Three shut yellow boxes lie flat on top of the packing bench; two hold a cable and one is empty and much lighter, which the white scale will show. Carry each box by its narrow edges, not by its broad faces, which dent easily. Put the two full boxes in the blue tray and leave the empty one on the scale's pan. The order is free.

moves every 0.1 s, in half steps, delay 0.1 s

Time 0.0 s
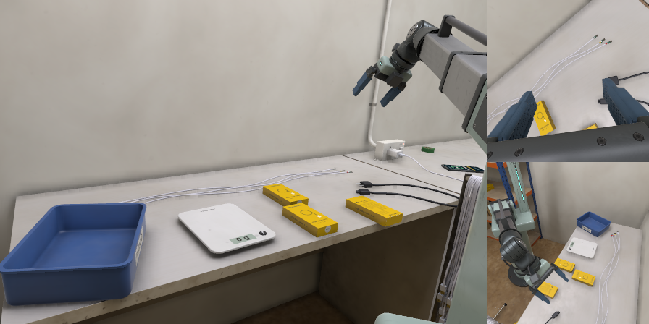C516 R600522522466578553594529517094e616485468

hold
R499502498502498499500
R500504497504494495500
R500510493506486491500
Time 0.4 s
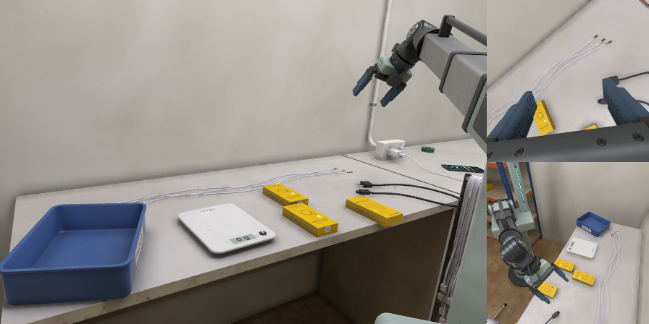C516 R600522522466578553594529517094e616485468

R499516491509480489500
R498520487513476483500
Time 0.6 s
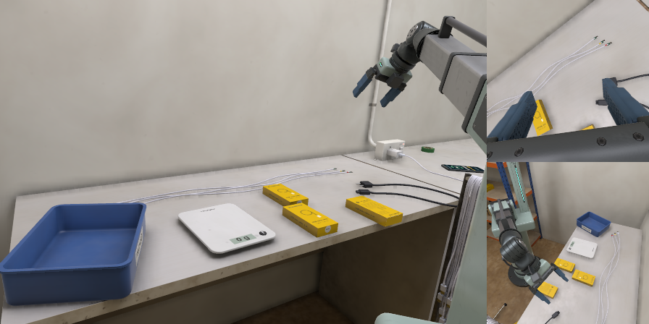C516 R600523522466578553594526522094e616486467

R498522487516472481500
R498522484516470481500
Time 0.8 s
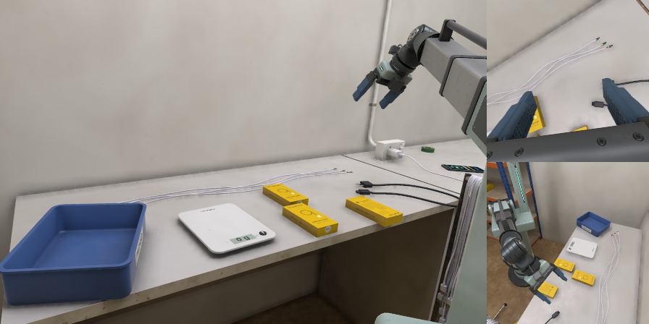C516 R600525520466577554593520531094e616488466

R499524486516470481500
R498524484515470479500
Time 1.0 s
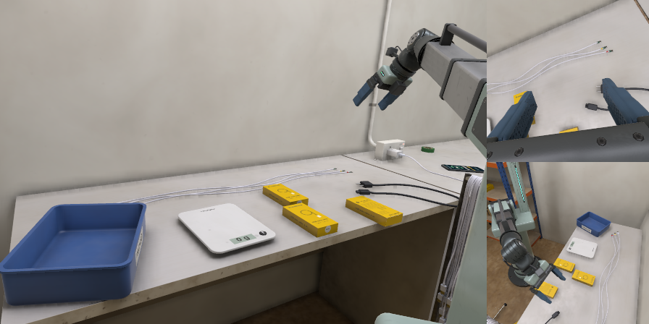C516 R600527519466577554591513539094e616490464

R498524484516470478500
R498522484516470478500
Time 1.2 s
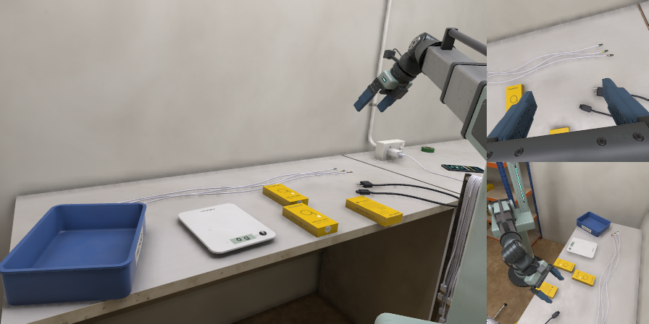C516 R599530517465576555586502552094e616493462

R499522486516470478500
R498524487516470478500
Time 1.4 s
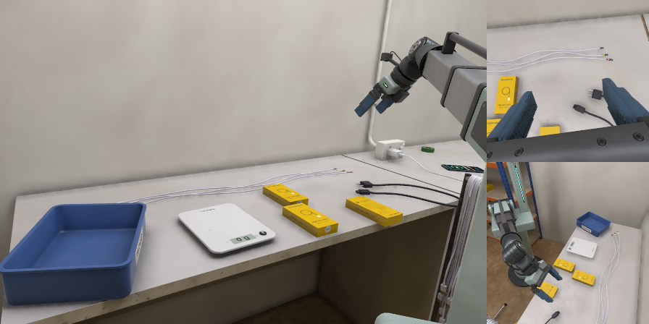C516 R599532516465575556580492560094e616495460

R498524484516470478500
R498524484515470479500
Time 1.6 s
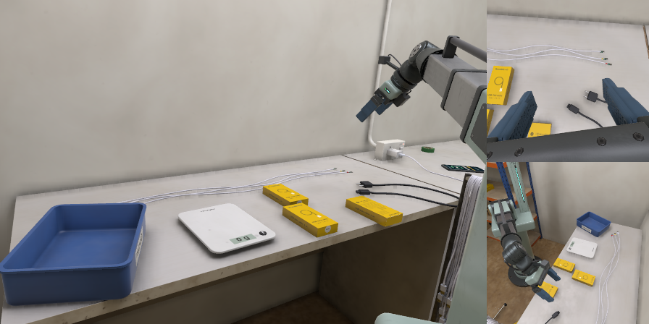C516 R599534515465575556574485566094e616498458

R498522484516472481500
R497522485517472480500
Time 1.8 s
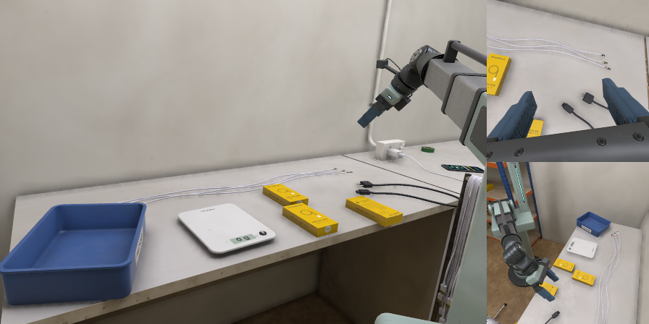C516 R599537513465575557565476572094e616500456

R498522484516472478500
R499524486515470477500
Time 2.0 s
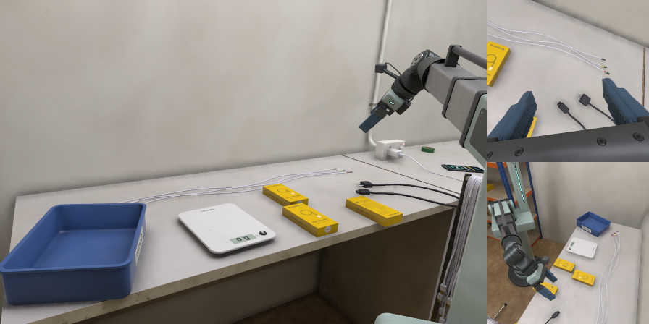C516 R599539511464573558553465577094e615503454

R499524486516470478500
R497524485516472478500
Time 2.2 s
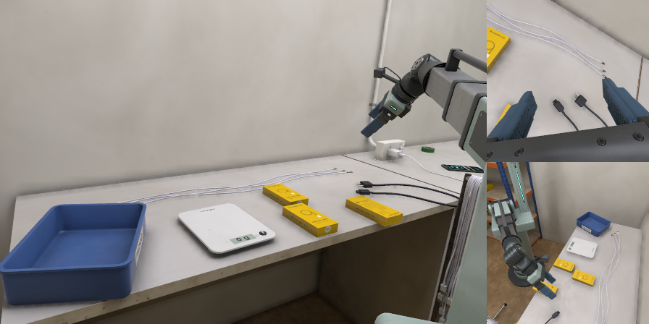C516 R598542509464573558541457580094e615505452

R497522485516472478500
R497524485516472478500
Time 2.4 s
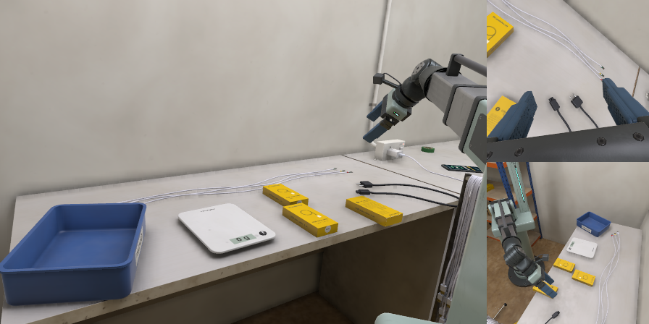C516 R598544508464572559529449581094e615508450

R498524484516472478500
R498524484518472477500
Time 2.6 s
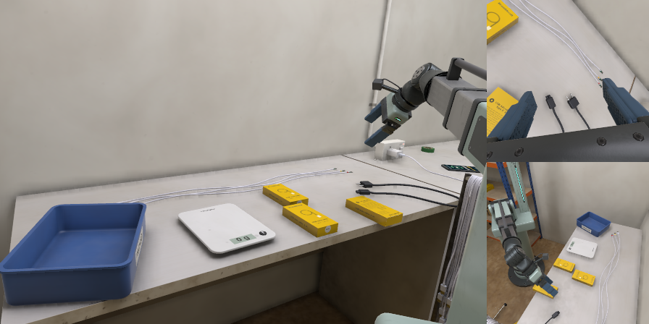C516 R598547507463572559517442580094e615510448

R498522484518472477500
R498522484516472478500
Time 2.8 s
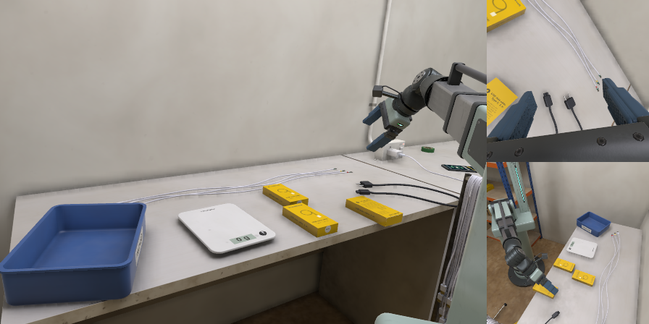C516 R598549505463571560503437577094e615513446

R498524484515472477500
R499524486517472475500
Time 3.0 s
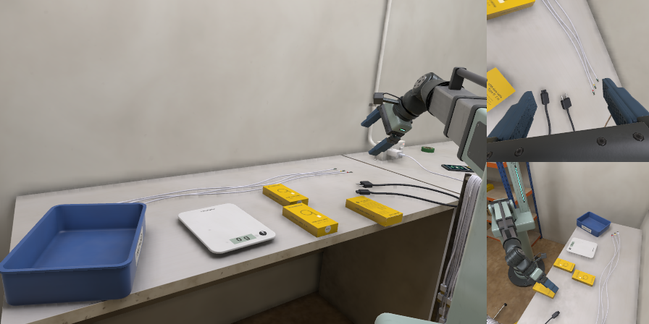C516 R598551503463570561491432573094e615515444

R498524487518472477500
R497522485518474477500
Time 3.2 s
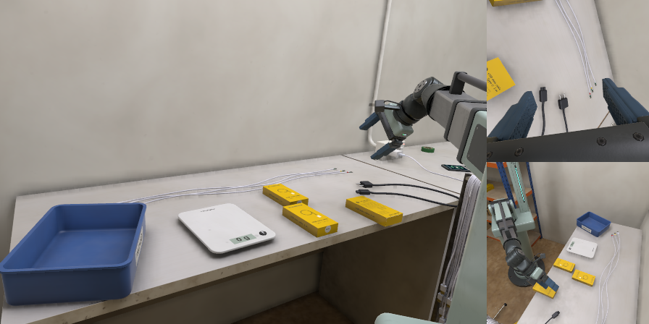C516 R597553502463570561481430569094e615517442

R498522484515474477500
R498524484515474477500
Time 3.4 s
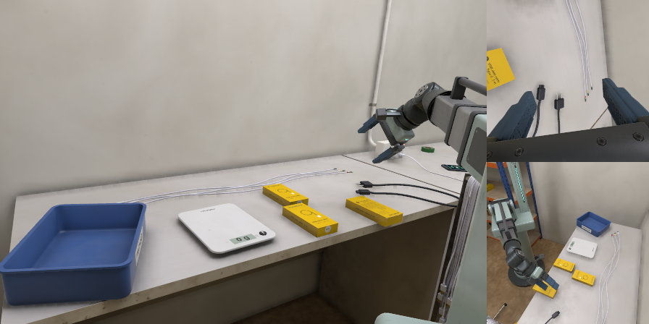C516 R597556500462569562466428560094e615520440

R499524486518472477500
R497524485518472477500
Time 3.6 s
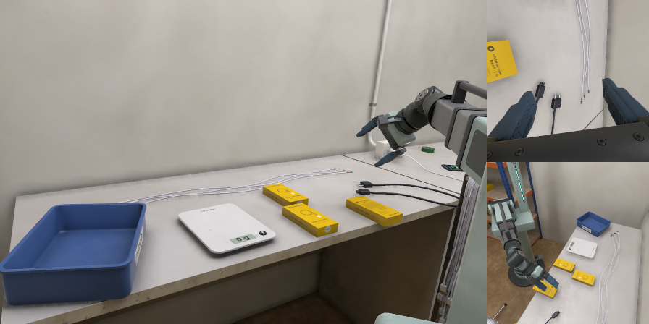C516 R597559499462569562454428552094e615522438

R498522484517474475500
R498524484517474475500
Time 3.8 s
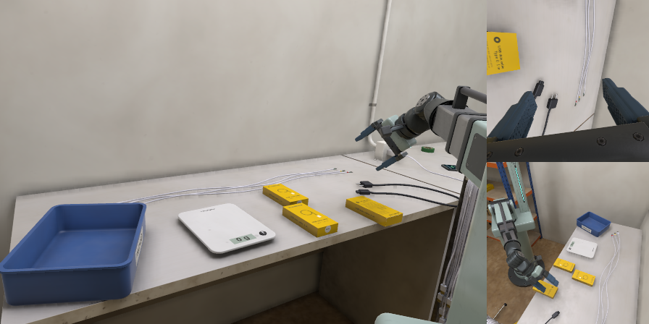C516 R597561497462568563446428544094e615525436

R498524484517474475500
R497524485518474477500
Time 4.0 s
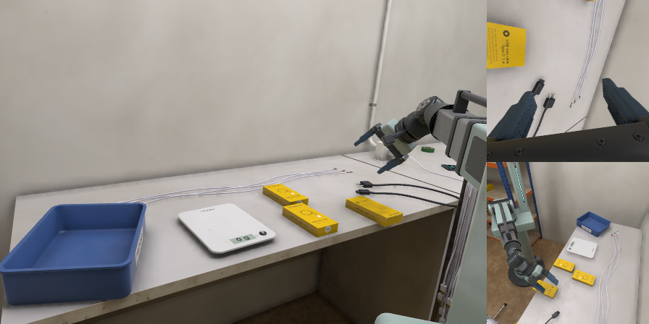C516 R597563496462568563436431535094e614527434

R497522485517474475500
R498524484517474475500
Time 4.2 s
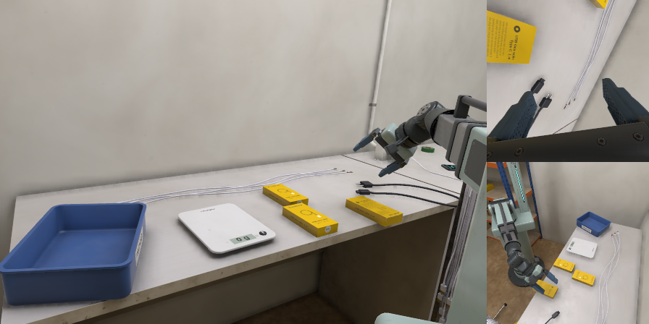C516 R596566494461566564426436521094e614529432

R499522486517474475500
R498522484518474474500
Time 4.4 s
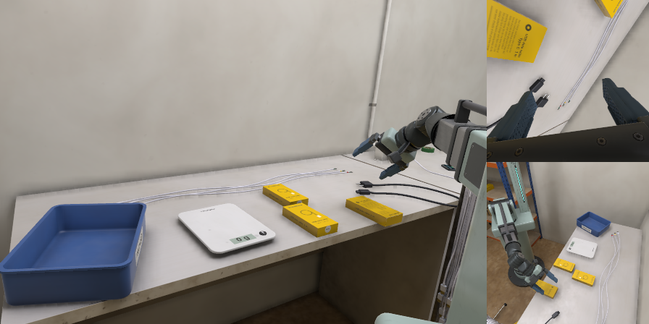C516 R596568492461566564419442510094e614532431

R498524484518474474500
R498524484518474474500
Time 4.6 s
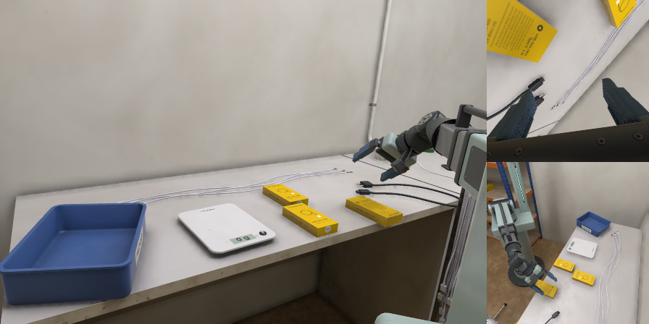C516 R596571491461565565414450499094e614534429

R499524486517474475500
R498522484517474475500
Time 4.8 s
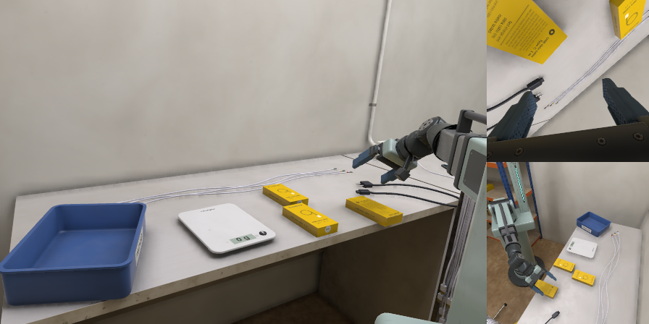C516 R596573489461564566410458488094e614536427

R498524484518476474500
R498524484518476474500
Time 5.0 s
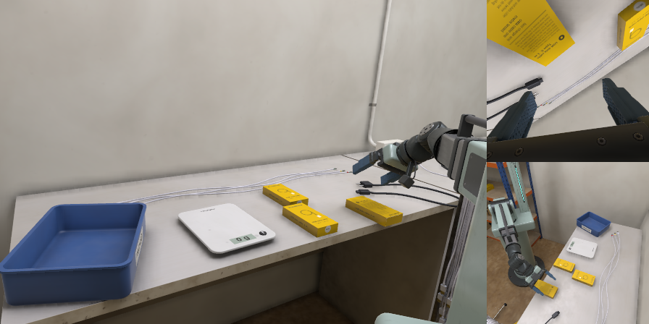C516 R596575488461564566409465480094e614539425

R498524484518476474500
R498522487517476475500
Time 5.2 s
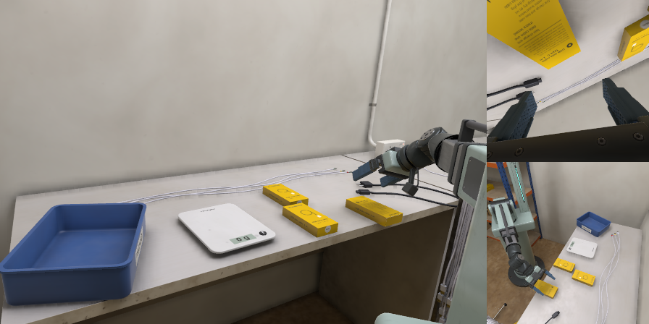C516 R595577486461563567408475470094e614541423

R498520487516478478500
R500516490511482482500
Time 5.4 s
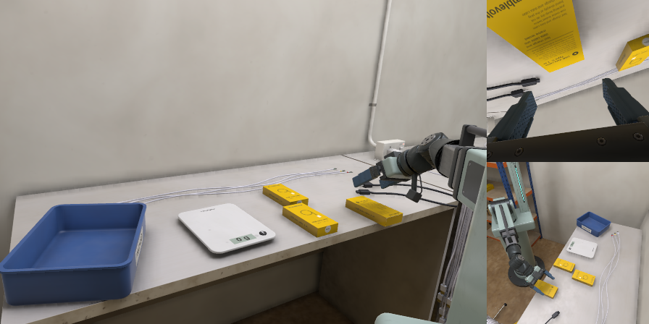C516 R595580485461562567409485461094e613543421

R500512493508488487500
R499506496504494492500
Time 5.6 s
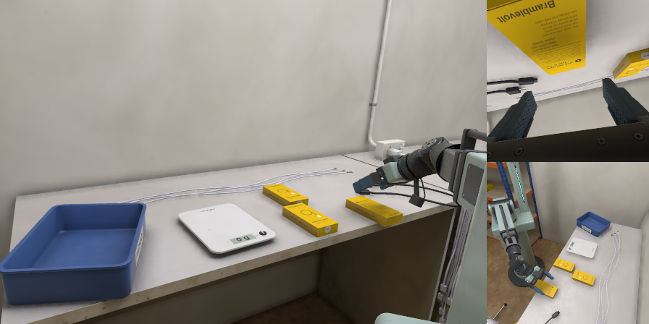C516 R595582483460562568412496452094e614545420

hold
hold
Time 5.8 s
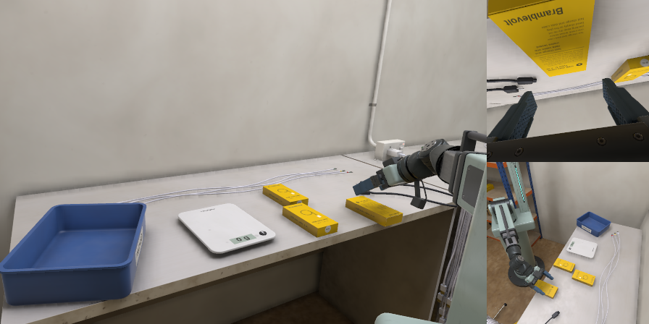C516 R595583483460562568414500449094e613546419

R500502500
R502512499
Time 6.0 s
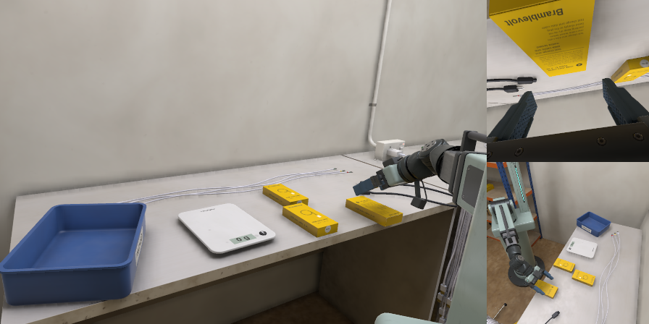C516 R595583483460562568414500449094e613546419

R502524499
R502536499
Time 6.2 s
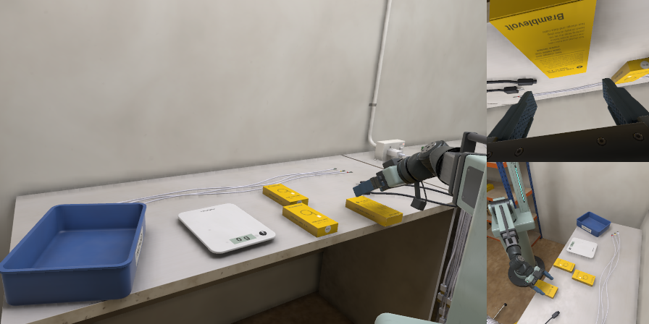C516 R595584483460562568414500449094e613546419

R499540498
R499538498
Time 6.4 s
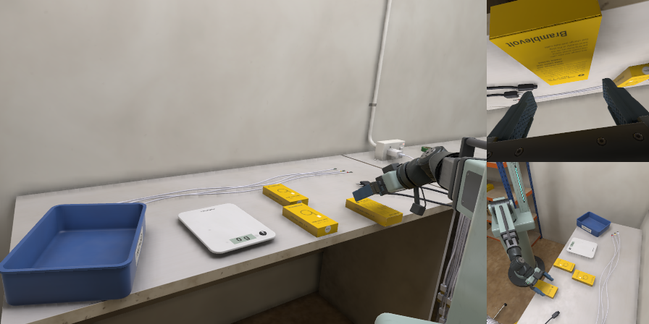C516 R595588483460562568414500449094e613549419

R500530500
R502520499
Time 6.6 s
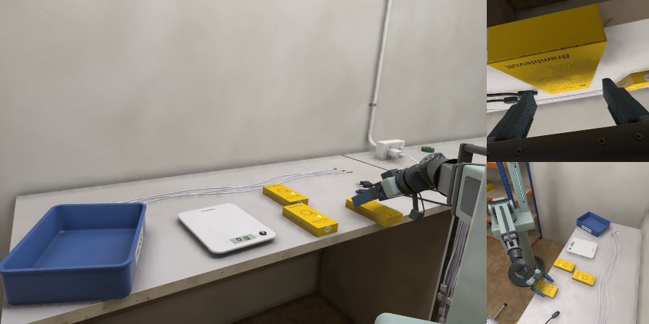C516 R595592482460562568414500450094e613552419

R502512499
hold
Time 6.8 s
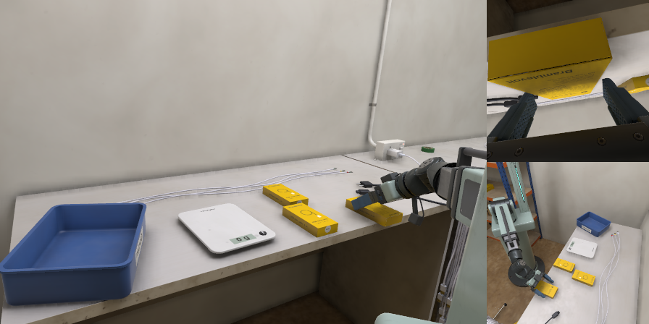C516 R595594482460562568414500449094e613555419

hold
R500500500500500500471
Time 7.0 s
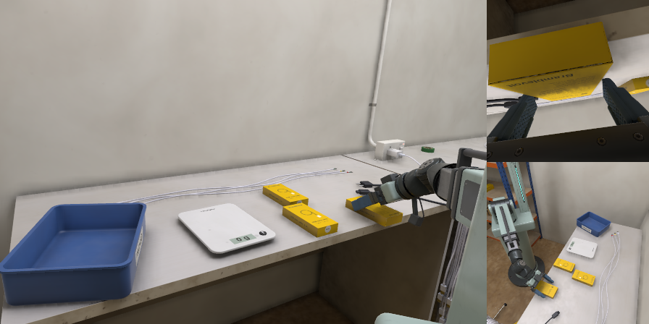C516 R595594482460562568414500450094e614555419

hold
hold
hold
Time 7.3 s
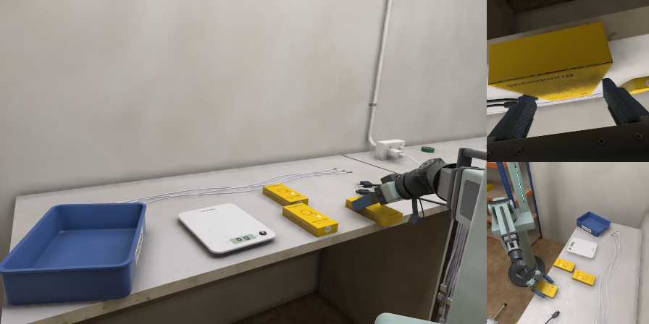C516 R595594482460562568414500449094e614555419

hold
hold
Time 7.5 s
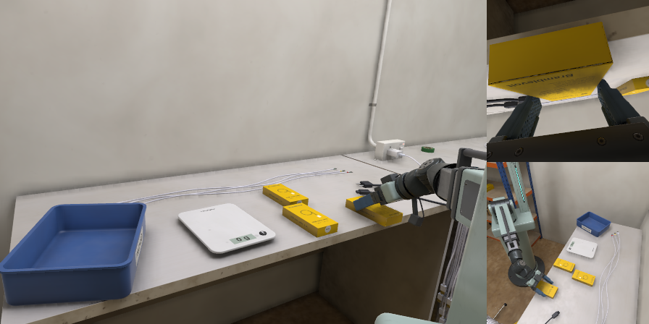C516 R595594482460562568414500449076e614555419

hold
hold
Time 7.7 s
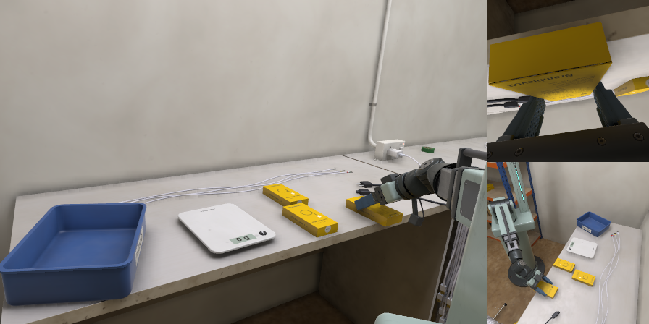C516 R595594482460562568414500449068e614555419

R500500500500500500496
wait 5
R500488500
R497476500
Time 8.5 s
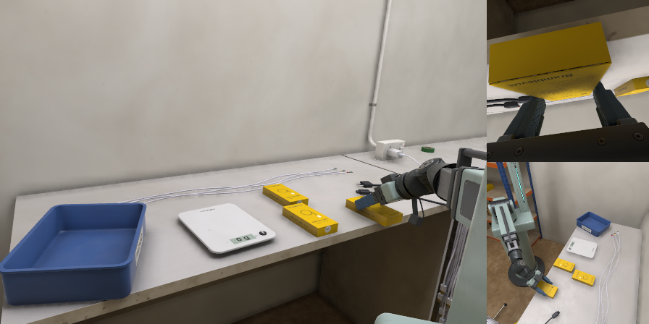C516 R595594482460562568414500449067e614555419

R486460498
R470450492500502500500
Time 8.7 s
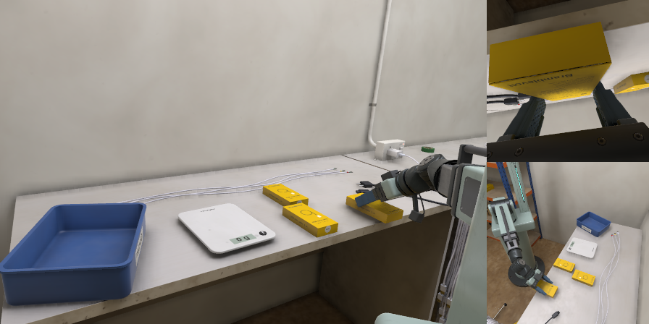C516 R595591482460562568414500450067e613553419

R439454485500506500500
R412466478501508502500
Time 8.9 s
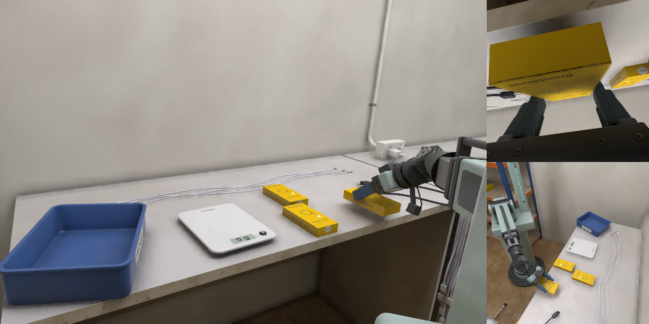C516 R591585481461562568413500450067e611549418

R394476473503510500500
R390482471501510502500
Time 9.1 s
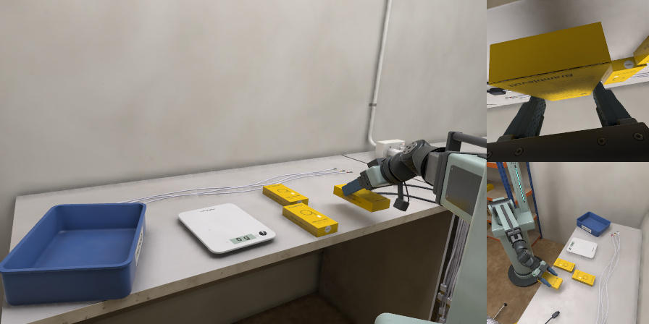C516 R581582479463562570412500453067e603546415

R387490471500510500500
R386492472500510500500
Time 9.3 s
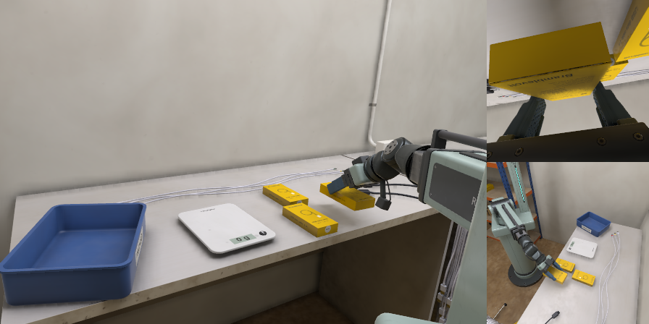C516 R570581476466562571410500457067e593544411

R387496471500510500500
R387496471500510500500
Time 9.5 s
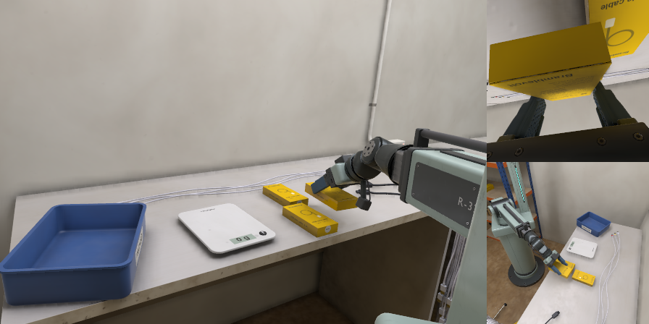C516 R558580473469562572408501460067e582544408

R387498471500510500500
R387500471500510503500
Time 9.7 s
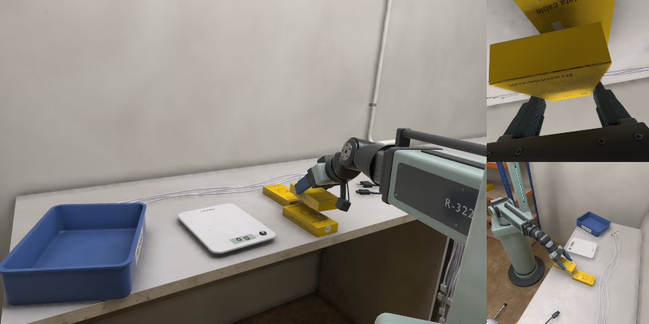C516 R550580471471562573407501463067e571543404

R388502472500510503500
R391502473500510500500
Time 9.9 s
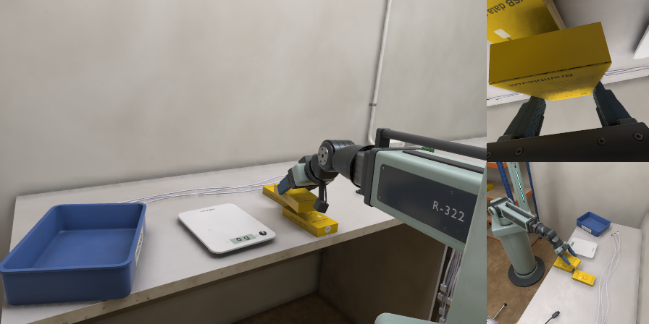C516 R538580468474562574406501467067e561543401

R388504472500510500500
R390504471498510501500
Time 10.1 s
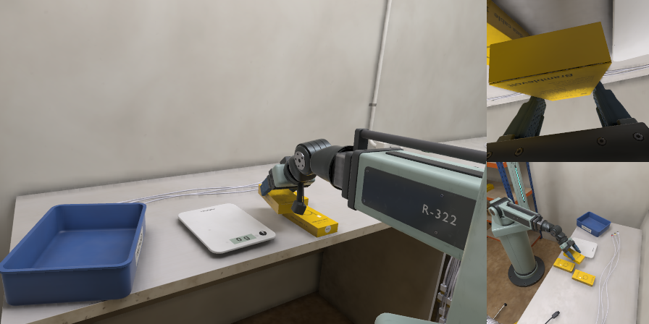C516 R524580464478561576404501471067e550543399

R390504471498510501500
R393506472500510500500
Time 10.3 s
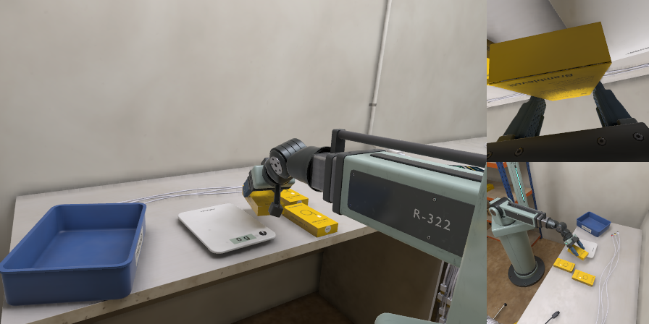C516 R512581461480562576403501475067e539544396

R398506473500510500500
R409506477501508502500
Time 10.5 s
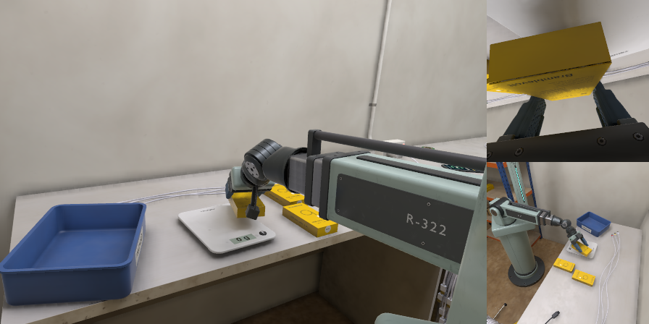C516 R504581459483562577403501478067e528544394

R431504483500506503500
R456504490498504501500
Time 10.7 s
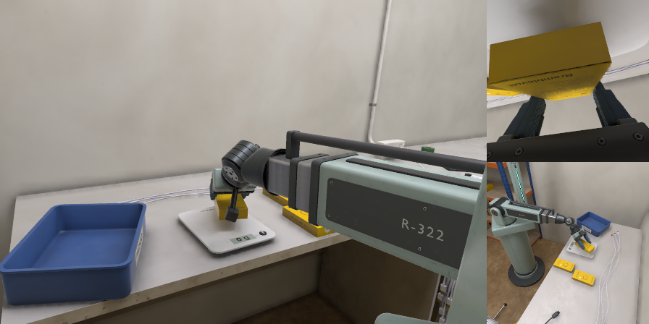C516 R492582456485561578402500481067e519545393

R481502494
hold
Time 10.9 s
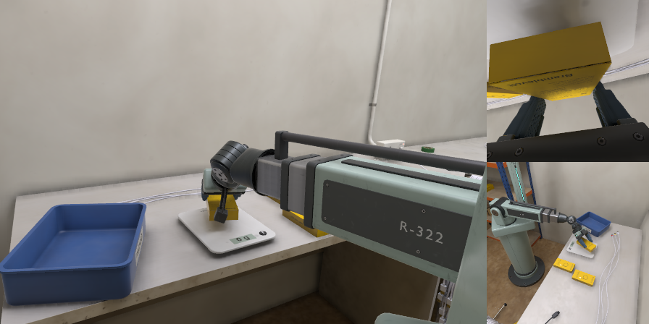C516 R489582455486561578402500482067e514545392

R500500500
hold
hold
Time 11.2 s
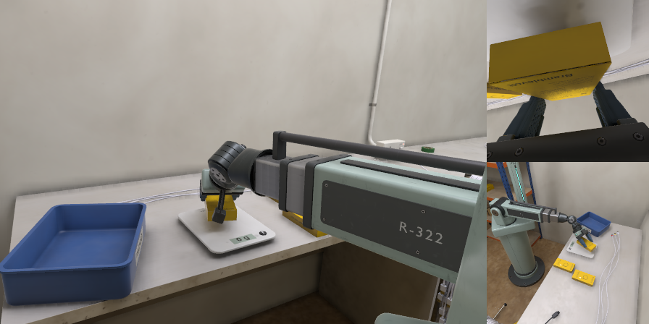C516 R488582455486562577402500482067e513545392

hold
R499512498
R499524498
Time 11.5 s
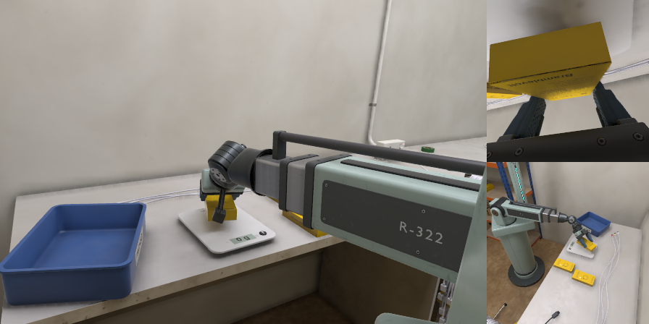C516 R489582455486562577402500482067e513545392

R499532498
R500530500
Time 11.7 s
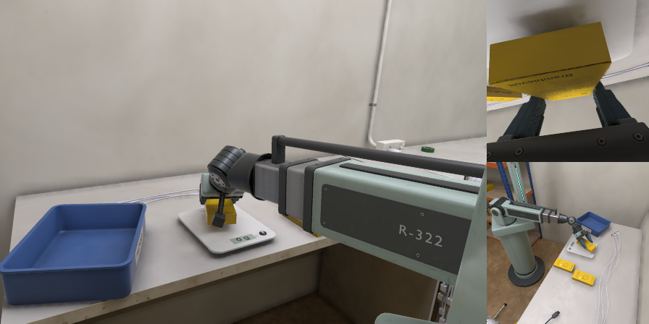C516 R488585455486562578402500482067e513547392

R500524500
R500514500
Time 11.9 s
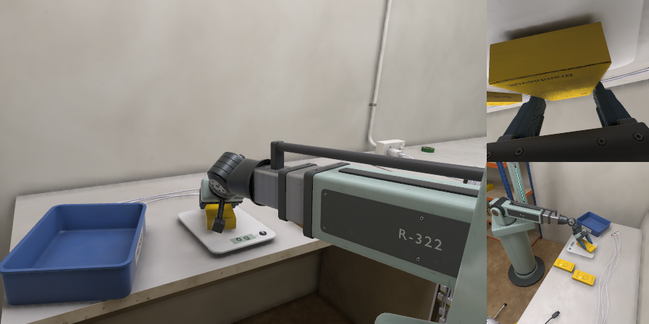C516 R488588455486562578402500482067e513550392

R500506500
R500502500500500500518
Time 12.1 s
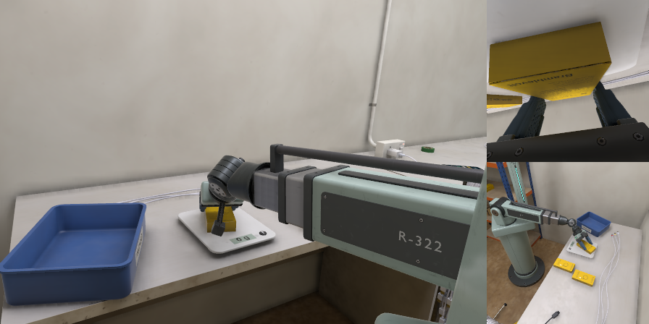C516 R488589455486562578402500482067e513551392

hold
hold
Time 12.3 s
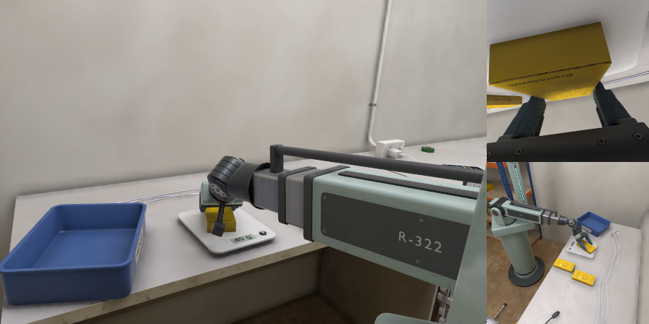C516 R488590455486562578402500482067e513551392

hold
hold
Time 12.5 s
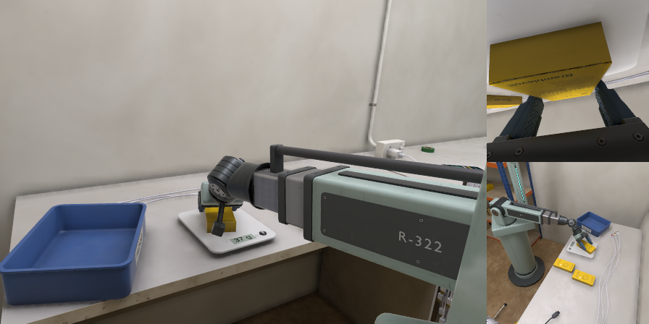C516 R488590455486562577402500482074e513551392

hold
hold
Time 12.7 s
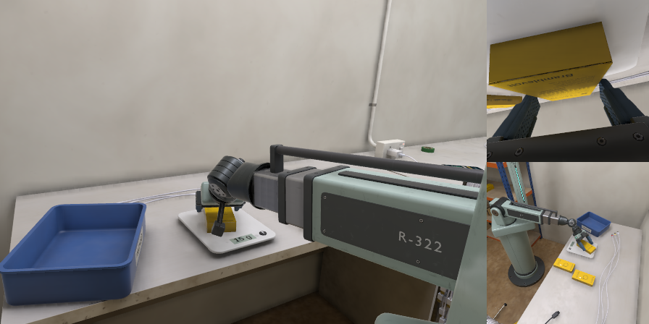C516 R488590455486562578402500482085e513551392

hold
R500488500
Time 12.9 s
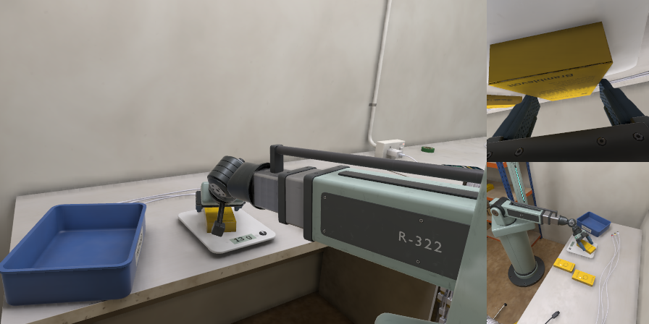C516 R488590455486562578402500482085e513551392

R501476502500500500509
R513464511500498500500
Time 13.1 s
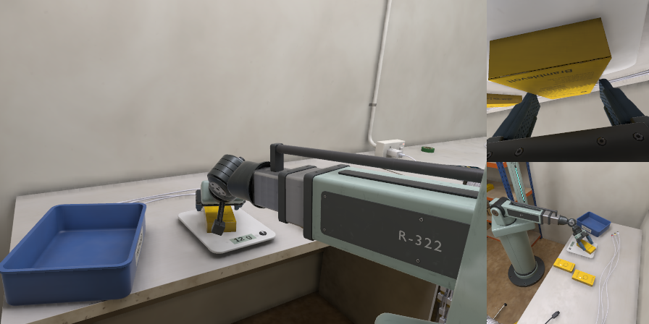C516 R488589455486562578402500482085e513551392

R525458524499494498500
R546462543497490500500
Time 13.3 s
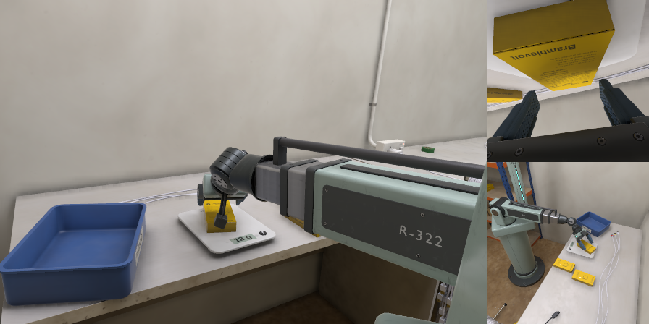C516 R490584456486562577402500482085e514548392

R562474558497486500500
R571486567497486500500
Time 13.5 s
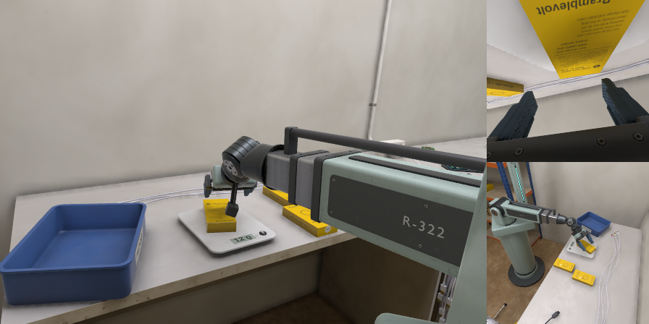C516 R495581461483563576403500478094e518544396

R576490571496484498500
R573494570496484498500
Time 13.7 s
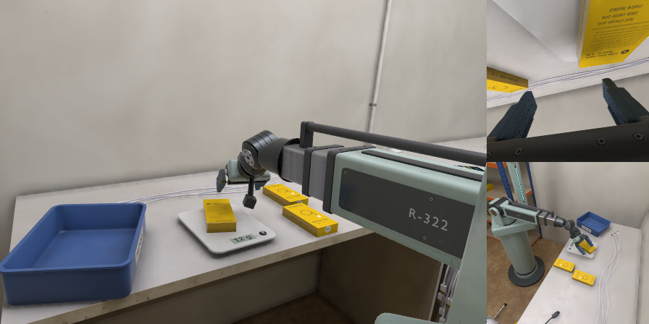C516 R501579467480564574404500473094e526542403

R577496572496484498500
R573498570496484498500
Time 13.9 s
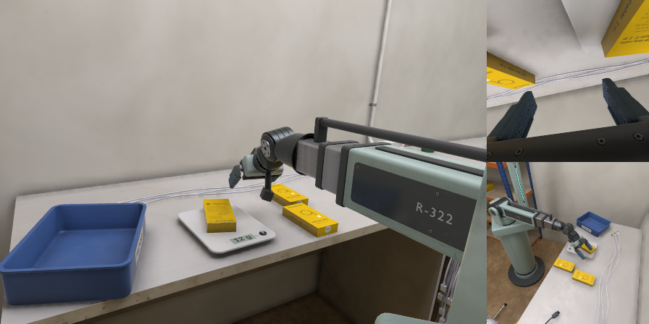C516 R508579474476565572405500468094e534541410

R575502569496484498500
R574506567496484498500
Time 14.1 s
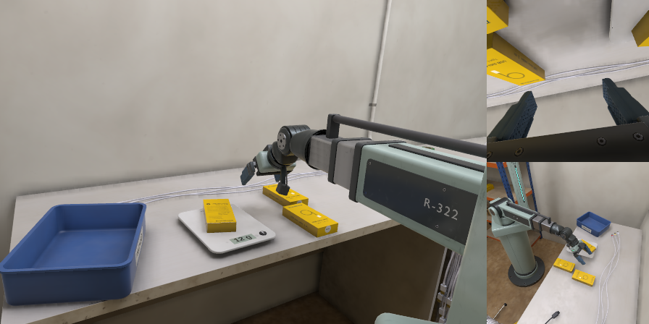C516 R516579481472566569407500462094e542540418

R573510566496486498500
R566512561496486498500
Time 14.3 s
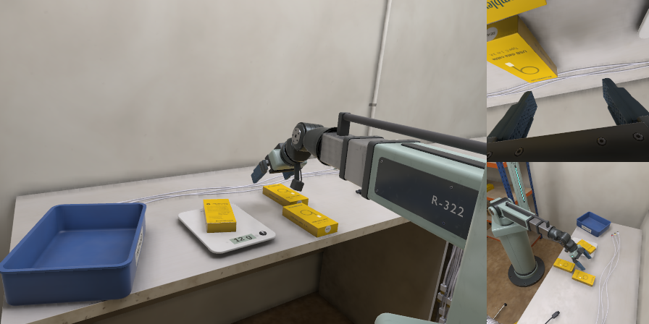C516 R524579488468567567410500457094e550540426

R553516548498488497500
R536518533499492498500
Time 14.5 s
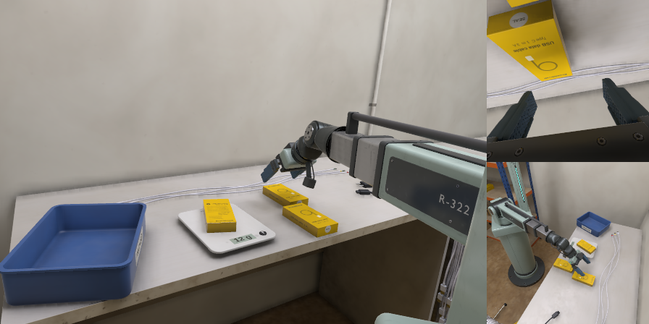C516 R532581496465569563413500452094e557540433

R521518519
R509512509
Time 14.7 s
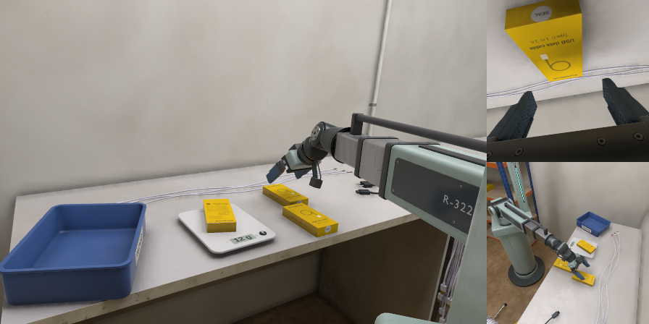C516 R535583499463569562414500449094e561542438

R501506502
hold
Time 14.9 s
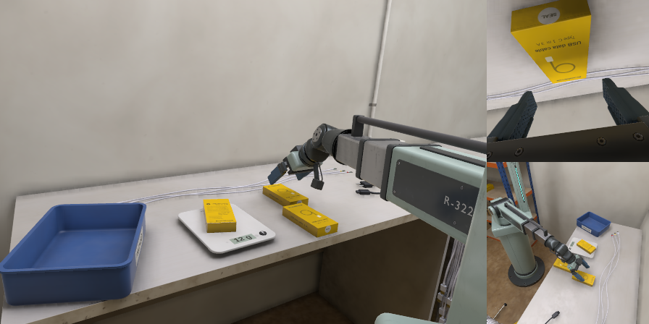C516 R536584499463569562414500449094e562543439

hold
R500512500
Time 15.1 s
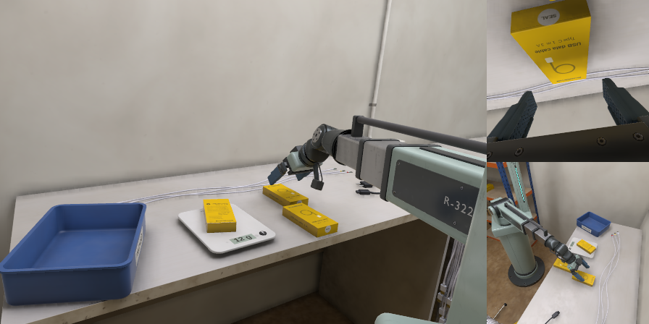C516 R536584499463569562414500449094e562543439

R500524500
R500536500
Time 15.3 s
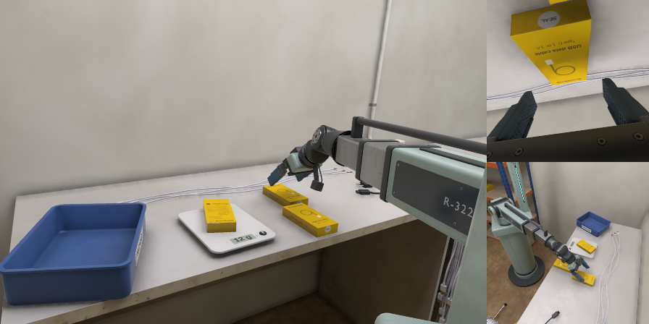C516 R536585499464569562414500449094e562544439

R500538500
R500538500
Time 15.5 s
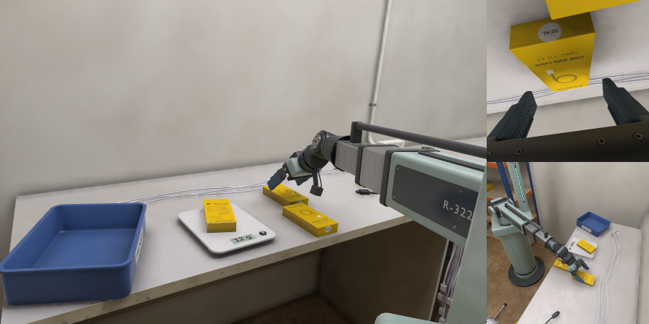C516 R536589499464569562414500450094e562547439

R500530500
R500520500
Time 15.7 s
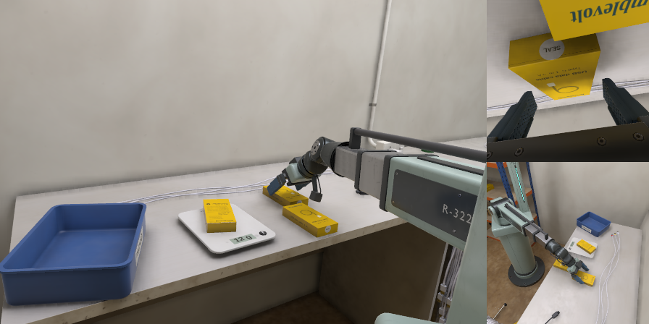C516 R536593499464569562414500449094e562550439

R500512500
R500506500
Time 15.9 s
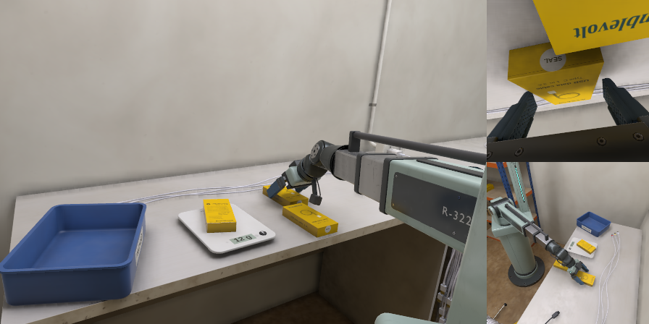C516 R536595499464569562414500450094e562552439

hold
R500500500499500498471
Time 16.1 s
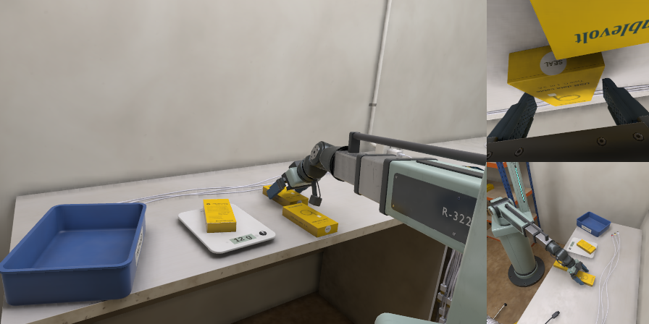C516 R536595499464569562414500450094e562553439

hold
R500500500500500500500
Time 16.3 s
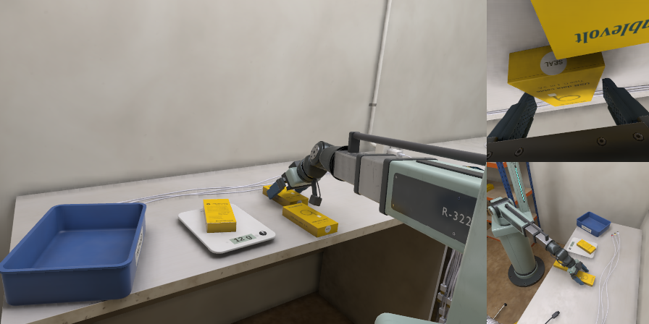C516 R536595499464569562414500450094e562553439

R500500500
hold
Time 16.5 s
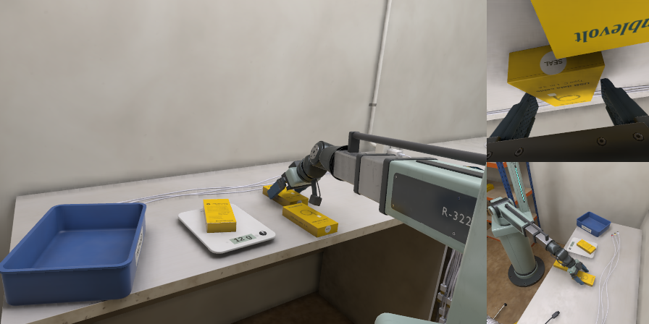C516 R536595499464569562414500450085e562552439

hold
hold
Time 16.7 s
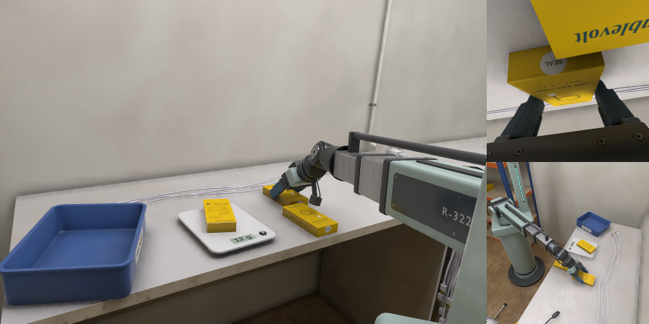C516 R536595499464569562414500450072e562553439

hold
hold
R500500500500500500496
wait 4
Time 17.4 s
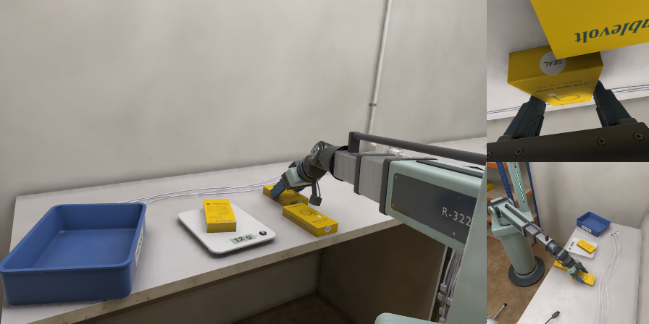C516 R536595499464569562414500450067e562553439

hold
R500488500
R499474498
R494456495500498500500
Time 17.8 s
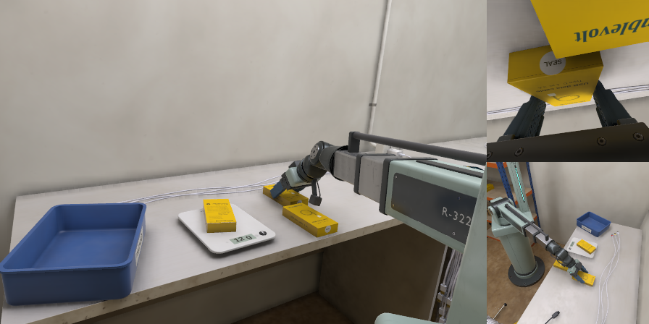C516 R536594499464569562414500450067e562552439

R486444488500496500500
R465440466500488500500
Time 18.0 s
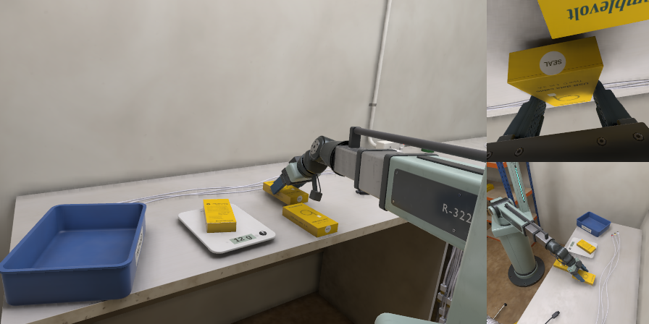C516 R535590499464569562414500449067e562548439

R443442445500482500500
R428452431500478500500
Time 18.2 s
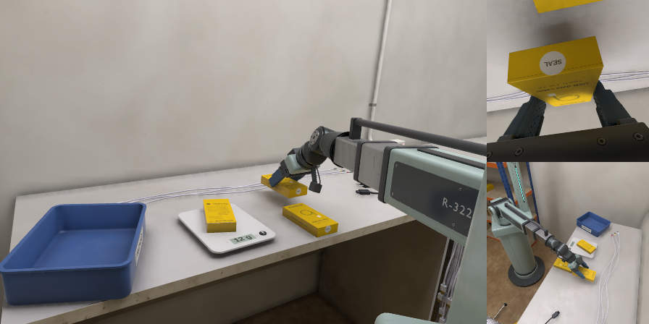C516 R534585497463570561415500448067e560543437

R423462425500476500500
R418470418501474502500
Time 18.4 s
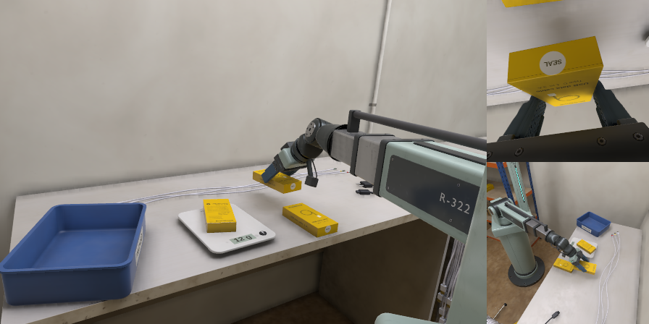C516 R525579489457570558420500440067e557538432

R417478420501474502500
R417480420500474500500
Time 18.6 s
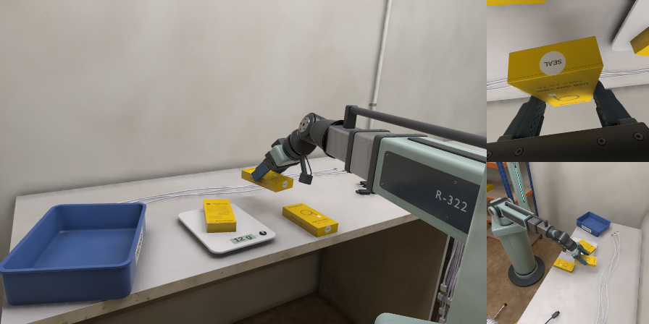C516 R517576481452570554425501433067e552536426

R416482418498474501500
R417486417498474501500
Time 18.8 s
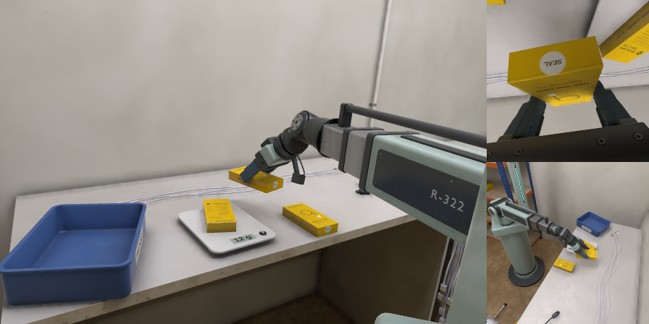C516 R509574473448570549432501427067e547534421

R417488417500472500500
R414488416500472500500
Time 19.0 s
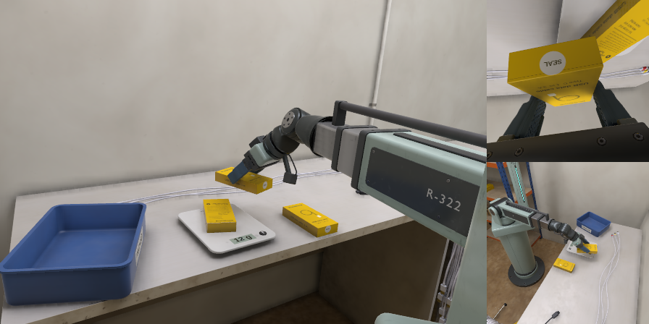C516 R500572464444570544438500421067e543533416

R418490418498474501500
R414492416498474501500
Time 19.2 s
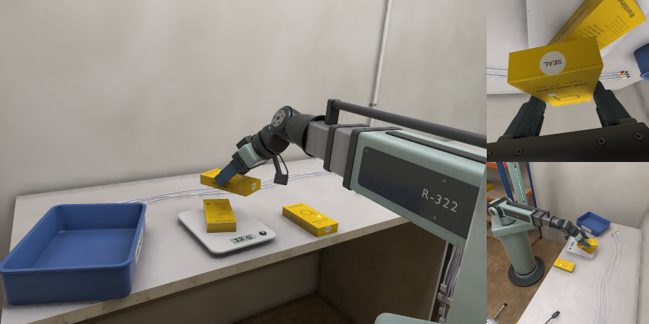C516 R494571458441570540445501417067e538532411

R418494418501474502500
R418496418501472502500
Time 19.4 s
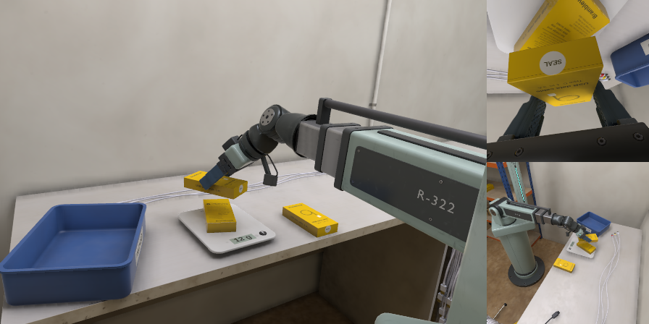C516 R485570449437570534452500412067e532531407

R419496416498472501500
R417498417500474500500
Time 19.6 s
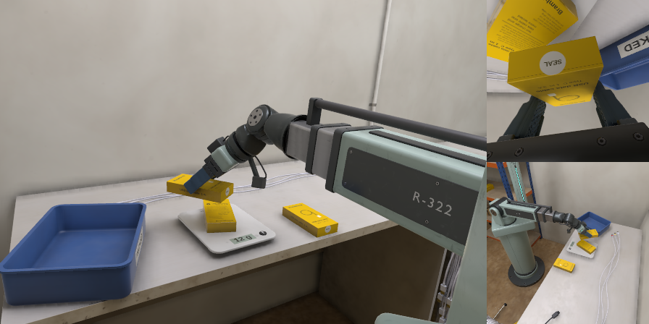C516 R474569439433569527463501407067e526531402

R420498417500474500500
R419500416500474500500
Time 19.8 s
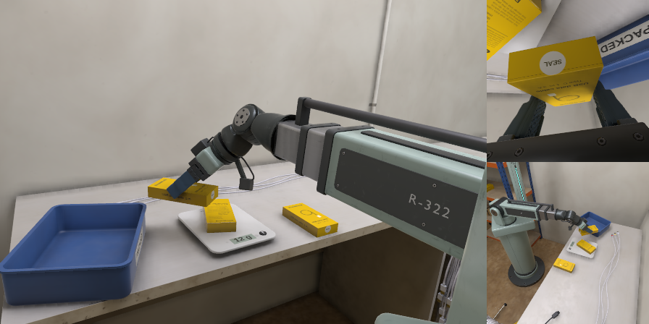C516 R466569430431570520472501404067e520531398

R420500417498474501500
R419504416498472501500
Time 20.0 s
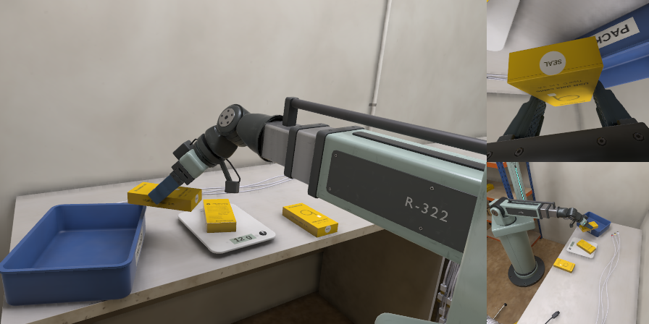C516 R458569421430570514481501402067e514531394

R420504417498472501500
R419506416500474500500
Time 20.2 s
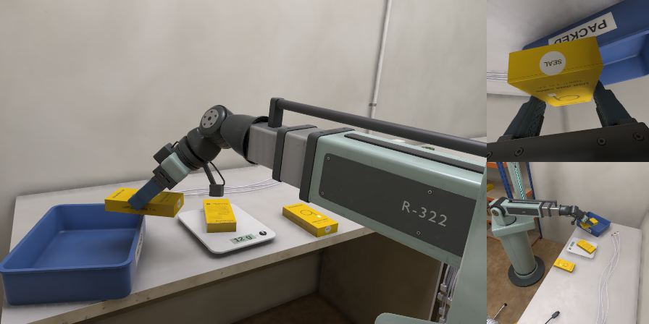C516 R451569415429569509488500401067e508531390

R419508416500474500500
R429510426500476500500
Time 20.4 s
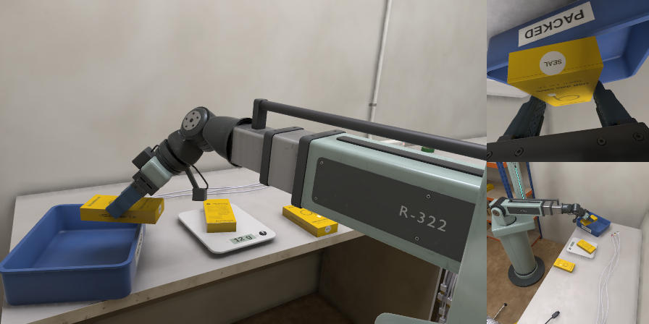C516 R441570404428569500500500400067e500531387

R438512436500480500500
R453514453500484500500
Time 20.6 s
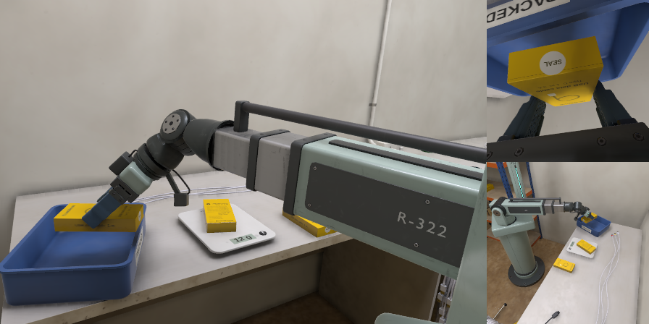C516 R433571396428570494508501400067e494532383

R473514473498490501500
R488510487
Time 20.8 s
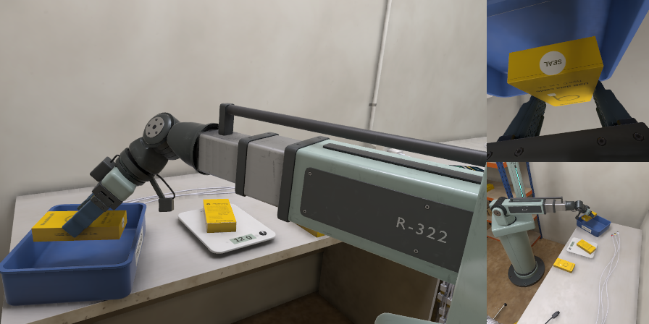C516 R428573391429570490514501401067e489533381

hold
hold
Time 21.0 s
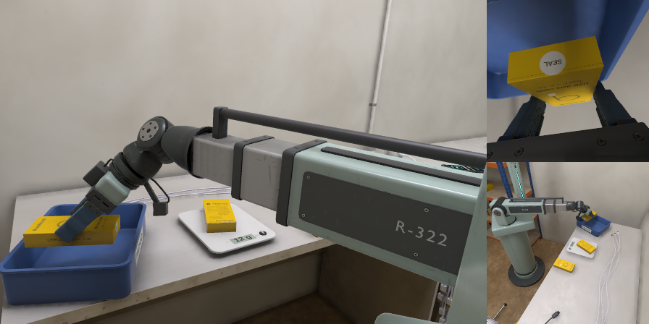C516 R426574389429569488516500401067e487535381

hold
R501514502
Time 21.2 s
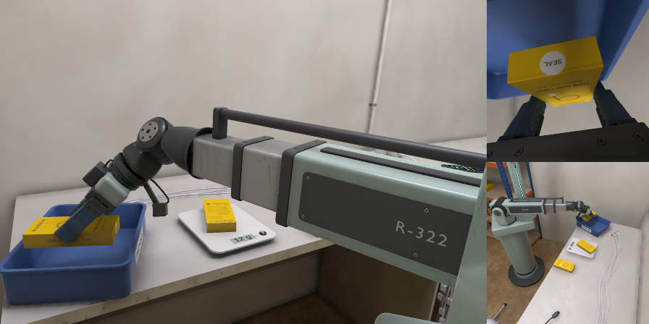C516 R426574389429569488516500401067e487535380

R501530502
R501548502
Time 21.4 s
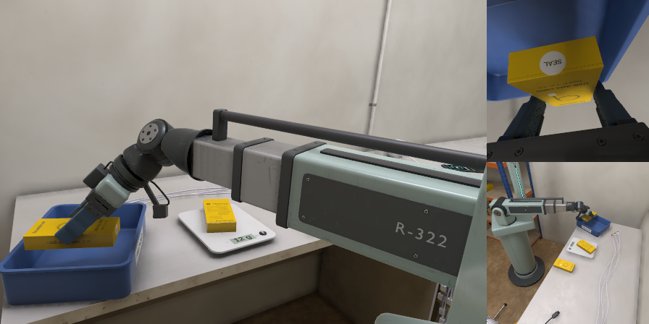C516 R426576389429569488516500401067e487535381

R503560500
R501560502
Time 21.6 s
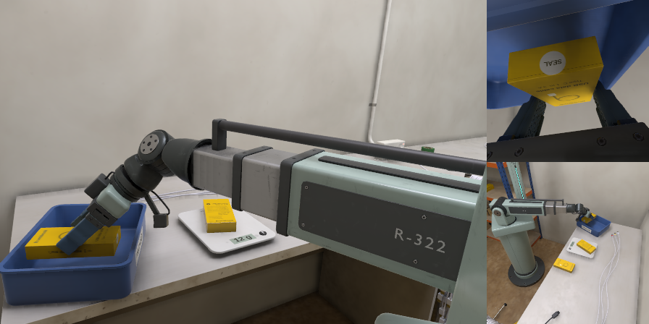C516 R426581389429569488516500401067e487539381

R500554500
R500542500
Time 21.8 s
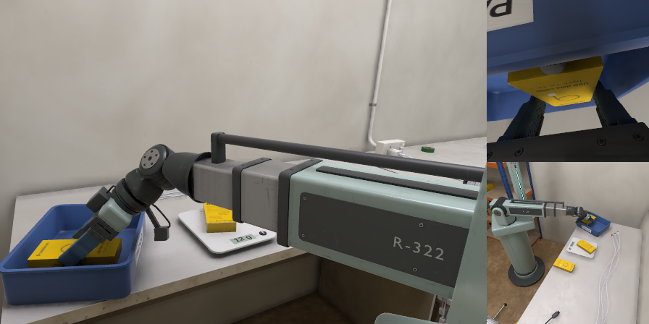C516 R427586389429569488516500401067e488545381

R502534499
R501522502
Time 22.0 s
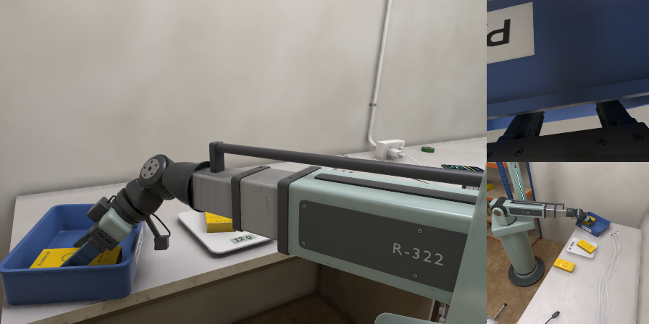C516 R427591389429569488516500401067e487549381

R500514500
R500506500
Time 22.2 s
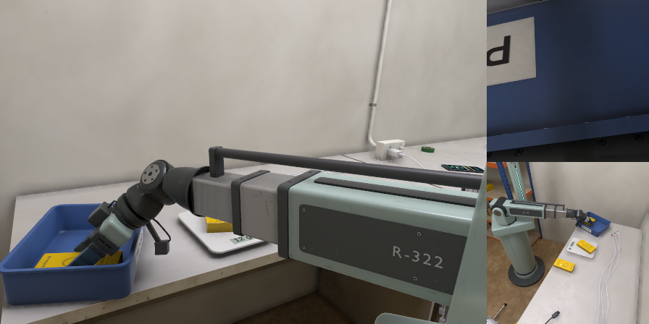C516 R427593389429569488516500401067e488551381

R500502500500500500513
hold
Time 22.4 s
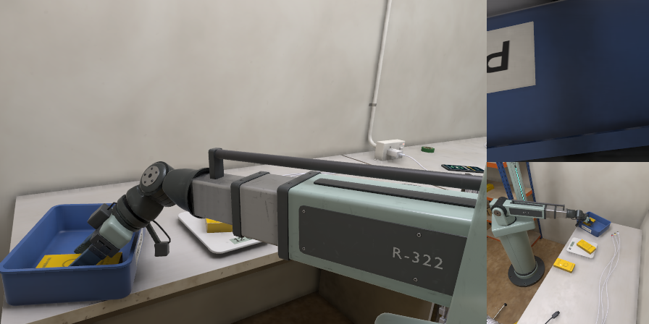C516 R427594389429569488516500401067e487551381

hold
hold
hold
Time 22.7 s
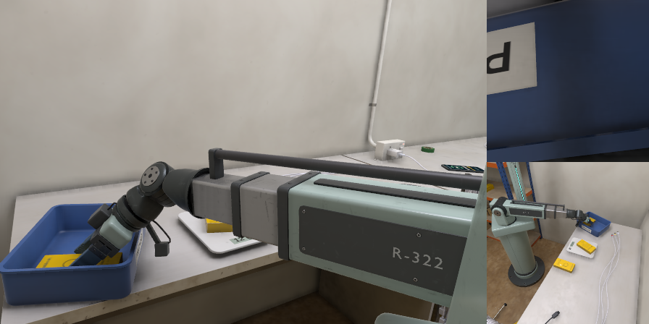C516 R427594389429569488516500401067e487551381

hold
hold
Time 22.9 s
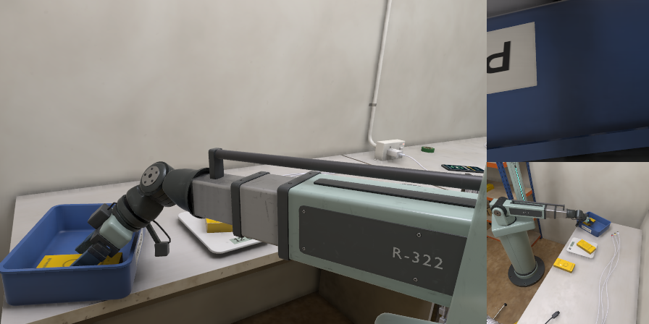C516 R427594389429569488516500401080e487551381

hold
R500488500
R500472500500500500514
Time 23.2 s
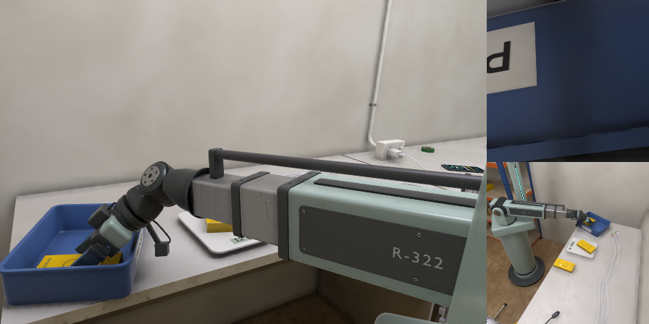C516 R427594389429569488516500401080e487551381

R505446504500502500500
R515430511500504500500
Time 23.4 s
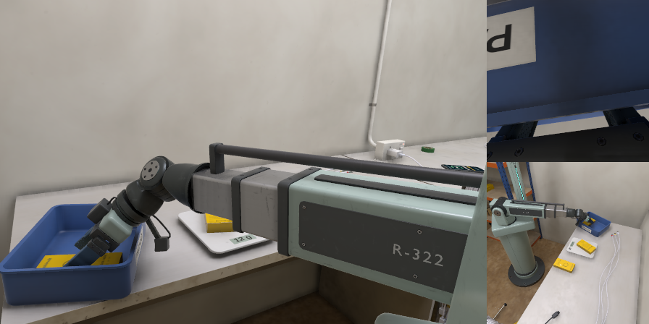C516 R427590389429569488516500401080e488549381

R537424527500512500500
R557430545500518500500
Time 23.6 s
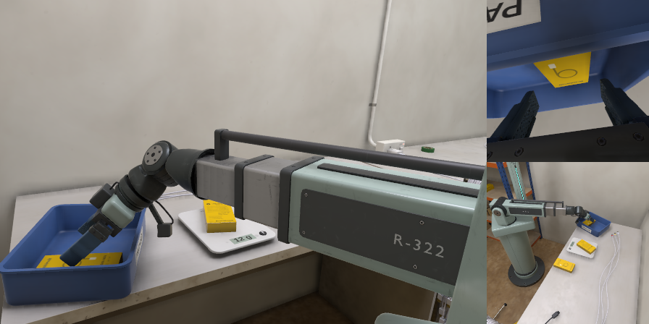C516 R429582391429569490514500401093e489543381

R574448557500524500500
R582464564500526500500
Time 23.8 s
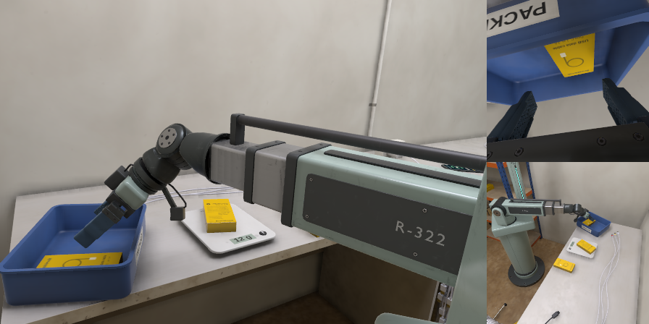C516 R435575396428569495507500400094e494537382

R589478568500528500500
R591488567500530500500
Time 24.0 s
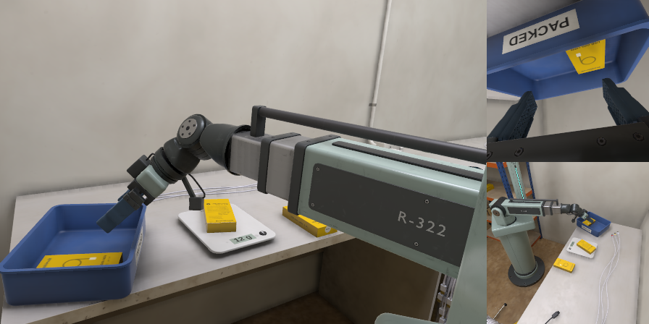C516 R442573401428569500500500400094e502534384

R593494566500530500500
R592496564502528499500
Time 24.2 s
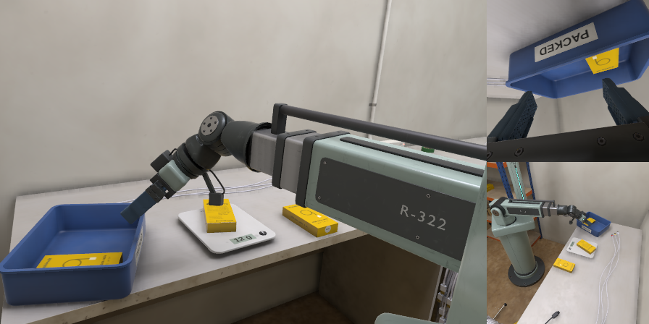C516 R454571409429569509487500401094e510532386

R595500567502528499500
R597504565500528500500
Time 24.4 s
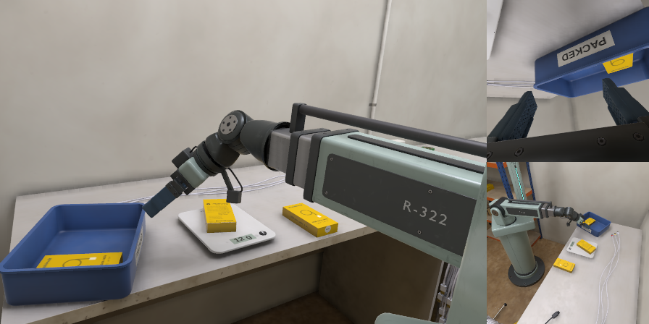C516 R463571416430570516477500403094e518532387

R597508565500530500500
R596510564502530499500
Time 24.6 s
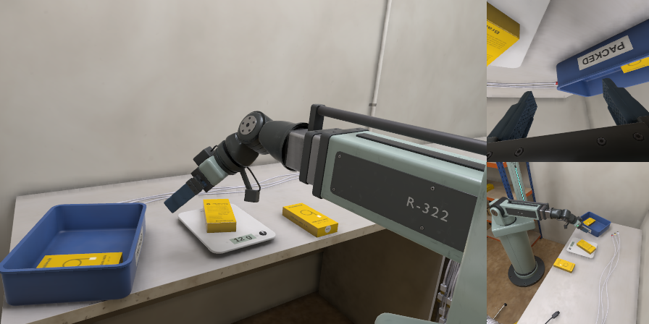C516 R473571423432569523468499405094e526532389

R598510563502528499500
R597512558500528500500
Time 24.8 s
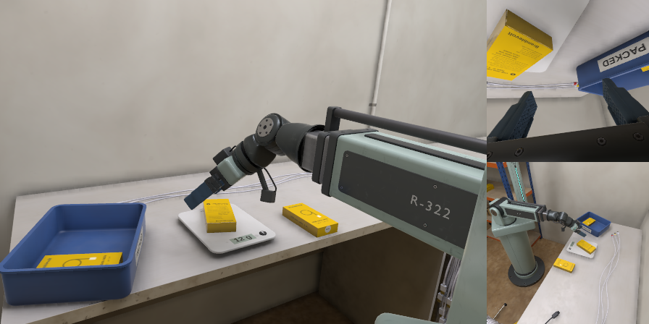C516 R483572429435569530458500409094e533533391

R600514559500528500500
R598516557502528499500
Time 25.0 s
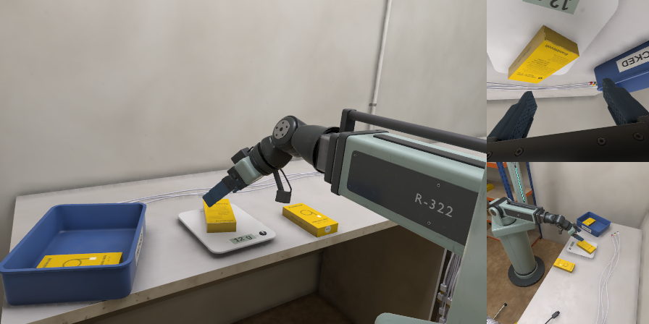C516 R493573435438569536449500414094e540534392

R598518557502528499500
R600518559499530498500
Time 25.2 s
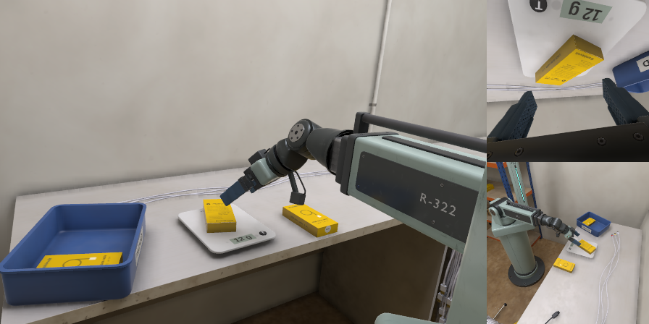C516 R501575440440569541444500417094e546535394

R600518559499528498500
R602520559500528500500
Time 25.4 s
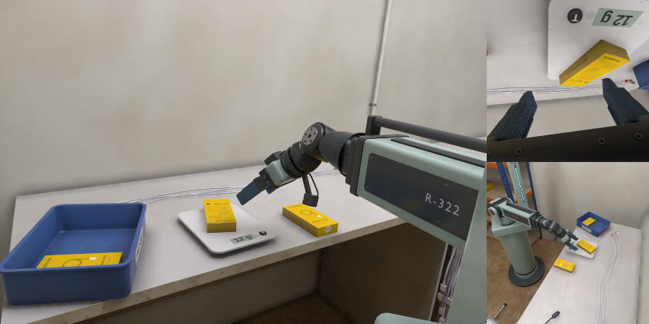C516 R514577447446570548433500425094e552537396

R600522553502528499500
R601522547502530499500
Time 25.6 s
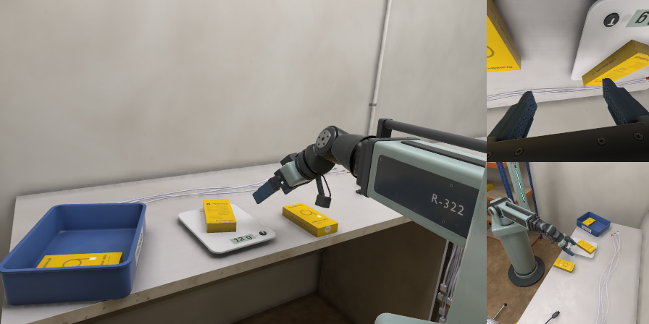C516 R521578451449569551428499430094e559538398

R593520543499528498500
R581518537499524498500
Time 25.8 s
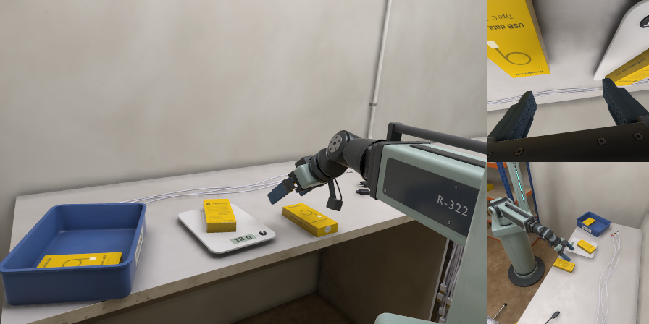C516 R534581458457569558420500440094e565540400

R560514528500516500500
R540510518502512499500
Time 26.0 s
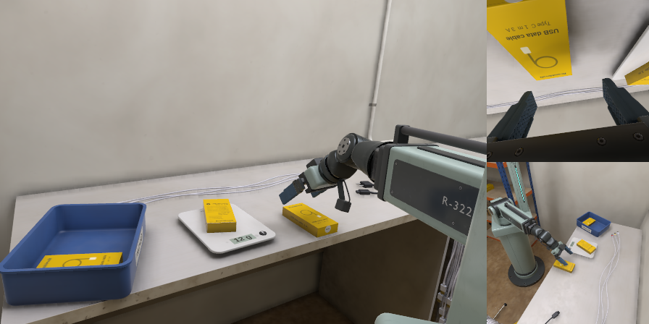C516 R542583461461570560416500446094e569541402

R517504510
hold
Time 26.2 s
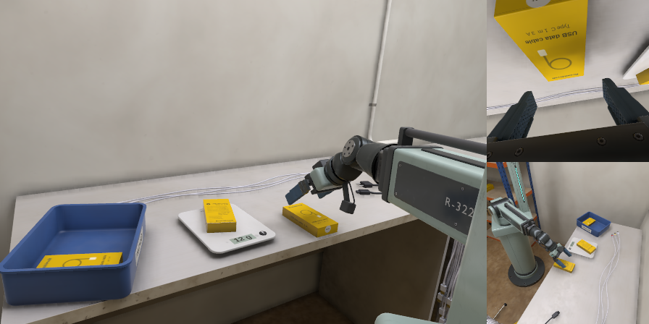C516 R545583462462569562414500448094e572542403

hold
hold
R500512500
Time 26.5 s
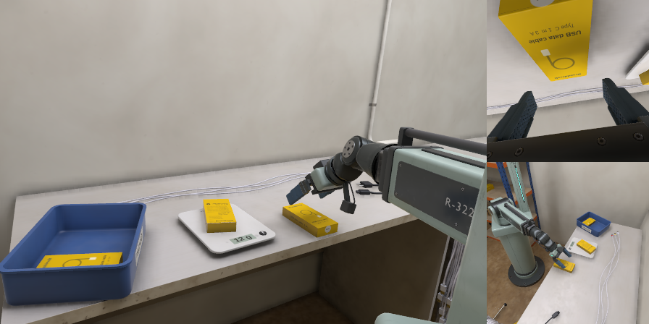C516 R546584463464569562414500449094e572543403

R500526500
R500536500
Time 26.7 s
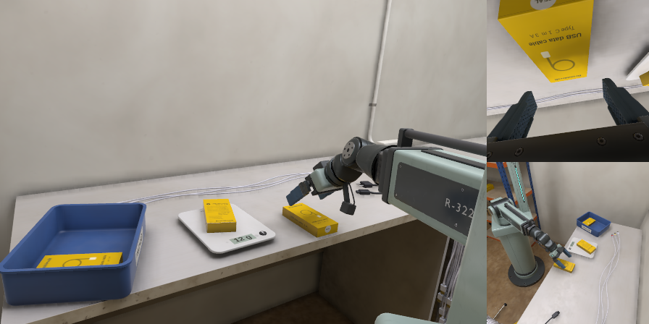C516 R546585463464569562414500449094e572543403

R500540500
R500538500
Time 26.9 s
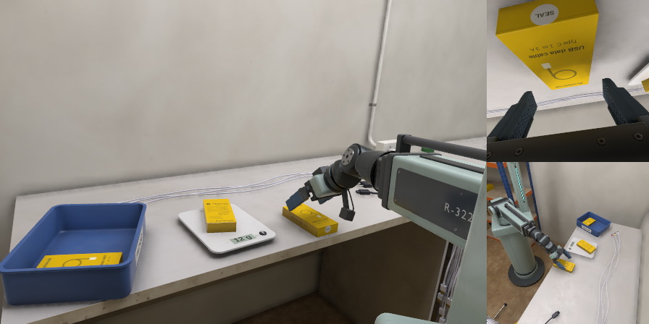C516 R546588463464569562414500449094e572546403

R502530499
R502520499
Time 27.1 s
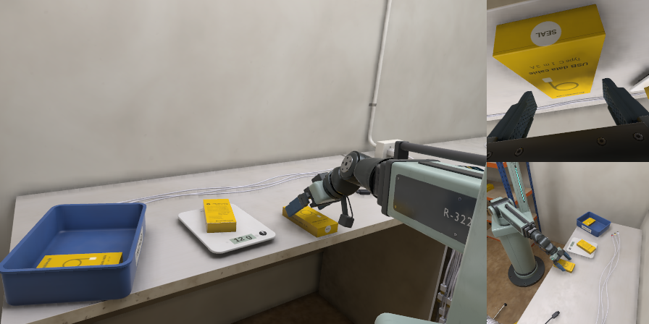C516 R546593463464569562414500449094e572549403

R500512500
hold
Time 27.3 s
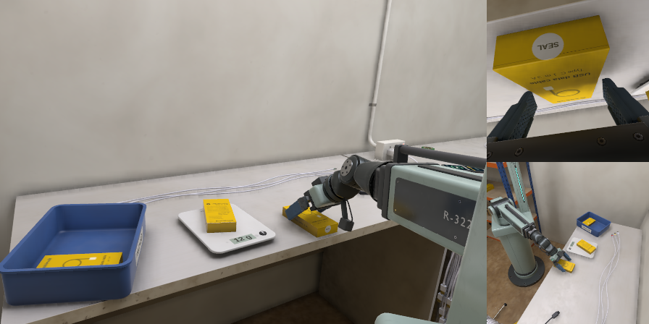C516 R546595463464569562414500449094e572551403

hold
R500500500500500500471
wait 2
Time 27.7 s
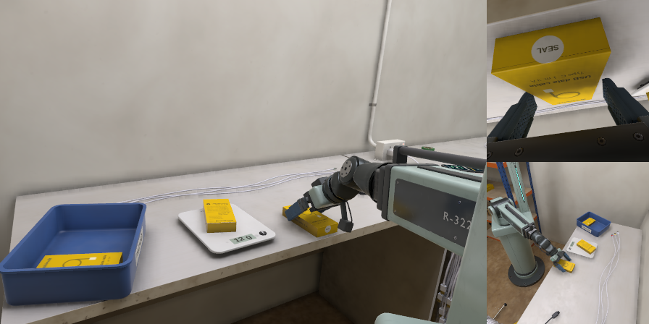C516 R546595463464569562414500449094e572552403

hold
hold
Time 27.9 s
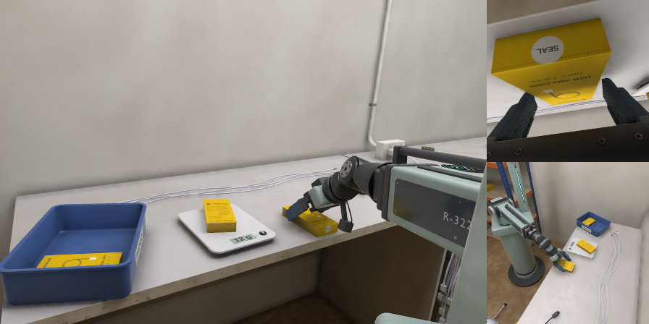C516 R546595463464569562414500449089e572552403

hold
hold
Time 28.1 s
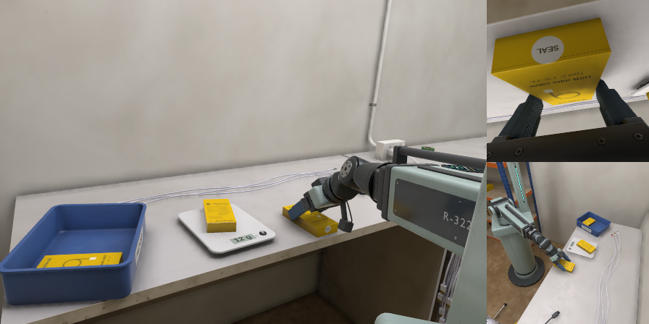C516 R546595463464569562414500449071e572552403

hold
hold
R500500500500500500496
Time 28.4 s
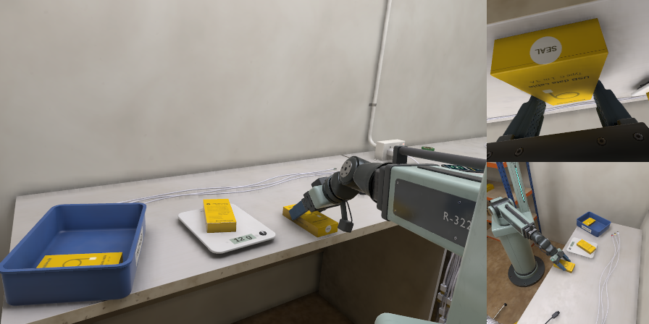C516 R546595463464569562414500449068e572552403

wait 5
R500488500
R499474498
R486458495500498500500
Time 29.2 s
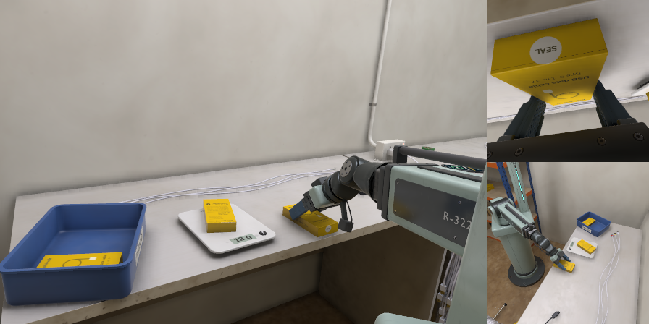C516 R546594463464569562414500449067e572551403

R470448490500492500500
R440446479500484500500
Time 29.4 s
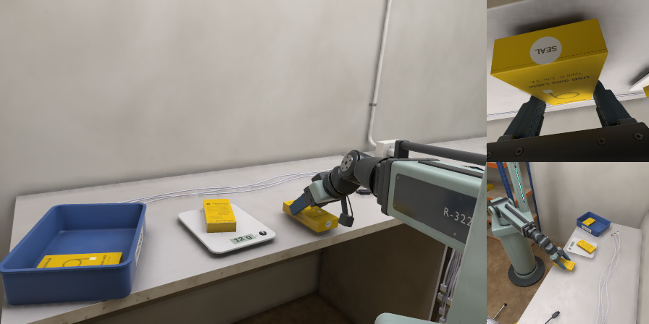C516 R545590463463569562414500449067e571548403

R413452469500476500500
R397460464500472500500
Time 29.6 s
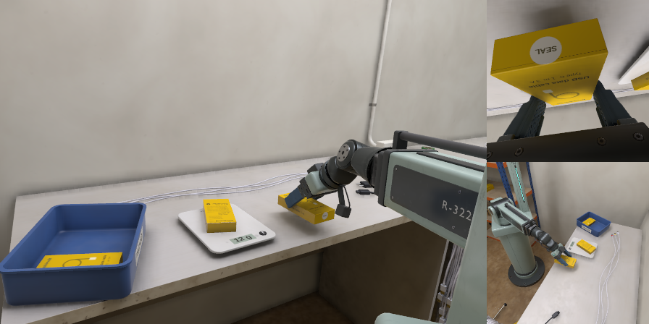C516 R542586462462570561416500446067e568543402

R390466461501470502500
R389472460500470503500
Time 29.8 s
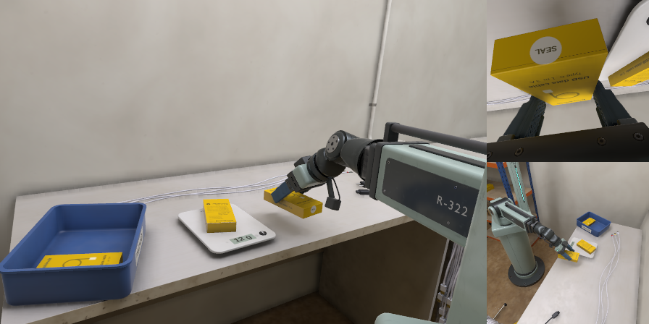C516 R529580457455570556422501437067e562540401

R386474459498468501500
R386476459500468500500
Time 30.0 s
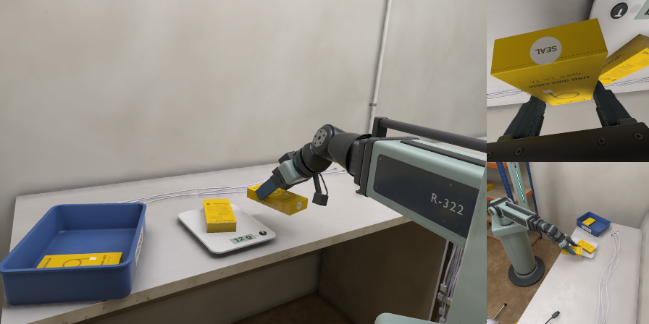C516 R518577453450570551429501429067e556537400

R389478460501470502500
R388480458500470503500
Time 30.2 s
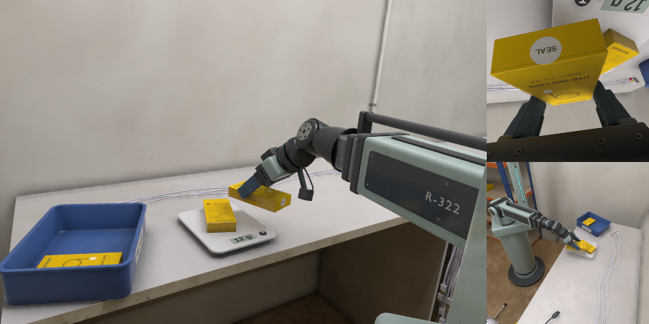C516 R506575449444570545437501422067e549535400

R388482458498470501500
R385484458500468500500
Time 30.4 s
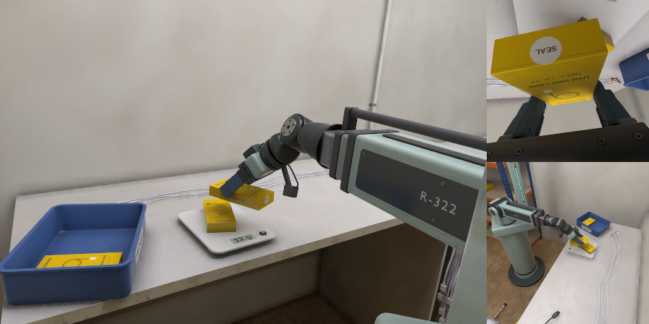C516 R498573446441569541443501418067e541534400

R388486458500468500500
R388488458498468501500
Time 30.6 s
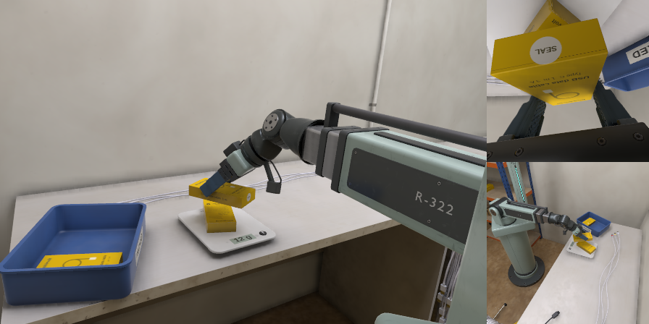C516 R483571440436570532455501411067e533532400

R385488458498468501500
R387490456500468500500
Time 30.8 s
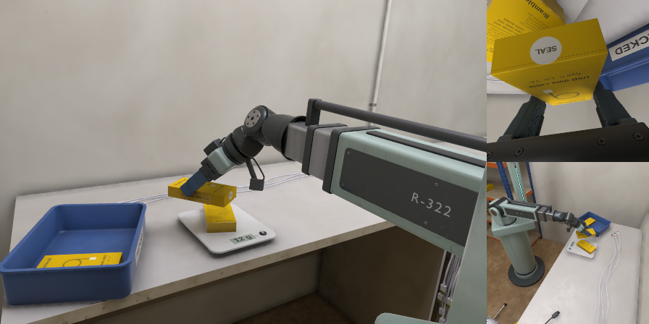C516 R472570436433570525465500406067e525531401

R388492458501468502500
R387496456500468500500
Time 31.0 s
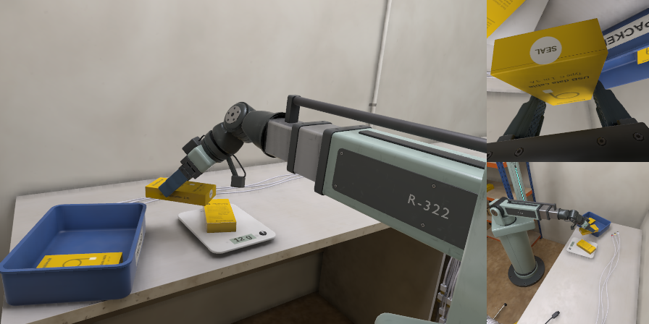C516 R460569431431570517476500403067e516530402

R389498457498470501500
R389502457498470501500
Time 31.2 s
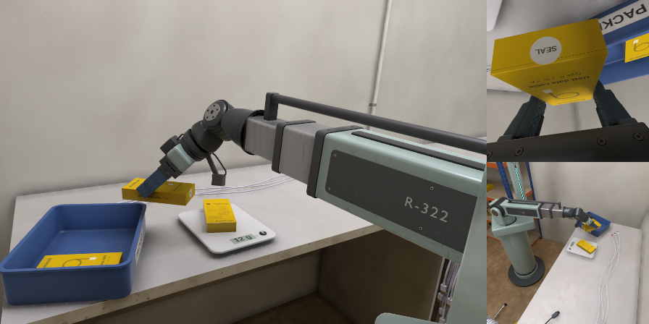C516 R452568428429570512484501401067e506530402

R393506459500470500500
R401514463500472500500
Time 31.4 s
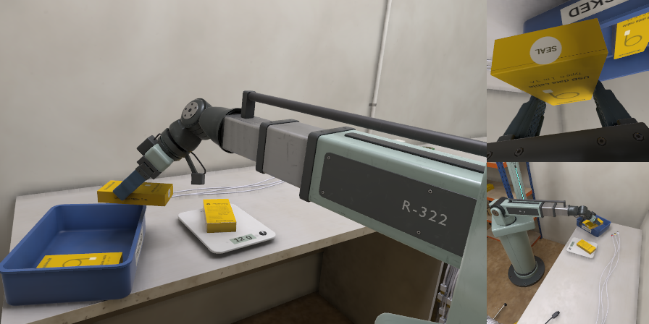C516 R437568422428570502498500400067e496530403

R416520467500476500500
R444524477498484501500
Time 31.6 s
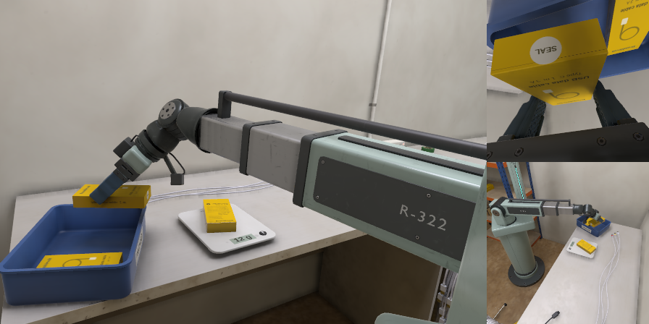C516 R427569418429570495508500400067e486530404

R468524486500490500500
hold
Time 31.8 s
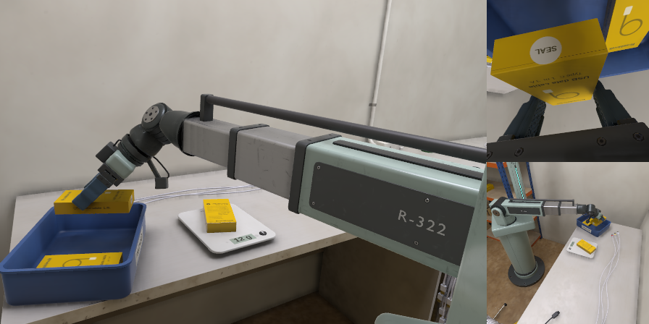C516 R421571416429570491514500401067e479533405

R497506500
hold
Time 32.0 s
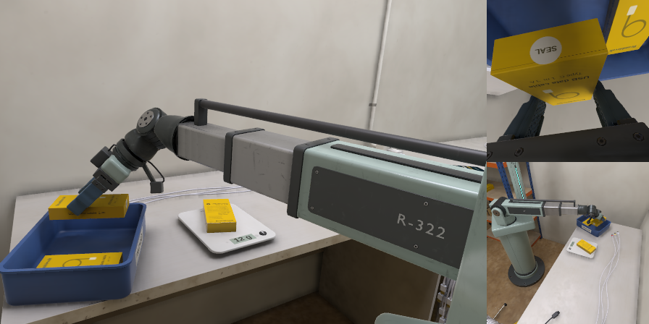C516 R418574415429570488516500401067e478534405

R500500500
R500502500
R500514500
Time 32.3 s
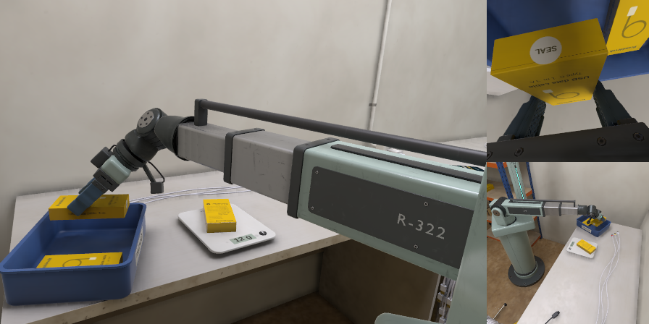C516 R419574415429570488516500401067e478534405

R500528500
R500546500
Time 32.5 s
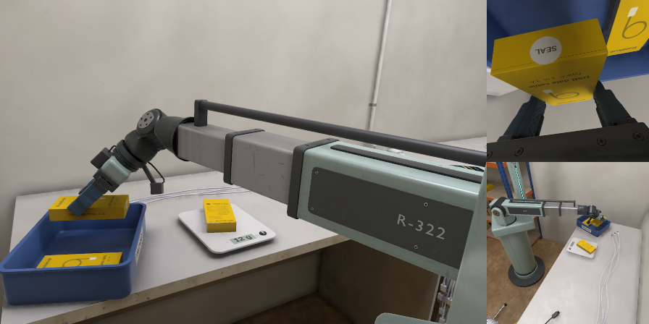C516 R419575415429570489516500401067e478535405

R500560500
R500562500
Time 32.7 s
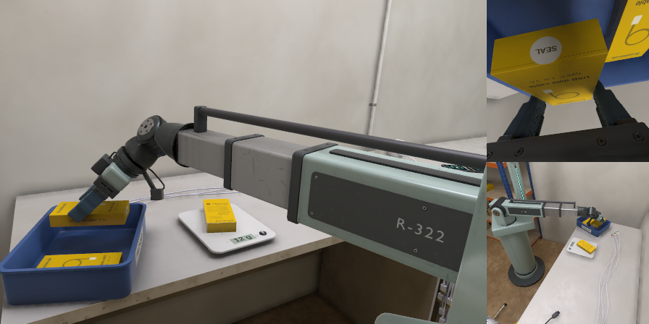C516 R418578415429570488516500401067e478539405

R500552500
R500542500
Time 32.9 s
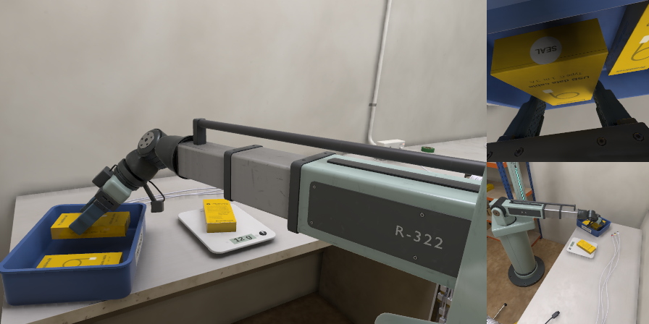C516 R418586415429570488516500401067e478545405

R500534500
R500524500
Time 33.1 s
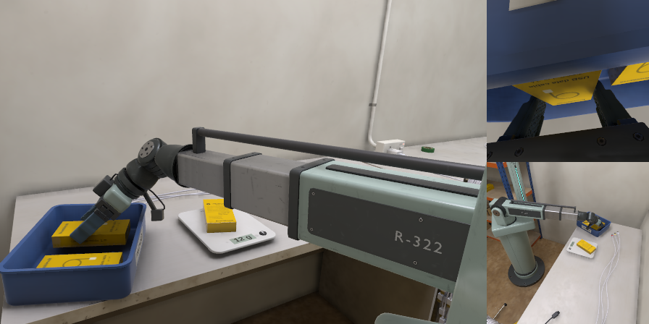C516 R418589415429570489516500401067e478548405

R501512502
R501506502
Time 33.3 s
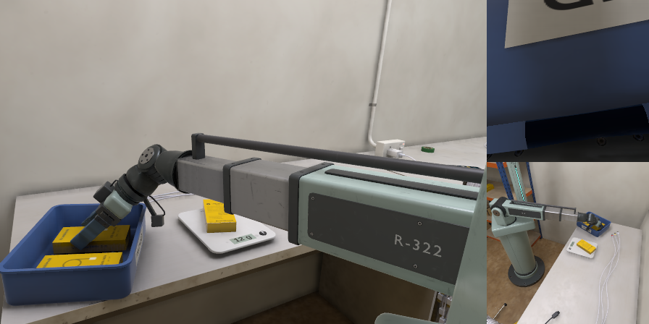C516 R418593415429570488516500401067e478551405

R500502500500500500513
hold
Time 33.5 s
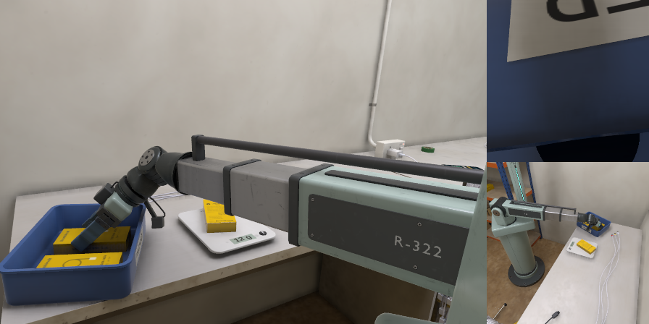C516 R419594415429570489516500401067e478551405

hold
hold
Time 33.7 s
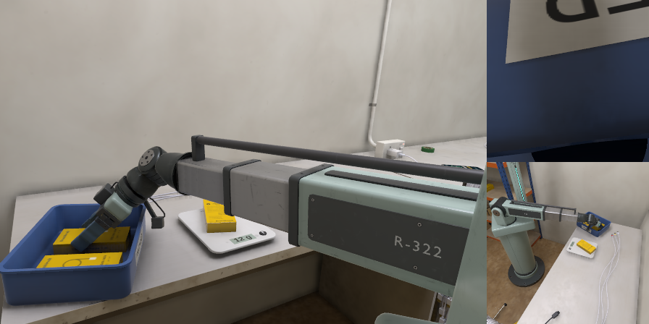C516 R418594415429570488516500401067e478552405

hold
hold
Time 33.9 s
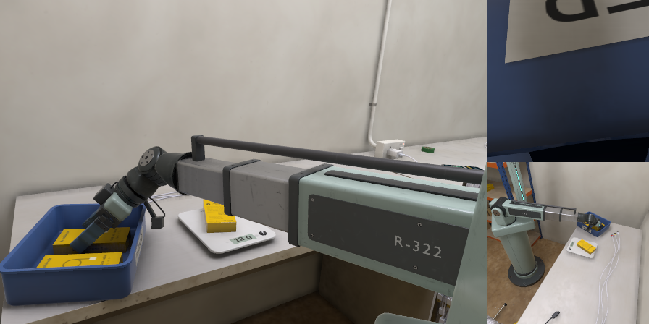C516 R418594415429570489516500401080e478552405

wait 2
R503492500
R506480501
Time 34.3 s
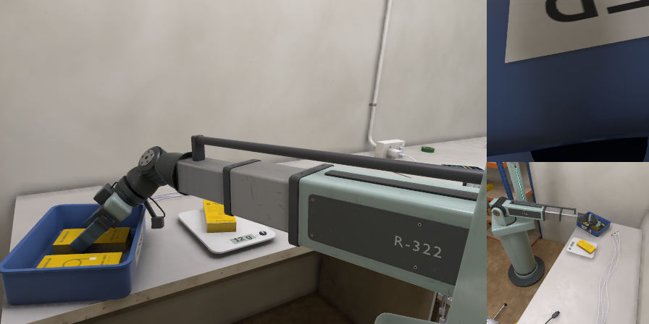C516 R418594415429570488516500401080e478551405

R508462501
R511446502500500500514
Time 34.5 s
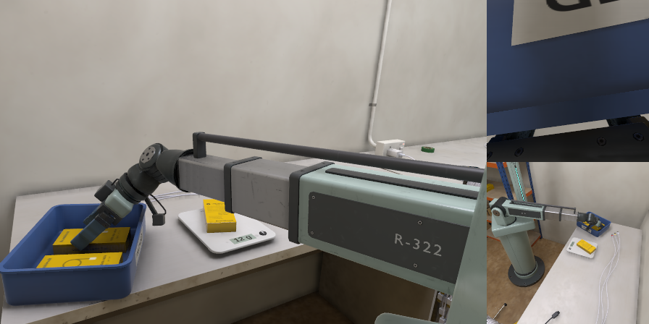C516 R419591415429570488516500401080e478550405

R514428502
R515418504
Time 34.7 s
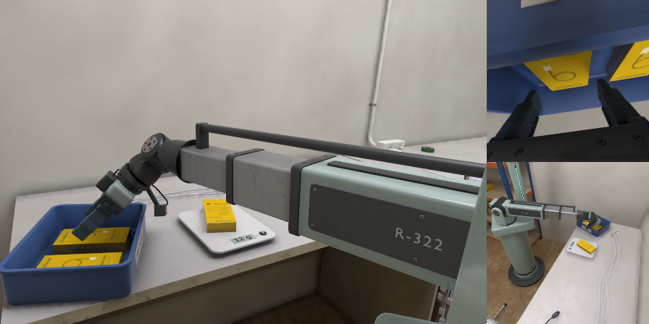C516 R420587415429570489516500401080e479545405

R515422504
R512436503
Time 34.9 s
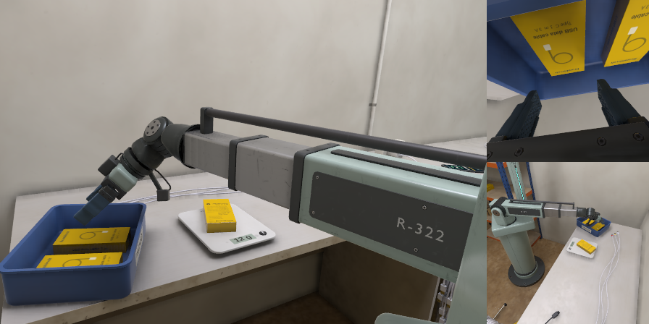C516 R422576416429570489516500401083e481538405

R508456501
R506472501
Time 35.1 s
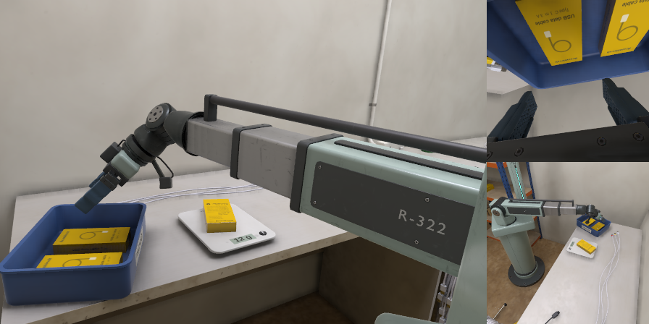C516 R423570416429570489516500401094e482532406

R503486500
hold
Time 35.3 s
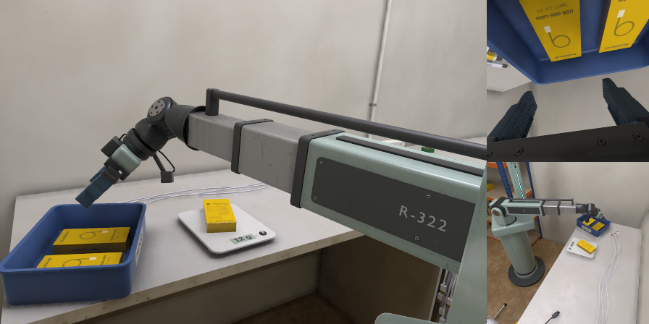C516 R424568416429570489516500401094e482529406

hold
hold
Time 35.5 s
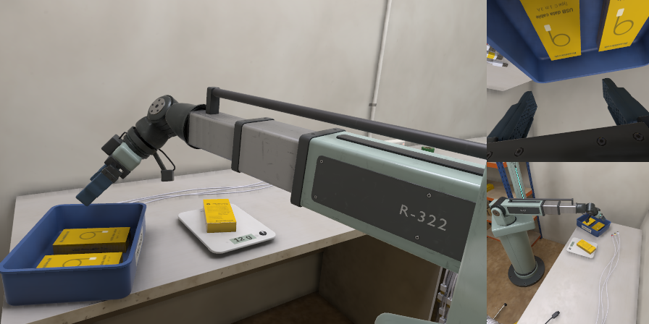C516 R424567416429570488516500401094e483529406

hold
hold
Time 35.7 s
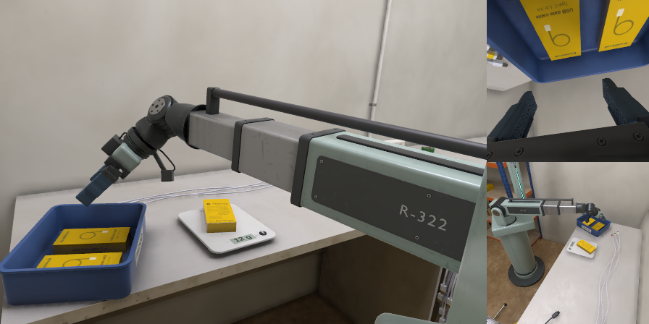C516 R424567416429570488516500401094e483529406

hold
hold
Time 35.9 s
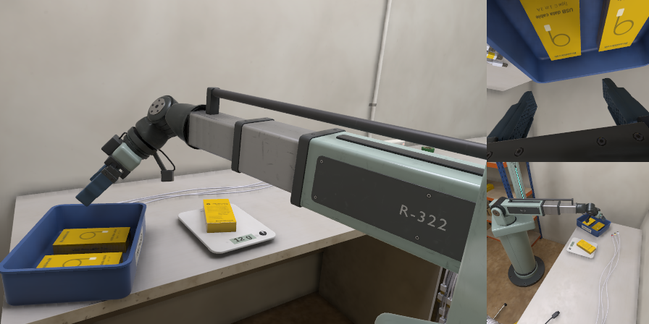C516 R424568416429570488516500401094e483529406

hold
hold
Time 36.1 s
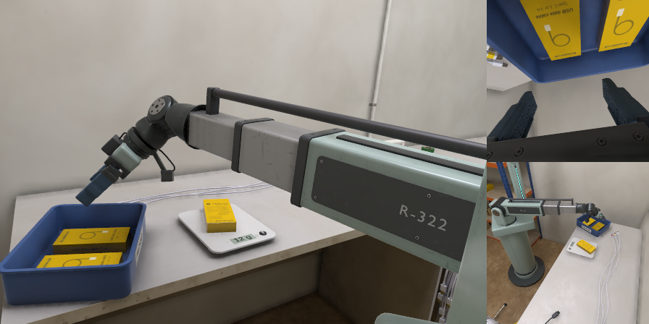C516 R424568416429570488516500401094e483529406

done
